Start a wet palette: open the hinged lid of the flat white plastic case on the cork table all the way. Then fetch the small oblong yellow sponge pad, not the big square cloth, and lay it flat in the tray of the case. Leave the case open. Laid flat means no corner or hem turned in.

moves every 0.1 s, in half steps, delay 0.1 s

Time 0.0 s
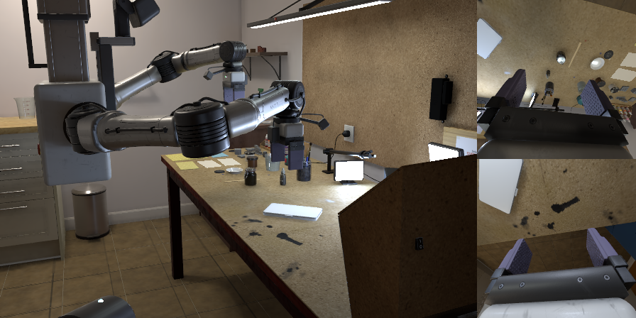C512 R533565543500600500533500405094e483531480 L499535658500600500467500594094e434502706

hold
B500495496
B500484485
B500468470
B501454457
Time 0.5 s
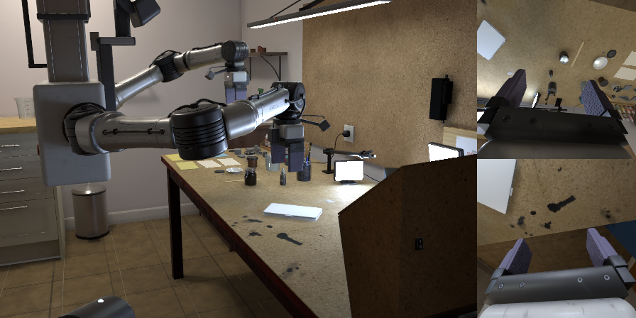C512 R533566536500600500530500405094e482531476 L502535652500600500470500595094e437502702

B502445449
B504442446
B507444448
B508451454
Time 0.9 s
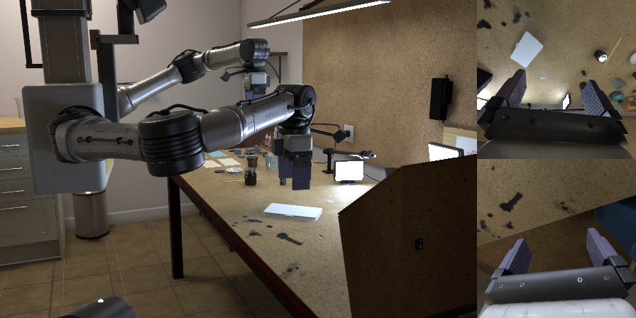C512 R531565491500600500516500401094e472531443 L518536611500600500484500599094e459502673

B507463465
B504480480
hold
hold
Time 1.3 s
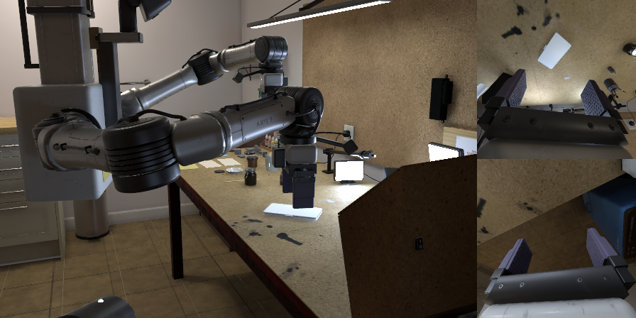C512 R529565466500600500507500400094e464531418 L526536586500600500493500600094e476502649

hold
hold
hold
hold
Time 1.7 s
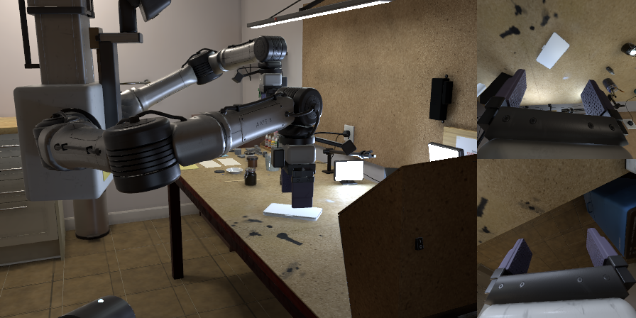C512 R529565467500600500507500400094e464531419 L526535587500600500493500600094e475502650

hold
R509502520500496500490 L502520493500488500495
R518506542500490500472 L504542488499476503490
R530510570498484501500 L506558485499468503500
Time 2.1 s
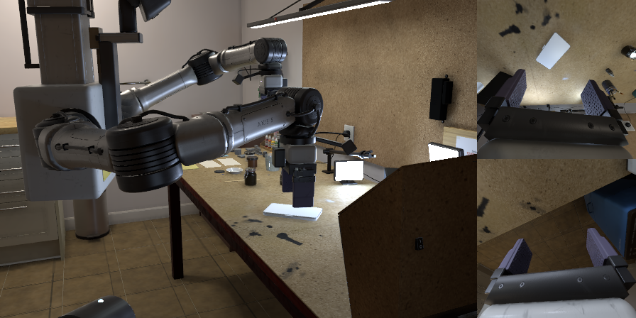C512 R530566470500600500509500400094e465531420 L526538586500600500487500599094e475503650

R535512587497480499460 L506562481499466503484
R538514597497478499462 L506566479499464503500
R540514596499478498460e561496570 L508564480496462501489e512522492
R540514596499478498461 L508564480496462501500e512522492
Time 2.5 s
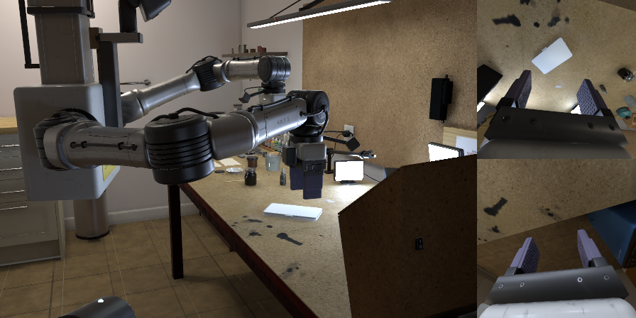C512 R539569490500600498525498403057e480531435 L528553582498600498459501591071e479509648

R540514596497478499460 L506566481499462503494e513524489
R540514596497478499461 L506566481499464503500e515526487
R539514592500480500461 L506566481499464503494e513526487
R531510574500484500500 L508566480497464503500
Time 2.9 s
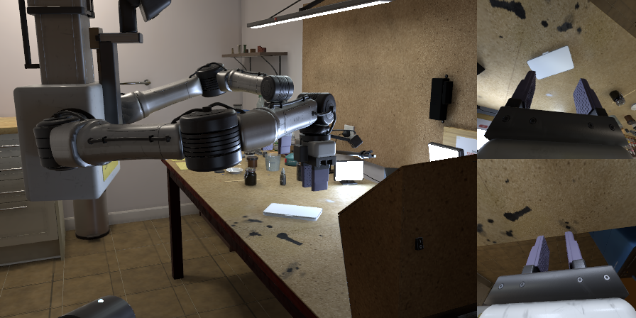C512 R546571508501600497539497408026e488531448 L529565579497600497439501579061e481513646

R521508552499488498500 L508564480496462501495
R511504526499492498500 L506564481498462501500
L506566479499464503494
L508564479499464503500
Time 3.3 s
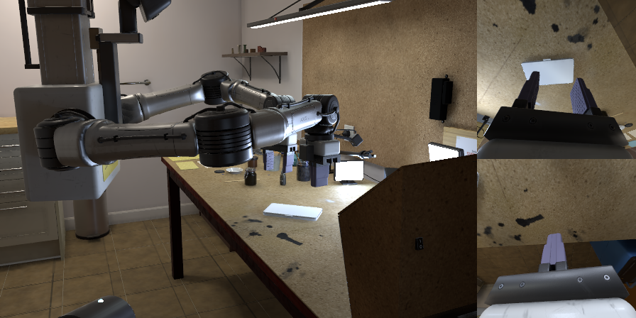C512 R550573517501600497546497411000e494532459 L531579575497600494420501560050e484519643

L510564478499464503500e513526477
L510566473498472501500
L511568469498484501500
L511562469
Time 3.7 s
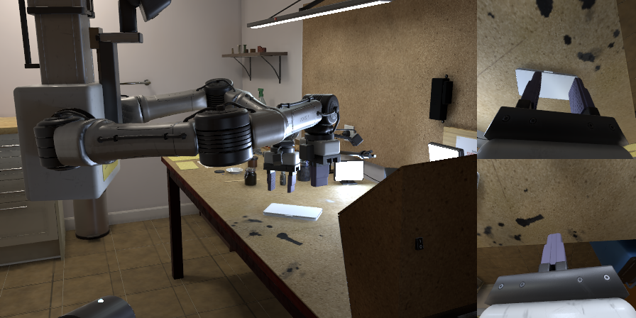C512 R550573517502600497546497411000e494532459 L533595568496600492408500540048e488528636

L511548475500498500497
L506526485
L503508495
hold
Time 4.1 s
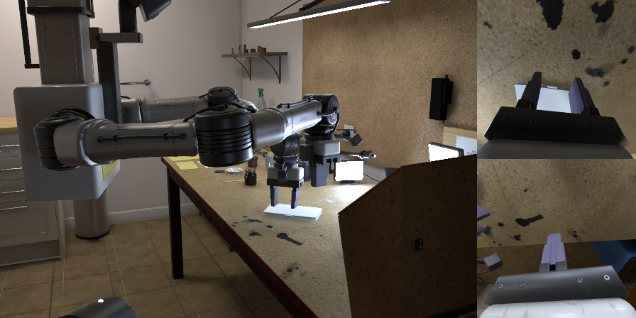C512 R550573517502600497546497411000e494532459 L534601565496600492408499539048e490533632

hold
L500500500
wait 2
L503518509500500500497
L506536519500500500494
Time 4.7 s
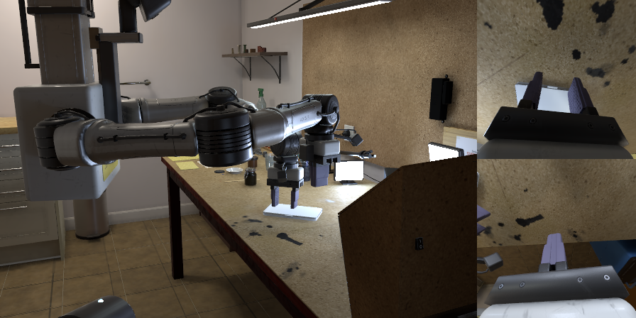C512 R550573517502600497546497411000e494532459 L534601565496600492408500539042e490533632

L508546525500500500496
L509544522
L508534518e499514503
L506522513
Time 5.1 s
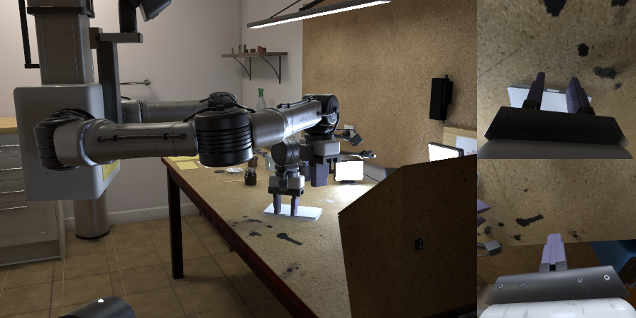C512 R550573517502600497546497411000e494532459 L536610570496600492408500539038e489539634

hold
L501504502
hold
L500500500500500500494
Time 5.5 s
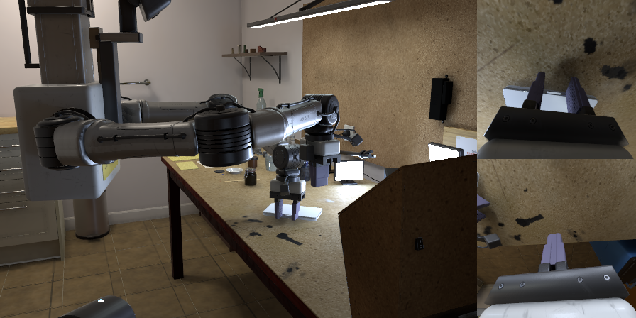C512 R550573517502600497546497411000e494532459 L537612571496600492408500539038e489539634

hold
L500500500500500500494
hold
L500500500500500500494
hold
L500500500500500500494
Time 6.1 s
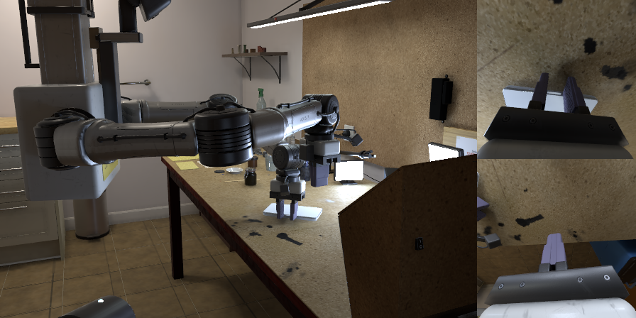C512 R550573517502600497546497411000e494532459 L537612571496600492408500539028e489539634

hold
L500500500500500500494
hold
L500500500500500500494
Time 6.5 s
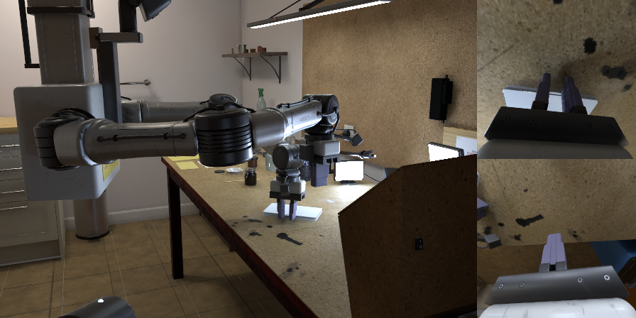C512 R550573517502600497546497411000e494532459 L537612571496600492408500539022e489539634

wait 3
L501484502489500504500
L501468502475498508500
L503460503468494513500
L503460501466492513500
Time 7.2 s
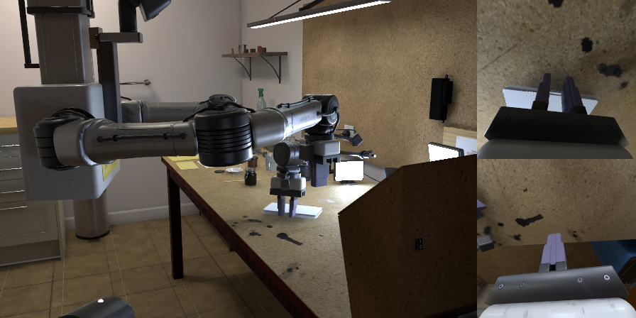C512 R550573517502600497546497411000e494532459 L537609571494599484408500538022e488540637

L504462499468488511500
L504466501470484510500
L504468501470480510500
L503472501469478508500
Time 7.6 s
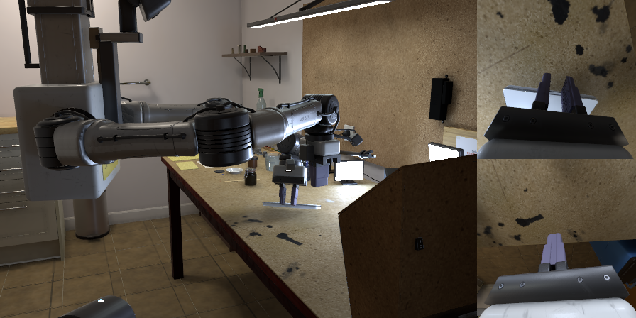C512 R550573517502600497546497411000e494532459 L538600571488590458404500528022e485544647

L503474503470476506500
L504476505472476505500e478508541
L502476506472476503500e478510541
L500476506473474503500
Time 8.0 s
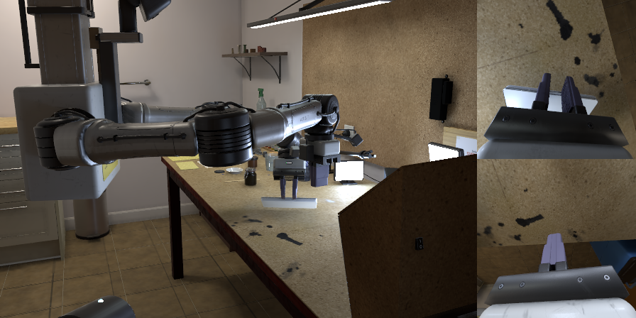C512 R550573517502600497546497411000e494532459 L538595572493579439401500512022e481546655

L496480508473474501500
R499500504 L496482508472474499500
R493504523 L495482510472474499500
R484506547 L494482513474476498500
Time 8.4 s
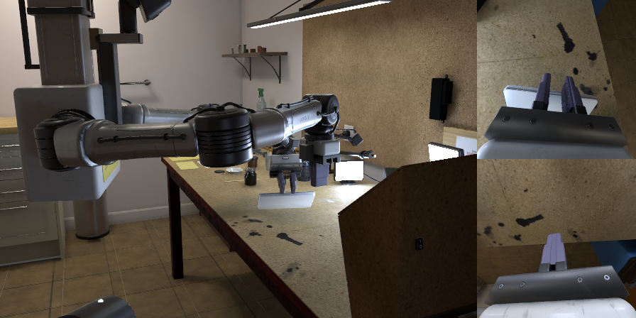C512 R550573518502600497546497411000e494532460 L538591573506565424400500492022e474551664

R477510575 L490484516473476496500
R471512596e520502561 L489486516473474494500
R468514606e518496568 L487488517472476492500
R468512607 L485488518472478490500
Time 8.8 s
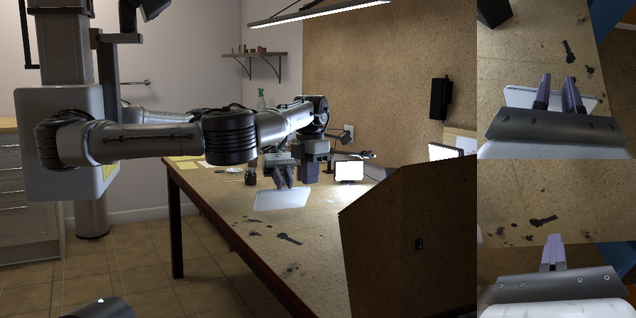C512 R546574532502600497546496411000e497533467 L536588576520551416403500476022e468554671

R468512606 L482490516472478490500
R468512606 L481488519469480489500
R468514606 L480490521468484487500
R467514604 L478494524468488485500
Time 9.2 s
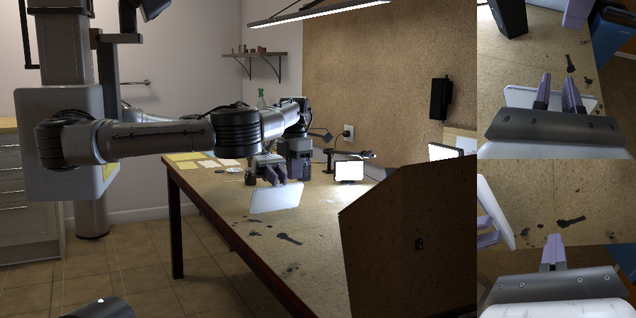C512 R538577557502600497546496411000e500534488 L532585580538528412408500460022e456565680

R466516602e499502587 L479496526467492484500
R469516597 L480500530467494484500
R475518576 L483502531470496485500e433602476
R478522556 L486504528474498485500
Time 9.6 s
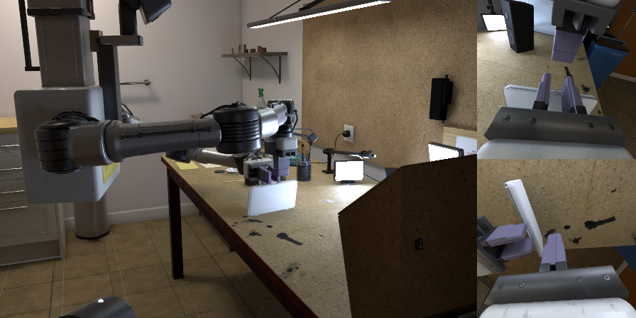C512 R531581578502600497546496411000e500535505 L528584586545503411411500455022e442587679

R484526539 L492506515484500490500
R487528530
R492514520
hold
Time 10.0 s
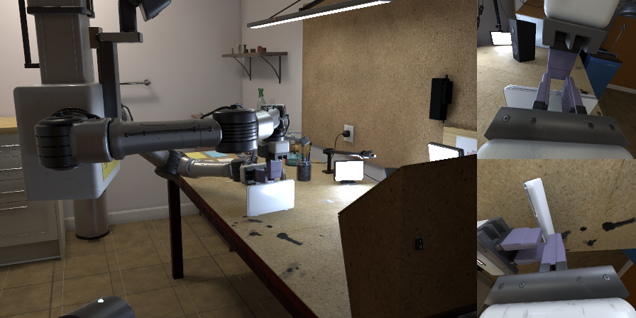C512 R528585585502600497546497411000e499537510 L526585589546491411411500454022e438594676

hold
R501500497
R499502498
R498510501
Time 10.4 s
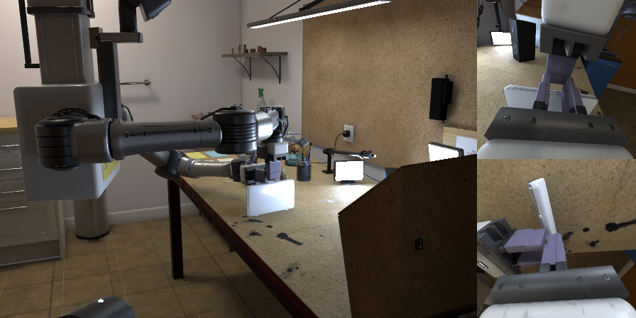C512 R528586586502600497546497411000e499537511 L526585589546491411411500454022e438593676

R499516503
R499520503
R500520500 L499504498
R500520500 L499506498e497512492
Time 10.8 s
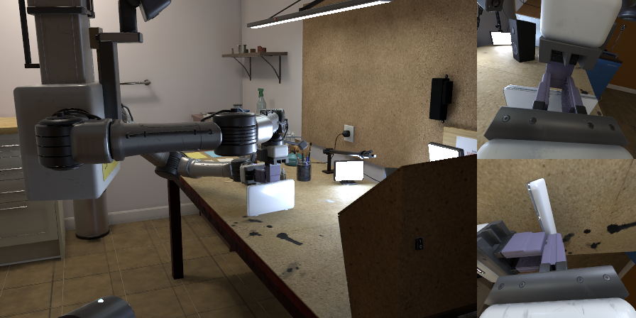C512 R528589586502600497546497411000e499539511 L526585589545491411411500454022e438594676

R500518500 L501510497
R497524499
R497528499 L497512499501500502500
R497528497 L494512502
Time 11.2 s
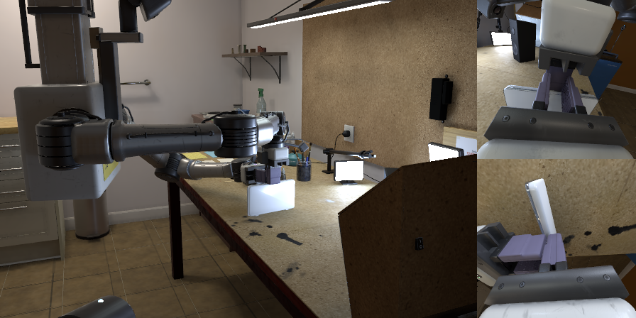C512 R528590586502600497546497411000e499540511 L527585589545491411411501454022e437595675

R498528494 L493512504
R499528492 L490514508
R501528489 L489514512
R500528487 L487514513
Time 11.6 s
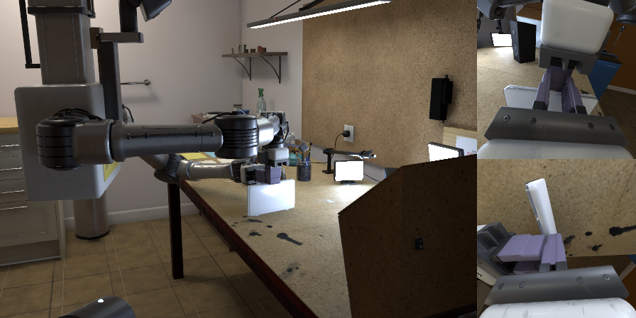C512 R529590586502600498546498411000e499540510 L527585590545489412411501454022e435597675

R498528494 L491514509
R496528495 L492514507
L493514504
hold
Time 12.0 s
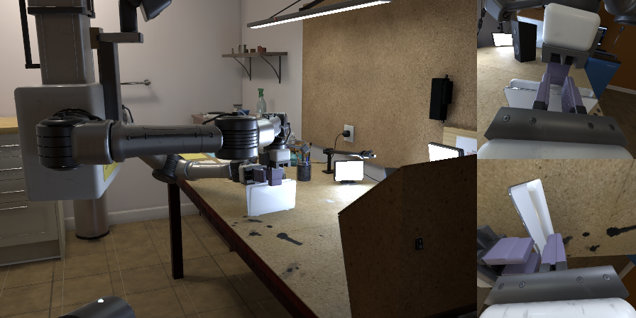C512 R529591585501600498546497411000e499541509 L525585593545489412411500454022e434596676

R495522497 L496512499
hold
hold
hold
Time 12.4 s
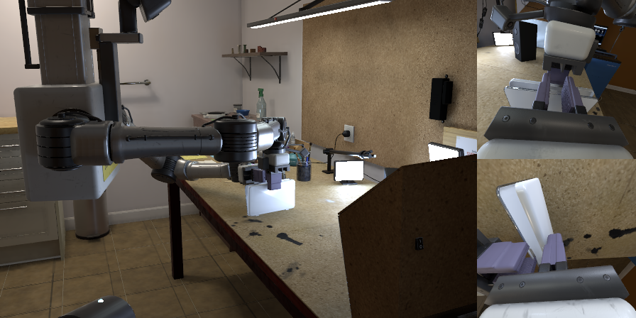C512 R529594585502600497546497411000e499542509 L525585593546490412411500454022e434596676

hold
hold
R497502499
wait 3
R499488496
R499474496
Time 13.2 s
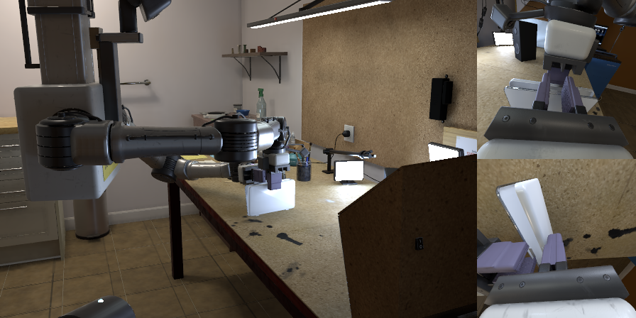C512 R529594585502600497546497411000e499542509 L525585593546490412411500454022e434596676

R497470503
R493476511
R492490513
R491506511
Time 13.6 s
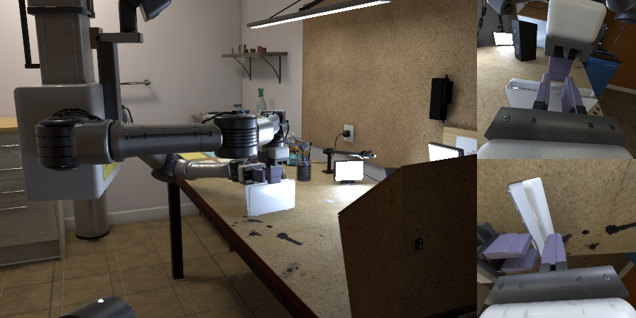C512 R528588585502600497546497411000e499539510 L525585593546490412411500454022e434596676

R494516506
R497518503
hold
hold
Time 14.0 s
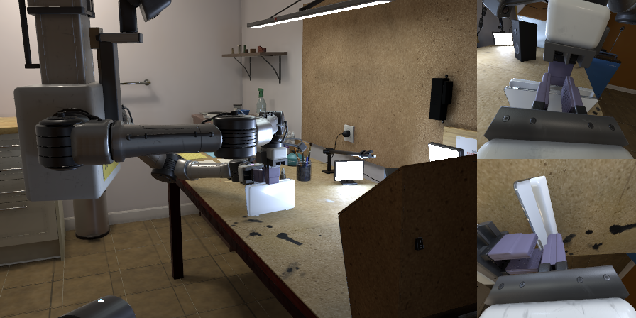C512 R527590587502600497546497411000e499540511 L525585593546490412411500454022e434596676

R499508498
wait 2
R502508493
R504506488
R504506488
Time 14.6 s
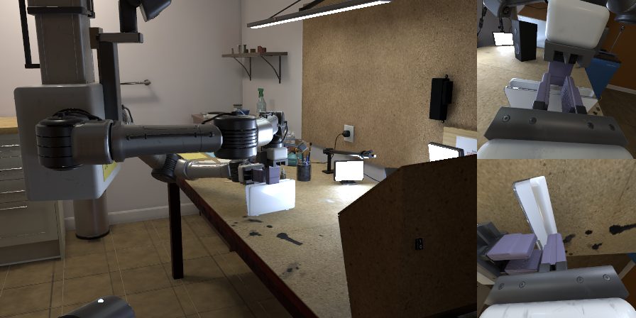C512 R528590586502600497546497411000e499540511 L525585593546490412411500454022e434596676

R504506488
R510508478
R515510468
R515512468 L496506495
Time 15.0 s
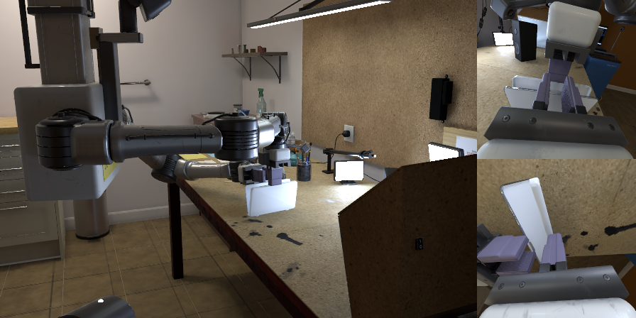C512 R530590583502600497546497411000e499541508 L525585593546490412411500454022e434596676

R511510475 L497502497
R510506478 L497498497
R508502480 L497496497
R511496482 L501492497
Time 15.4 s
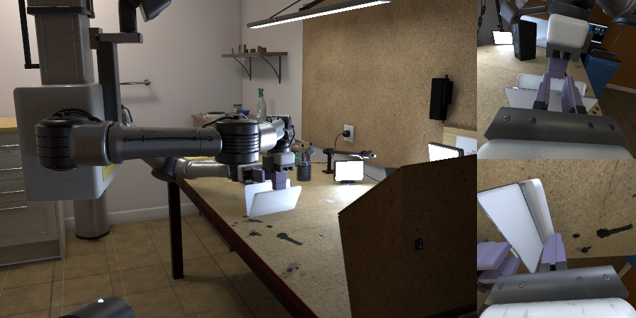C512 R532592577502600497546497411000e500542504 L525585593546491411411500454022e434595676

R511494482503500501500 L502492499
R509494482505500503500 L500494500
R507496483505500503500 L500496500
R505498490
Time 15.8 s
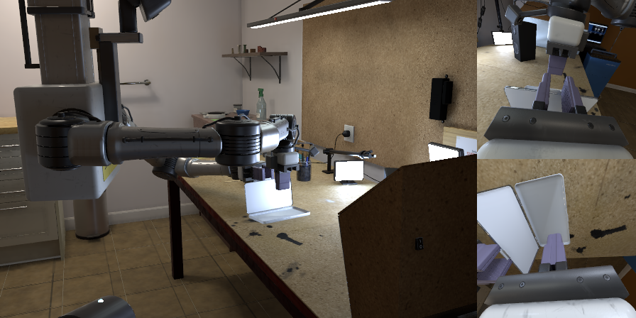C512 R534591574501600499546499411000e500542500 L525584593545491411411500454022e435594677

hold
L500500500
R500500500
Re500494500
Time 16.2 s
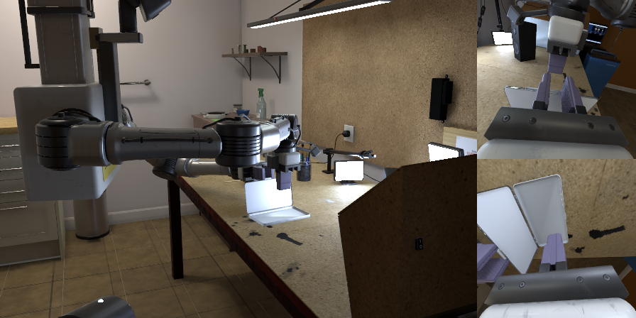C512 R534590573500600500546500411000e501542498 L525583593546492411411500454022e435594677

hold
R500512500 L500500500500500500508
R500536500
R500560500
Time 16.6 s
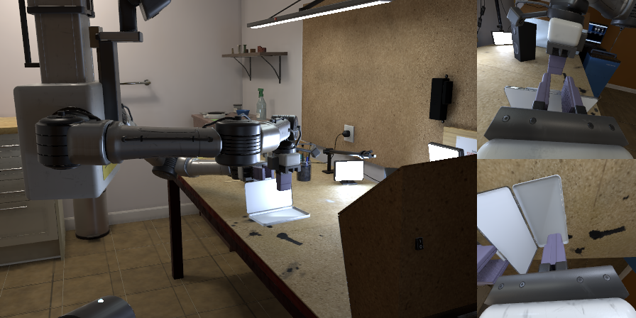C512 R535592573500600500546500411000e500541498 L525583592545492411411500454022e435593677

R500578500
R500582500e496542506
R498572501e496536508
R500552500e497524505
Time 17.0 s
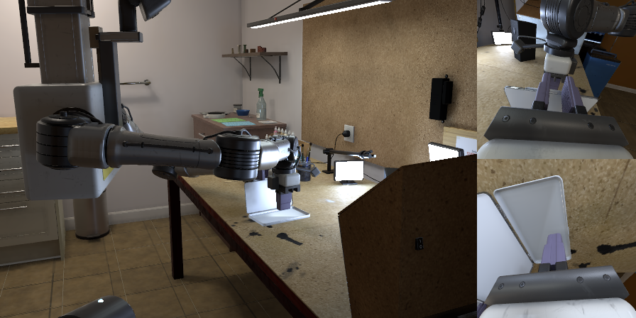C512 R534609573500600500546500411000e500551500 L525583593546492411411500454022e435594677

R500536500
R502520499 L499500503
R500510500 L496502508503500501500
L492506513508500504500
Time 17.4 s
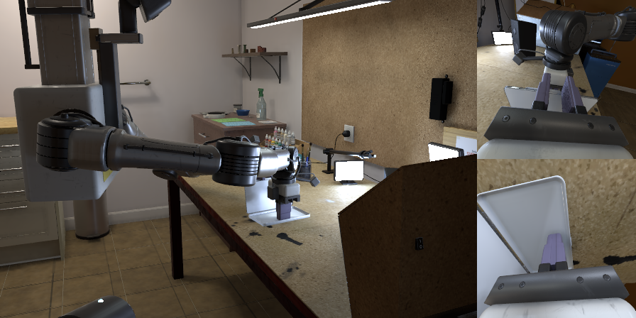C512 R535613573500600500546500411000e499553500 L525584593546492411411500454022e435594678

R499508498 L489508518510500505508
L488510521510500505500
L487512523511500507500
R499508498500502500500 L487516523513502508500
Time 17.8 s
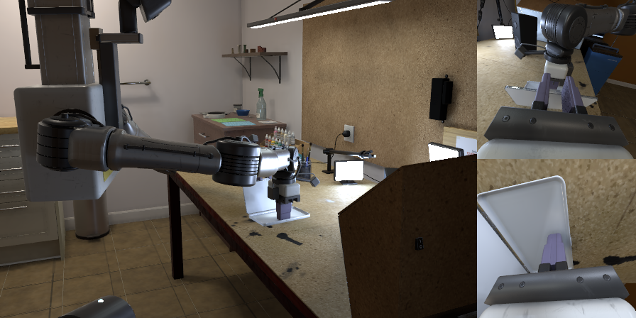C512 R535613573500600500546500411000e499553500 L523585597546499411411500454023e433590681

R499508498500504500500 L489518525515504508500
R500508500500510500500 L497520528515508506500
R499508504500518500500 L507522534515516506500
R498508507500524500500 L520524540515524506508
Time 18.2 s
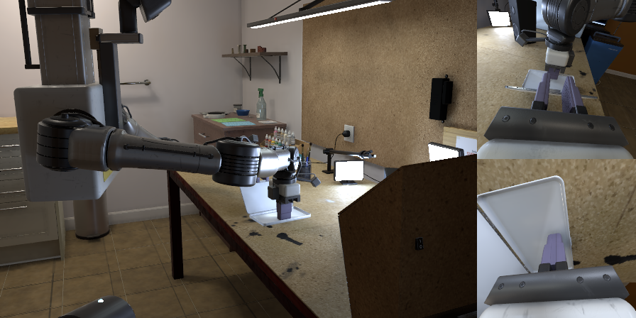C512 R535613573500600500540500408000e499554501 L522589603540511409408500460023e433583686

R499508509500530500500 L529526543516530505500
R499508511500534500500 L537528542516534505500
R500508513500536500500 L542528539516534503500
R499508511500534500500 L543528534516532503500
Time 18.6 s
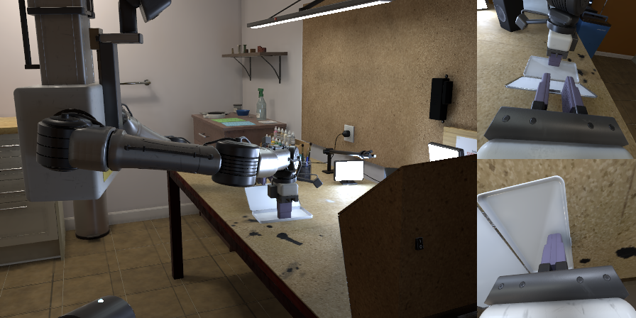C512 R536613576500600500518500402000e499554503 L529594612516522404401500483023e443582681

R499508509500532500500 L539528529515528501500
R498508507500526500500 L533526523515524499500
R498508507500520500500 L525524517513518500500
R499508503500512500500 L517522513513512500500
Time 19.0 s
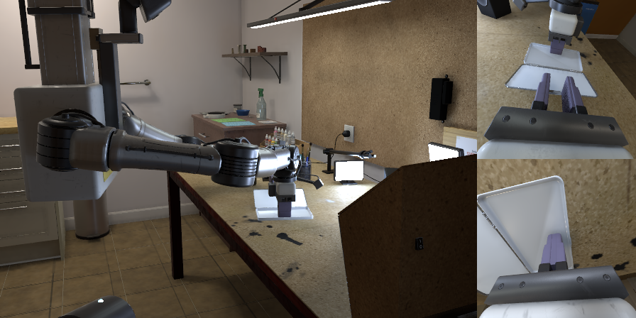C512 R536613578500600500498500400000e499555506 L536600617498530405400500502023e456579672

R498508501498508501500 L511520509513506500500
Re499496503 L506514504508502499500
L501506504
R497508497500500500500
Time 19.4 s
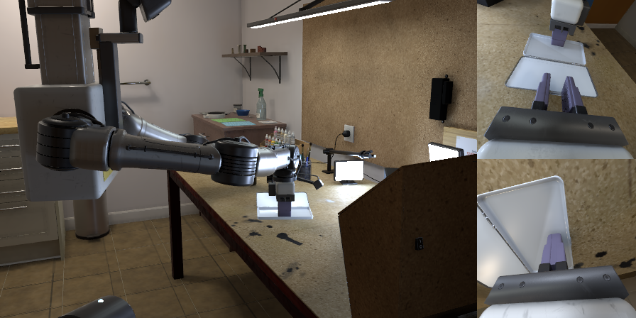C512 R536613578500600500495500400000e498555506 L538602618495535407400500505023e459578670

hold
hold
L498500501500500500523
hold
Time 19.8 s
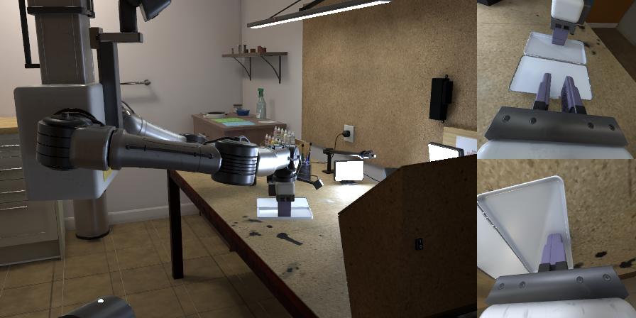C512 R536613578500600500495500400000e499554506 L538603619496536407400500505021e459578670

hold
hold
hold
hold
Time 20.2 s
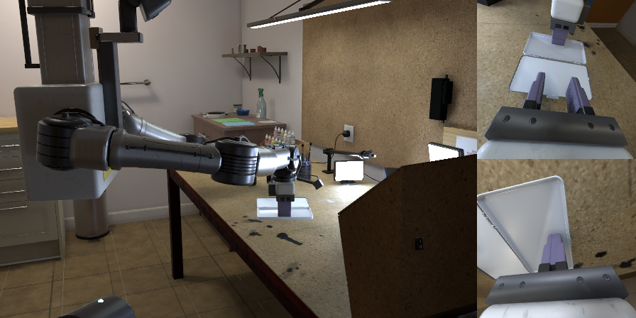C512 R536613578500600500495500400000e499554506 L538603618495536407400500505043e459578670

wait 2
R497496499 L498488501502502499500
R497472499 L499466504507506496500
R497440491500500500510 L497438511511512490500
R497414478500500500506 L494416519515516487500e509446522
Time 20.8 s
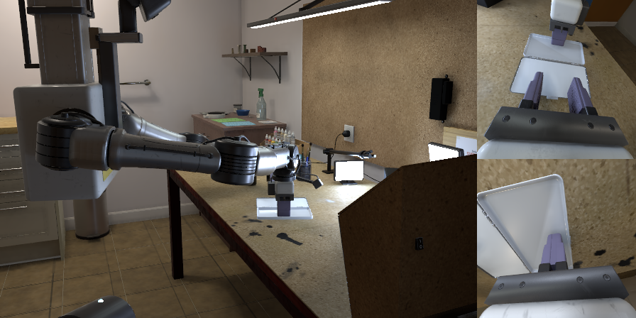C512 R535612578500600500495500400000e499553506 L537600619494538408400501507044e459576671

R489414453500500500512 L486418521518520485500
R478432427e506458411 L478440522518522485500
R469450407499500503511e501464396 L473466521520522485504
R467460401 L472480524522524484500
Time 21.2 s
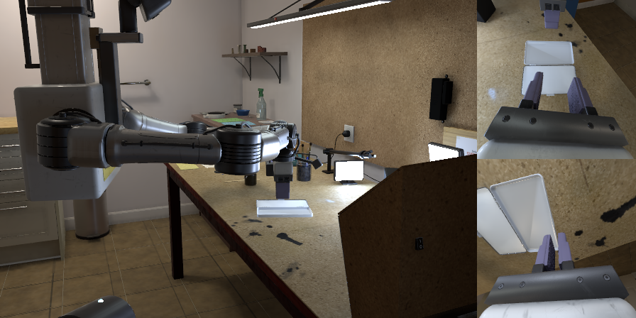C512 R532594567501600500495500400013e500542488 L534583624486551415403511523044e460565676

R467464399500500500513 L469486527523526482507
R467464399500500500500 L465486528523526482500
R468466399501500502509 L463494529523524482500
R468468399499500503500 L463496529524524484500e480472521
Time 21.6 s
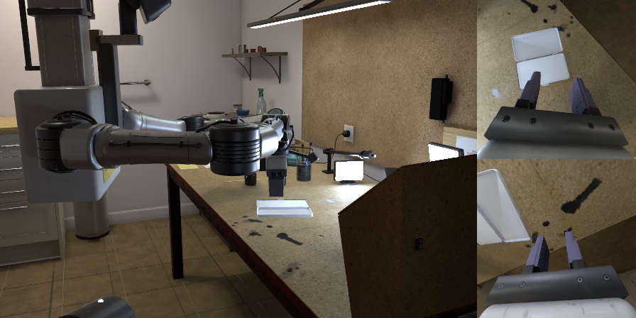C512 R525586546501600500495500400035e497539466 L528580629480567429411517542051e457560680

R468466399498500501509 L462494532524526484505
R468466399 L463492533522526482500
R467468399501500502509 L465496533522526482500
R466466398 L464494531523524482500
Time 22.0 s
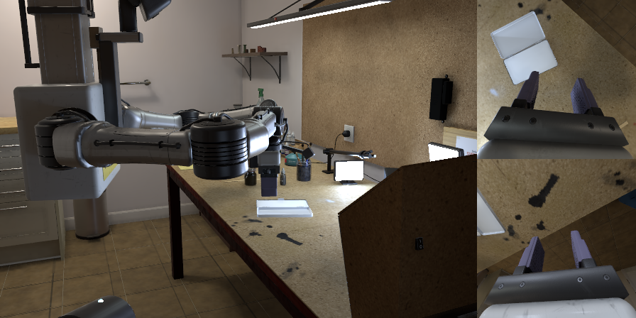C512 R518579525501600500495500400052e488535446 L520579636478580445423520560056e452556685

R468466399498500501509 L464492531523524482505
R469466401498500501500e437484420 L465492533523526482500
R471470413500500500505e439484430 L465492533524526484500
R477476430 L466492530524524484500
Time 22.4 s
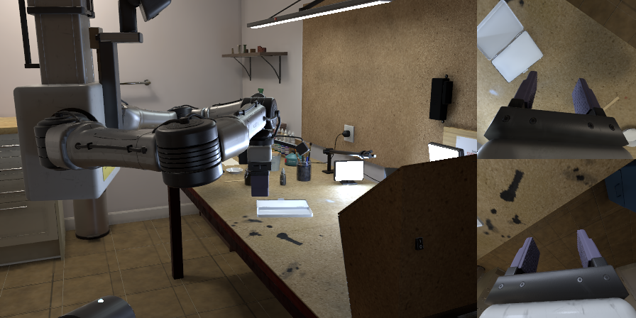C512 R512572507501600500495500400066e478533433 L513578642480590461436519574061e448553689

R487486456 L466492532523524482505
R496494482 L467490534523526482500
R499498498 L465490535522526482500
L466490532522524482500
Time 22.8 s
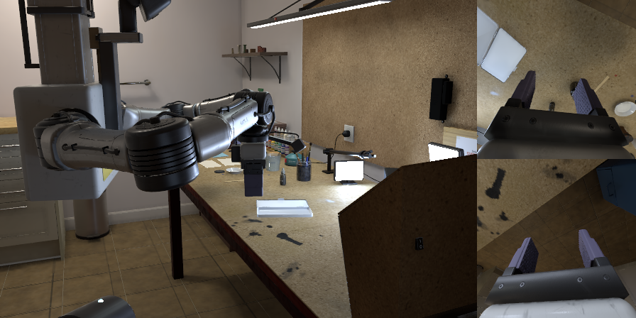C512 R509569496501600500495500400070e471532425 L505576649489598482455511589066e438549695

L468492530522522484504
L471492527520522485500
L479494520515516489500
L489496510
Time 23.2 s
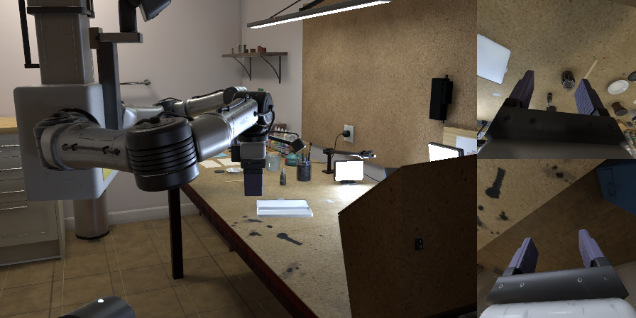C512 R509569497500600500495500400070e471532425 L499574656499600498471502596070e431546698

L498498501502502499500
L502500499
hold
hold
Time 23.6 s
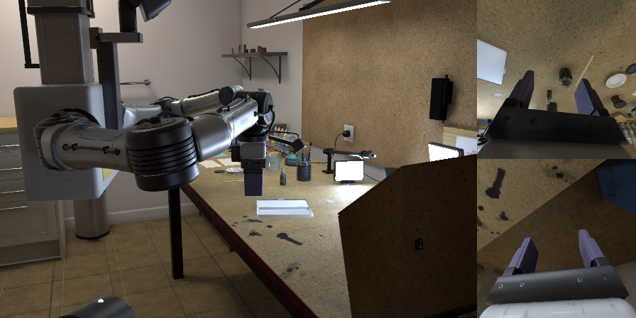C512 R509569497500600500495500400070e471532425 L498574656500600500473500596070e430546698

hold
R503500501 L499500503
hold
hold
hold
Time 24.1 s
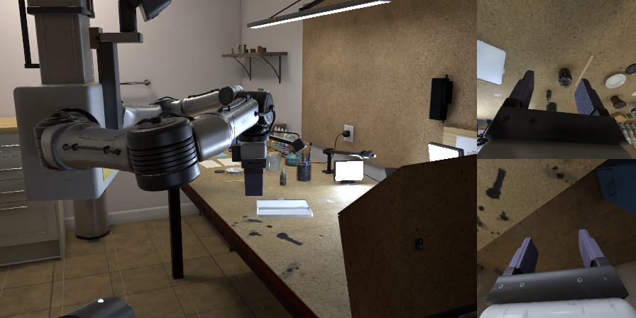C512 R509569497500600500495500400070e471532425 L498574657500600500473500596070e430546698

L489504518
L477508539
L463514565
L453518581
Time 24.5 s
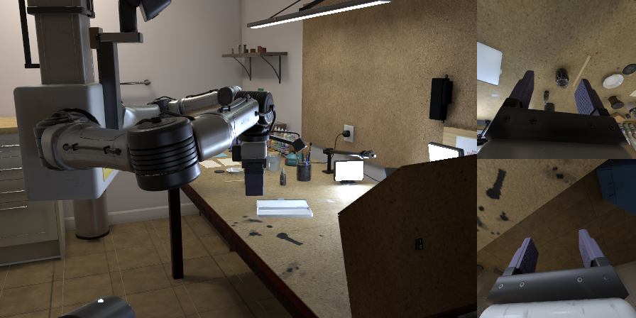C512 R509569497500600500495500400070e471532425 L495575662500600500473500596070e422545701

L447520589
L447520589
L448518591
L448518591
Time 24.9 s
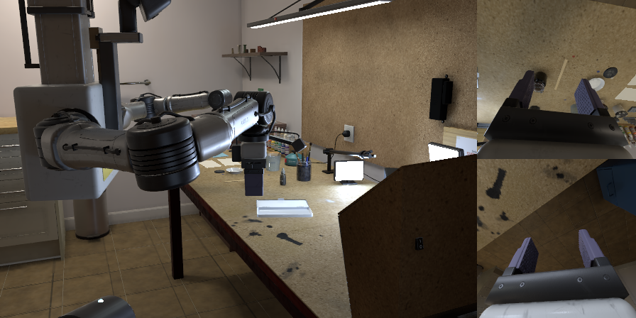C512 R509569497500600500495500400070e471532425 L484579680500600500473500596070e404540704

L448520591
L448520591
L447518589
L447518589e446482495
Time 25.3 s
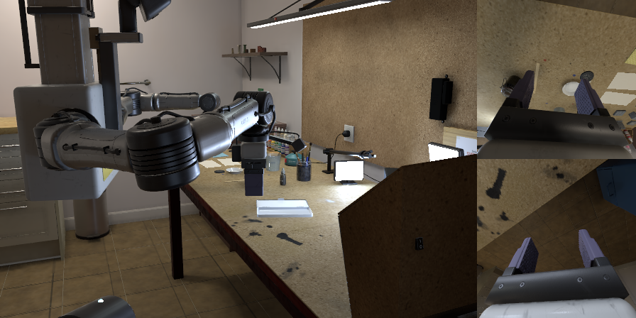C512 R509569497500600500495500400070e471532425 L474583700500600500473500596070e390534704

L450516590e456486494
L450516590e462488494
L448516591
L448516591
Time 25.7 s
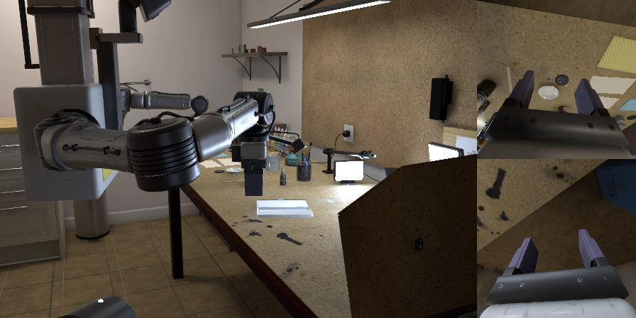C512 R509569497500600500495500400070e471532425 L463587719500600499473500596070e382532702

L447516589
L447514589
L448514591
L448514591
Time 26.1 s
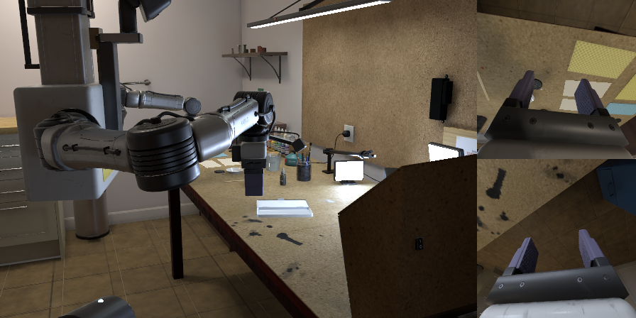C512 R509569497500600500495500400070e471532425 L453590735500600499473501596070e380530702

L447516589
L451516586
L460512570
L472508549
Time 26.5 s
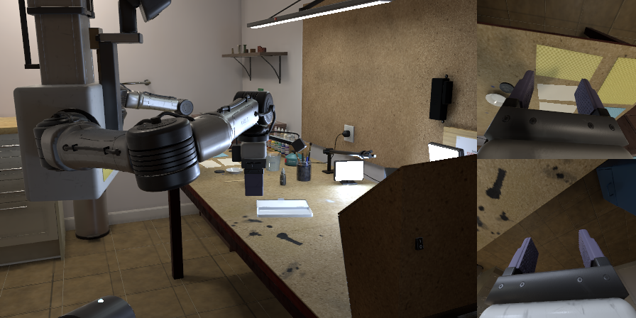C512 R509569497500600500495500400070e471532425 L441593756500600499473501596070e382532702

L487504525
L496502508
hold
hold
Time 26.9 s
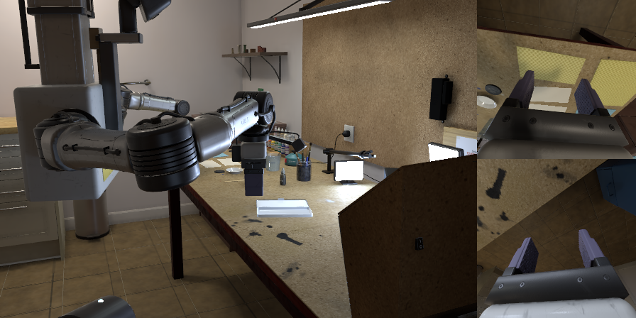C512 R509569497500600500495500400070e471532425 L439594761500600500473500596070e383532703

hold
hold
L508522499
L516544497
L525564494
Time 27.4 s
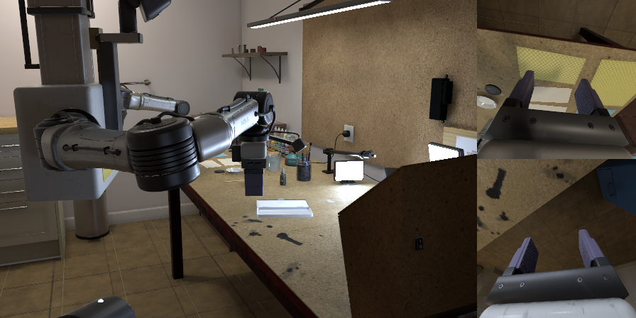C512 R509569497500600500495500400070e471532425 L440597761500600500473500596070e385534703

L526570496
L520566496
L510550499
L502534499
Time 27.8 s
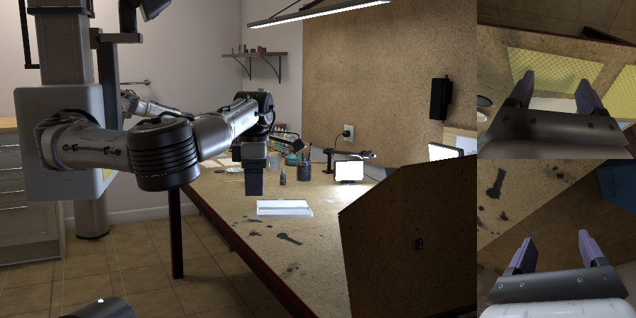C512 R509569497500600500495500400070e471532425 L444610759500600500473500596070e391538704

L500520500
L500508500
L500506500500500500490
L499506498500500500490
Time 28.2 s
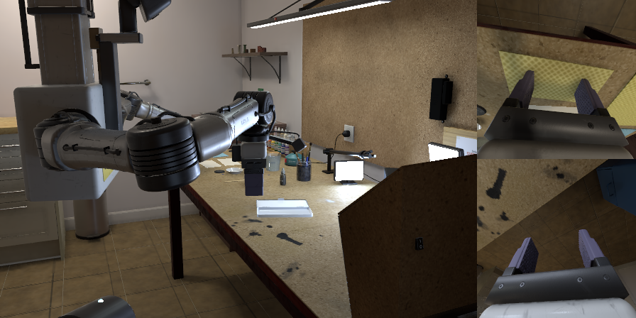C512 R509569497500600500495500400070e471532425 L444613760500600500473500596070e392538704

L499506498500500500490
L499506498500500500490
L499506498500500500490
L499506498500500500490
L499506498500500500490
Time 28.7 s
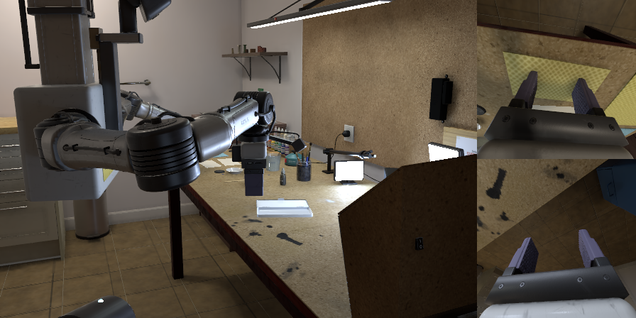C512 R509569497500600500495500400070e471532425 L444613760500600500472500596060e392538704

hold
hold
L499506498500500500490
L499506496500500500490
L499506496501500502490
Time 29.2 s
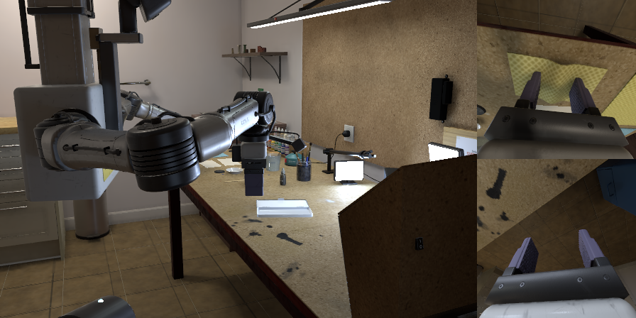C512 R509569497500600500495500400070e471532425 L444613760501600500472500596050e392538704

hold
L499506498498500501490
L499506498500500500490
L499506498500500500490
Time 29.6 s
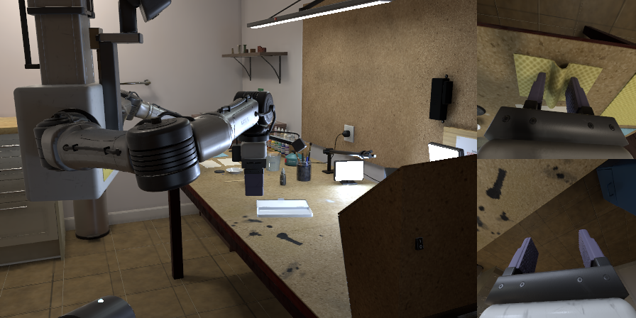C512 R509569497500600500495500400070e471532425 L444613760500600500472500596035e392538704

L499506498500502500490
L499506498500502500492
hold
hold
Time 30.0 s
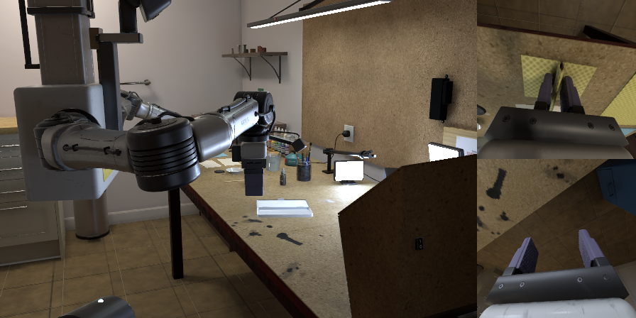C512 R509569497500600500495500400070e471532425 L444613760500600500473500596018e392538704

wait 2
L499488496
L499470496
L499452498
L501438502
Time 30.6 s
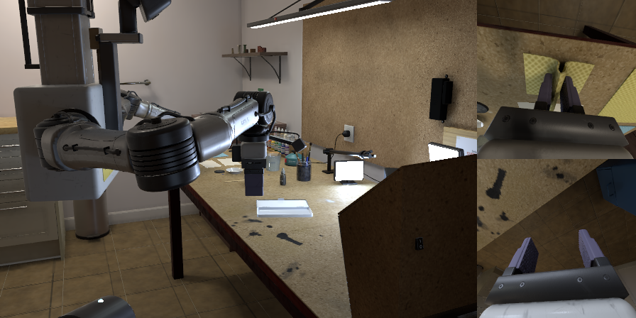C512 R509569497500600500495500400070e471532425 L444610759500600500473500596017e390537704

L501420502
L500410500e481492500
L500404500
L500404500
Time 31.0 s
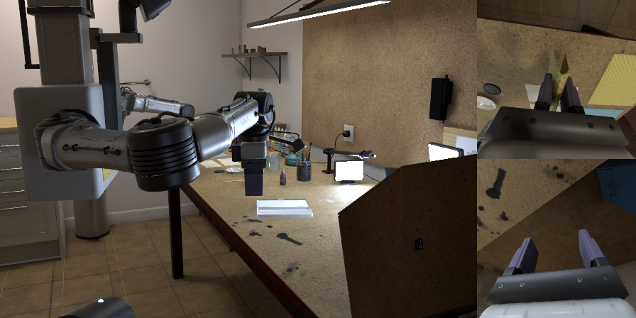C512 R509569497500600500495500400070e471532425 L444595760500600500473500596017e386534703

L500404500
L500404500
L500404500
L500404500
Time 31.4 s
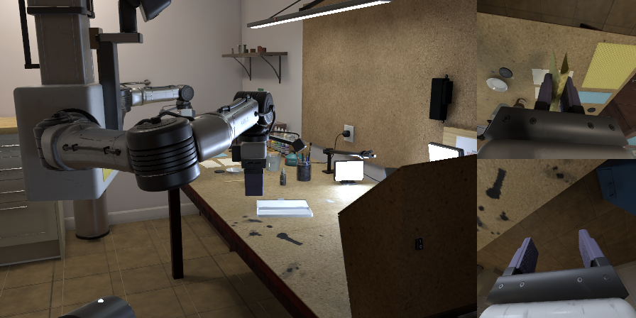C512 R509569497500600500495500400070e471532425 L444575760500600500473500596017e385533703

L500404500
L500408500
L500424500
L503444501
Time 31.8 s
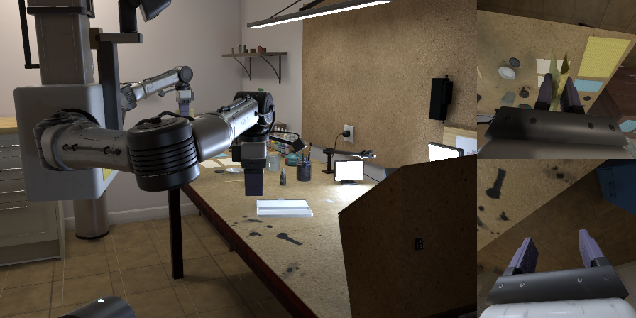C512 R509569497500600500495500400070e471532425 L444554760501600500473500596017e389533703

L502470499
hold
hold
hold
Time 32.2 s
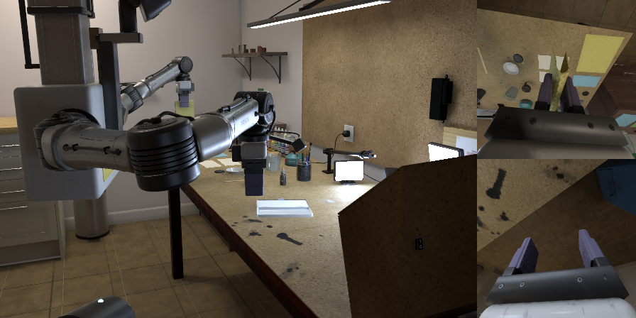C512 R509569497500600500495500400070e471532425 L444547759500600500473500596017e394534704

hold
B501496493
B503489479
B506480464
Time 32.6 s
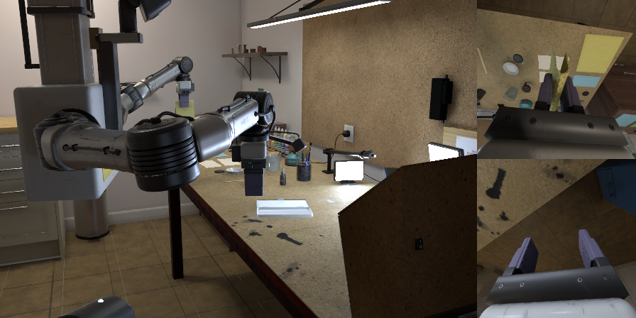C512 R509569495500600500494500400070e469532421 L447546758500600501474500597017e398534702

B508472450
B511465440
B514461431
L502502499 B517459426
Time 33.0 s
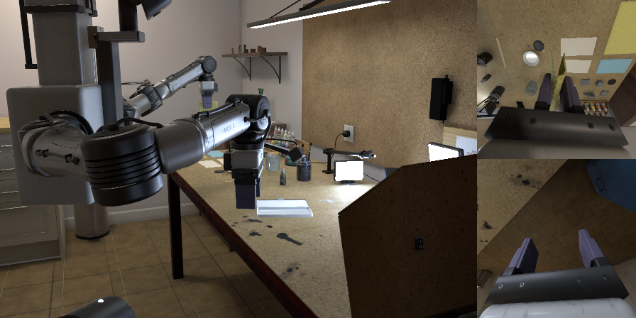C512 R503569466500600500479500402070e451532397 L482547735500600500489500599017e428534686

B520459424
B522461426
B522465432
B521471440
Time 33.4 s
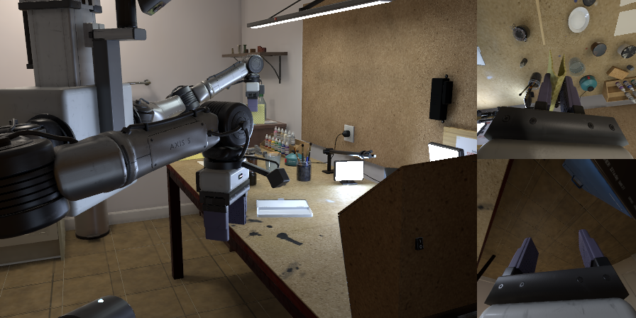C512 R493569430501600500460500408070e432532377 L524547699500600500508500600017e457534665

R499502503501500502500 B518477450
B514484462
B509491477
hold
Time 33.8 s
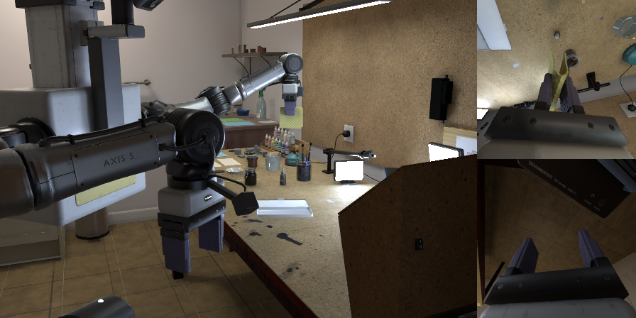C512 R482569404500600500446500416070e412532361 L555547665500600500524500597017e485534641

hold
hold
hold
hold
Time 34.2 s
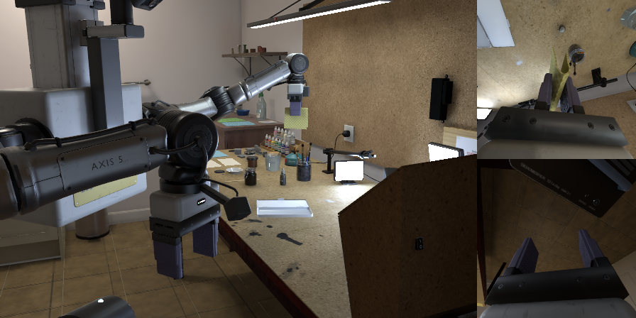C512 R481569404500600500446500416070e412532361 L556547664500600500525500597017e485534641

hold
hold
L496500480500510500500
L489500460500522500500
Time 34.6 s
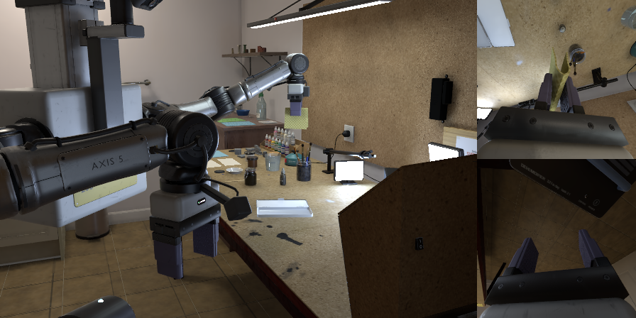C512 R481569404500600500446500416070e412532361 L556547664500600500525500597017e485534641

L483500442500530500500
L480500435500534500500
L481500430500536500500
L480500429498536501500
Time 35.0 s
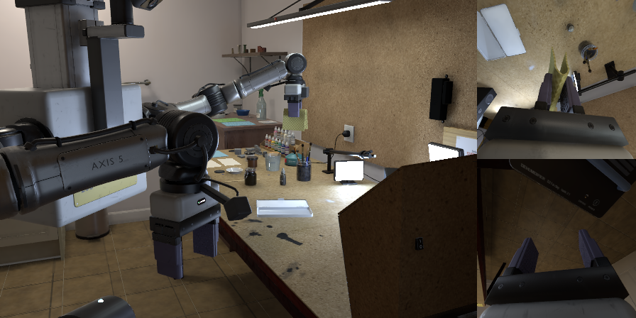C512 R481569404500600500446500416070e412532361 L553547652501600501546499589017e476531644

L480500429498536501500
L481500430498538501500e483488506
L482506434500538500500e480476504
L483512436500536500500e478468503
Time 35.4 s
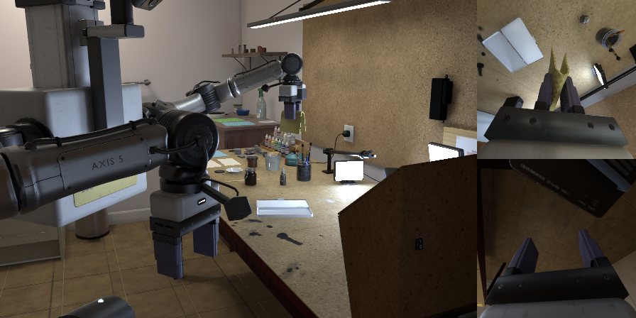C512 R481569404500600500446500416070e412532361 L549547637500600500568500574017e471528646

L482522434500534500500e482472502
L482532432498534501500e484480501
L481552430498536501500e488492502
L481566430498536501500
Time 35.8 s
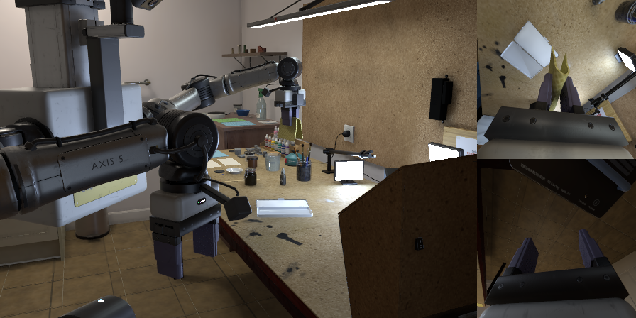C512 R481569404500600500446500416070e412532361 L545551625501600500582499557017e468524646

L480574429500536500500
L481576430500536500500
L482578432500536500500
L482578432498534501500
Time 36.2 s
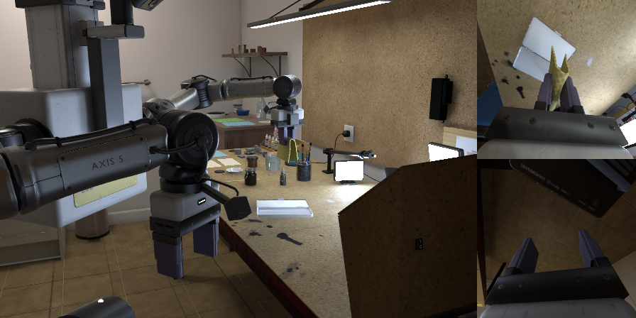C512 R481569404500600500446500416070e412532361 L541566610500600500594499534017e468524646

L482576432498534501500
L483572436500534500500
L487558447500528500500
L490542463500520500500
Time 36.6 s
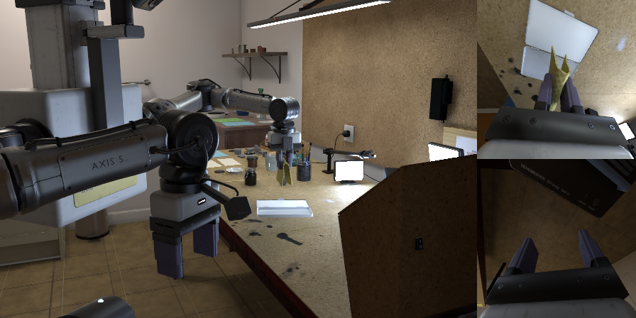C512 R481569404500600500446500416070e412532361 L537582596500600500600500509017e472527645

L496522480500510500500
hold
L500500500
hold
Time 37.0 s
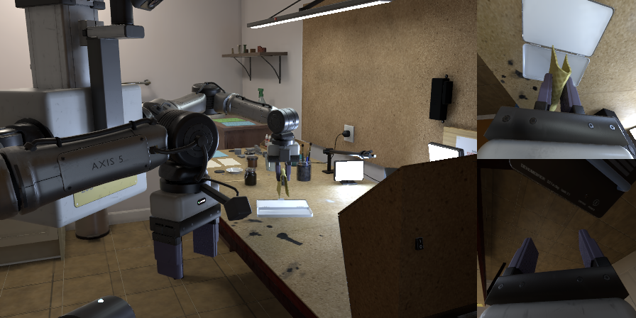C512 R481569404500600500446500416070e412532361 L536588591500600500600500500017e475529644

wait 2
L501514485
L500528468500498500500
L500540462
L500544468500498500500
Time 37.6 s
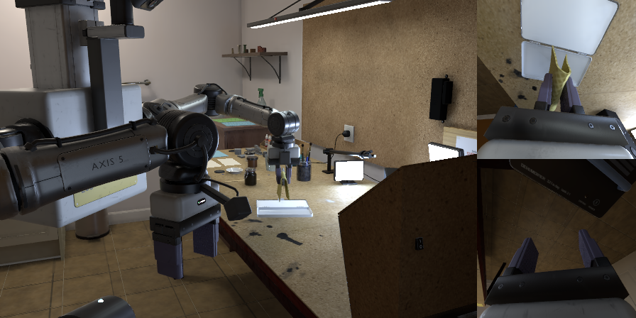C512 R481569404500600500446500416070e412532361 L536592587500600500600500501017e479532643

L500546481500498500500
L500548494
L500550500
L500548500
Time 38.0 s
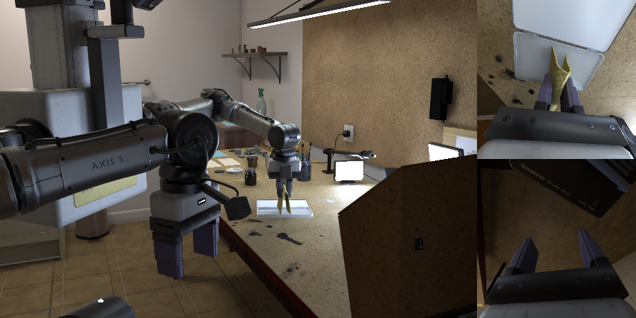C512 R481569404500600500446500416070e412532361 L536600584500600500600500502017e482534642

L500542500
L500534500
L500528500
L500522500
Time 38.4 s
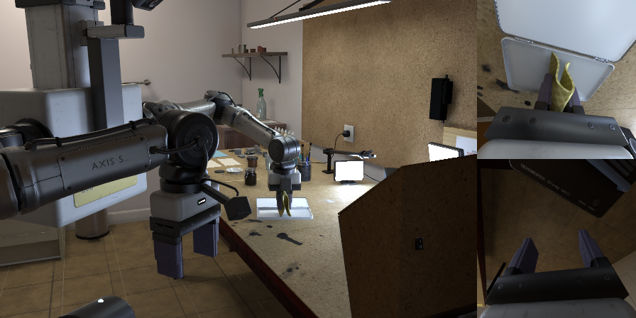C512 R481569404500600500446500416070e412532361 L536610584500600500600500502017e484537641

hold
hold
L500500500
hold
L500502500500500500540
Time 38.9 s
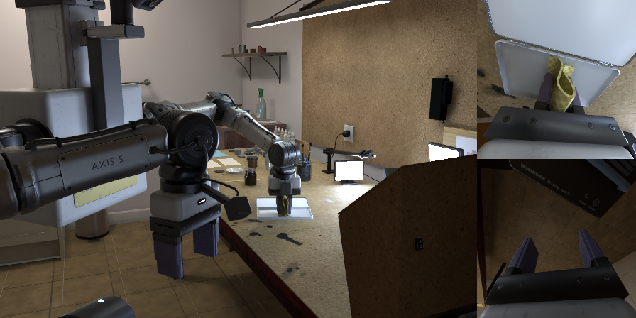C512 R481569404500600500446500416070e412532361 L536612584500600500600500502017e485537641

L500500500500500500540
L500500500500500500540
L500500500500500500540
L500500500500500500540
L500500500500500500540
L500500500500500500535
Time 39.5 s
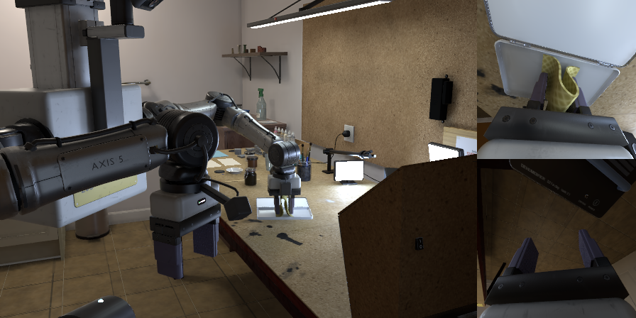C512 R481569404500600500446500416070e412532361 L536612584500600500600500502035e485537641

hold
hold
hold
L500498500
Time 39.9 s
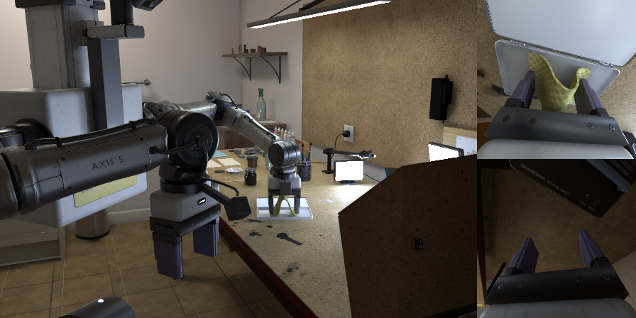C512 R481569404500600500446500416070e412532361 L536612584500600500600500502070e485537641

L500484500
L500470500
L499458504
L499450509
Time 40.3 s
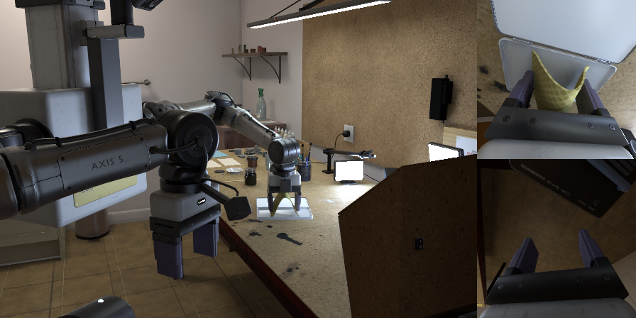C512 R481569404500600500446500416070e412532361 L536608584500600500600500502070e483535641

L499436517
L500424525
L499416530e465480514
L499418530e470486510
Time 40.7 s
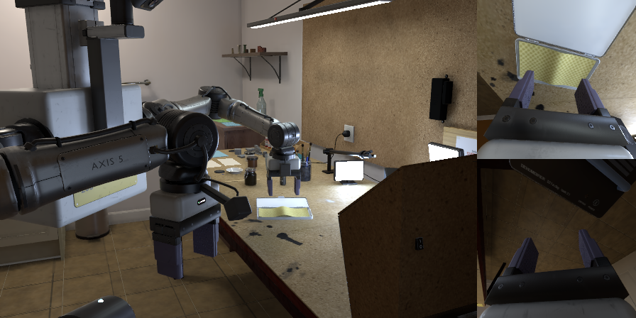C512 R481569404500600500446500416070e412532361 L536594588500600500600500502070e477530644

L499434523e475486508
L499456517
L501476508
hold
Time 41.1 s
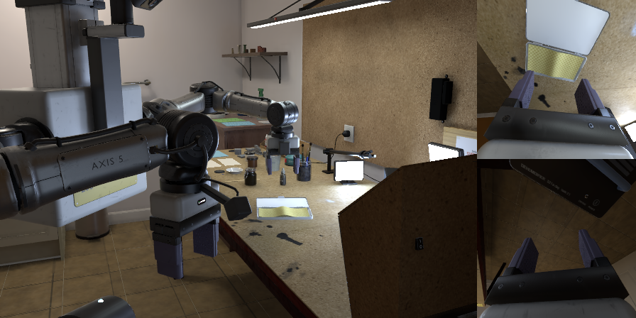C512 R481569404500600500446500416070e412532361 L536581593500600500600500502070e473528645

L500500500
hold
hold
hold
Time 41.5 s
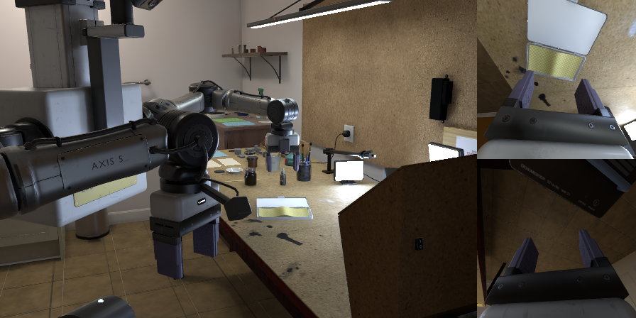C512 R481569404500600500446500416070e412532361 L536581593500600500600500502070e473528645

hold
hold
hold
hold
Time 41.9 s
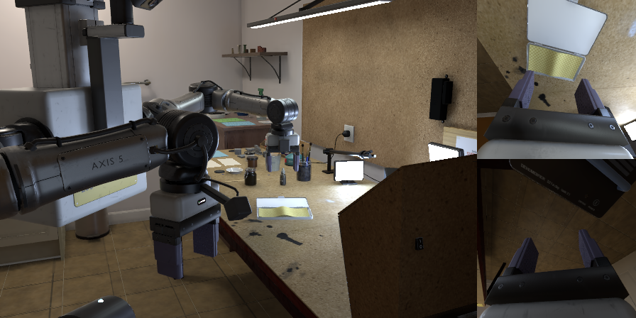C512 R481569404500600500446500416070e412532361 L536581593500600500600500502070e473528645

done
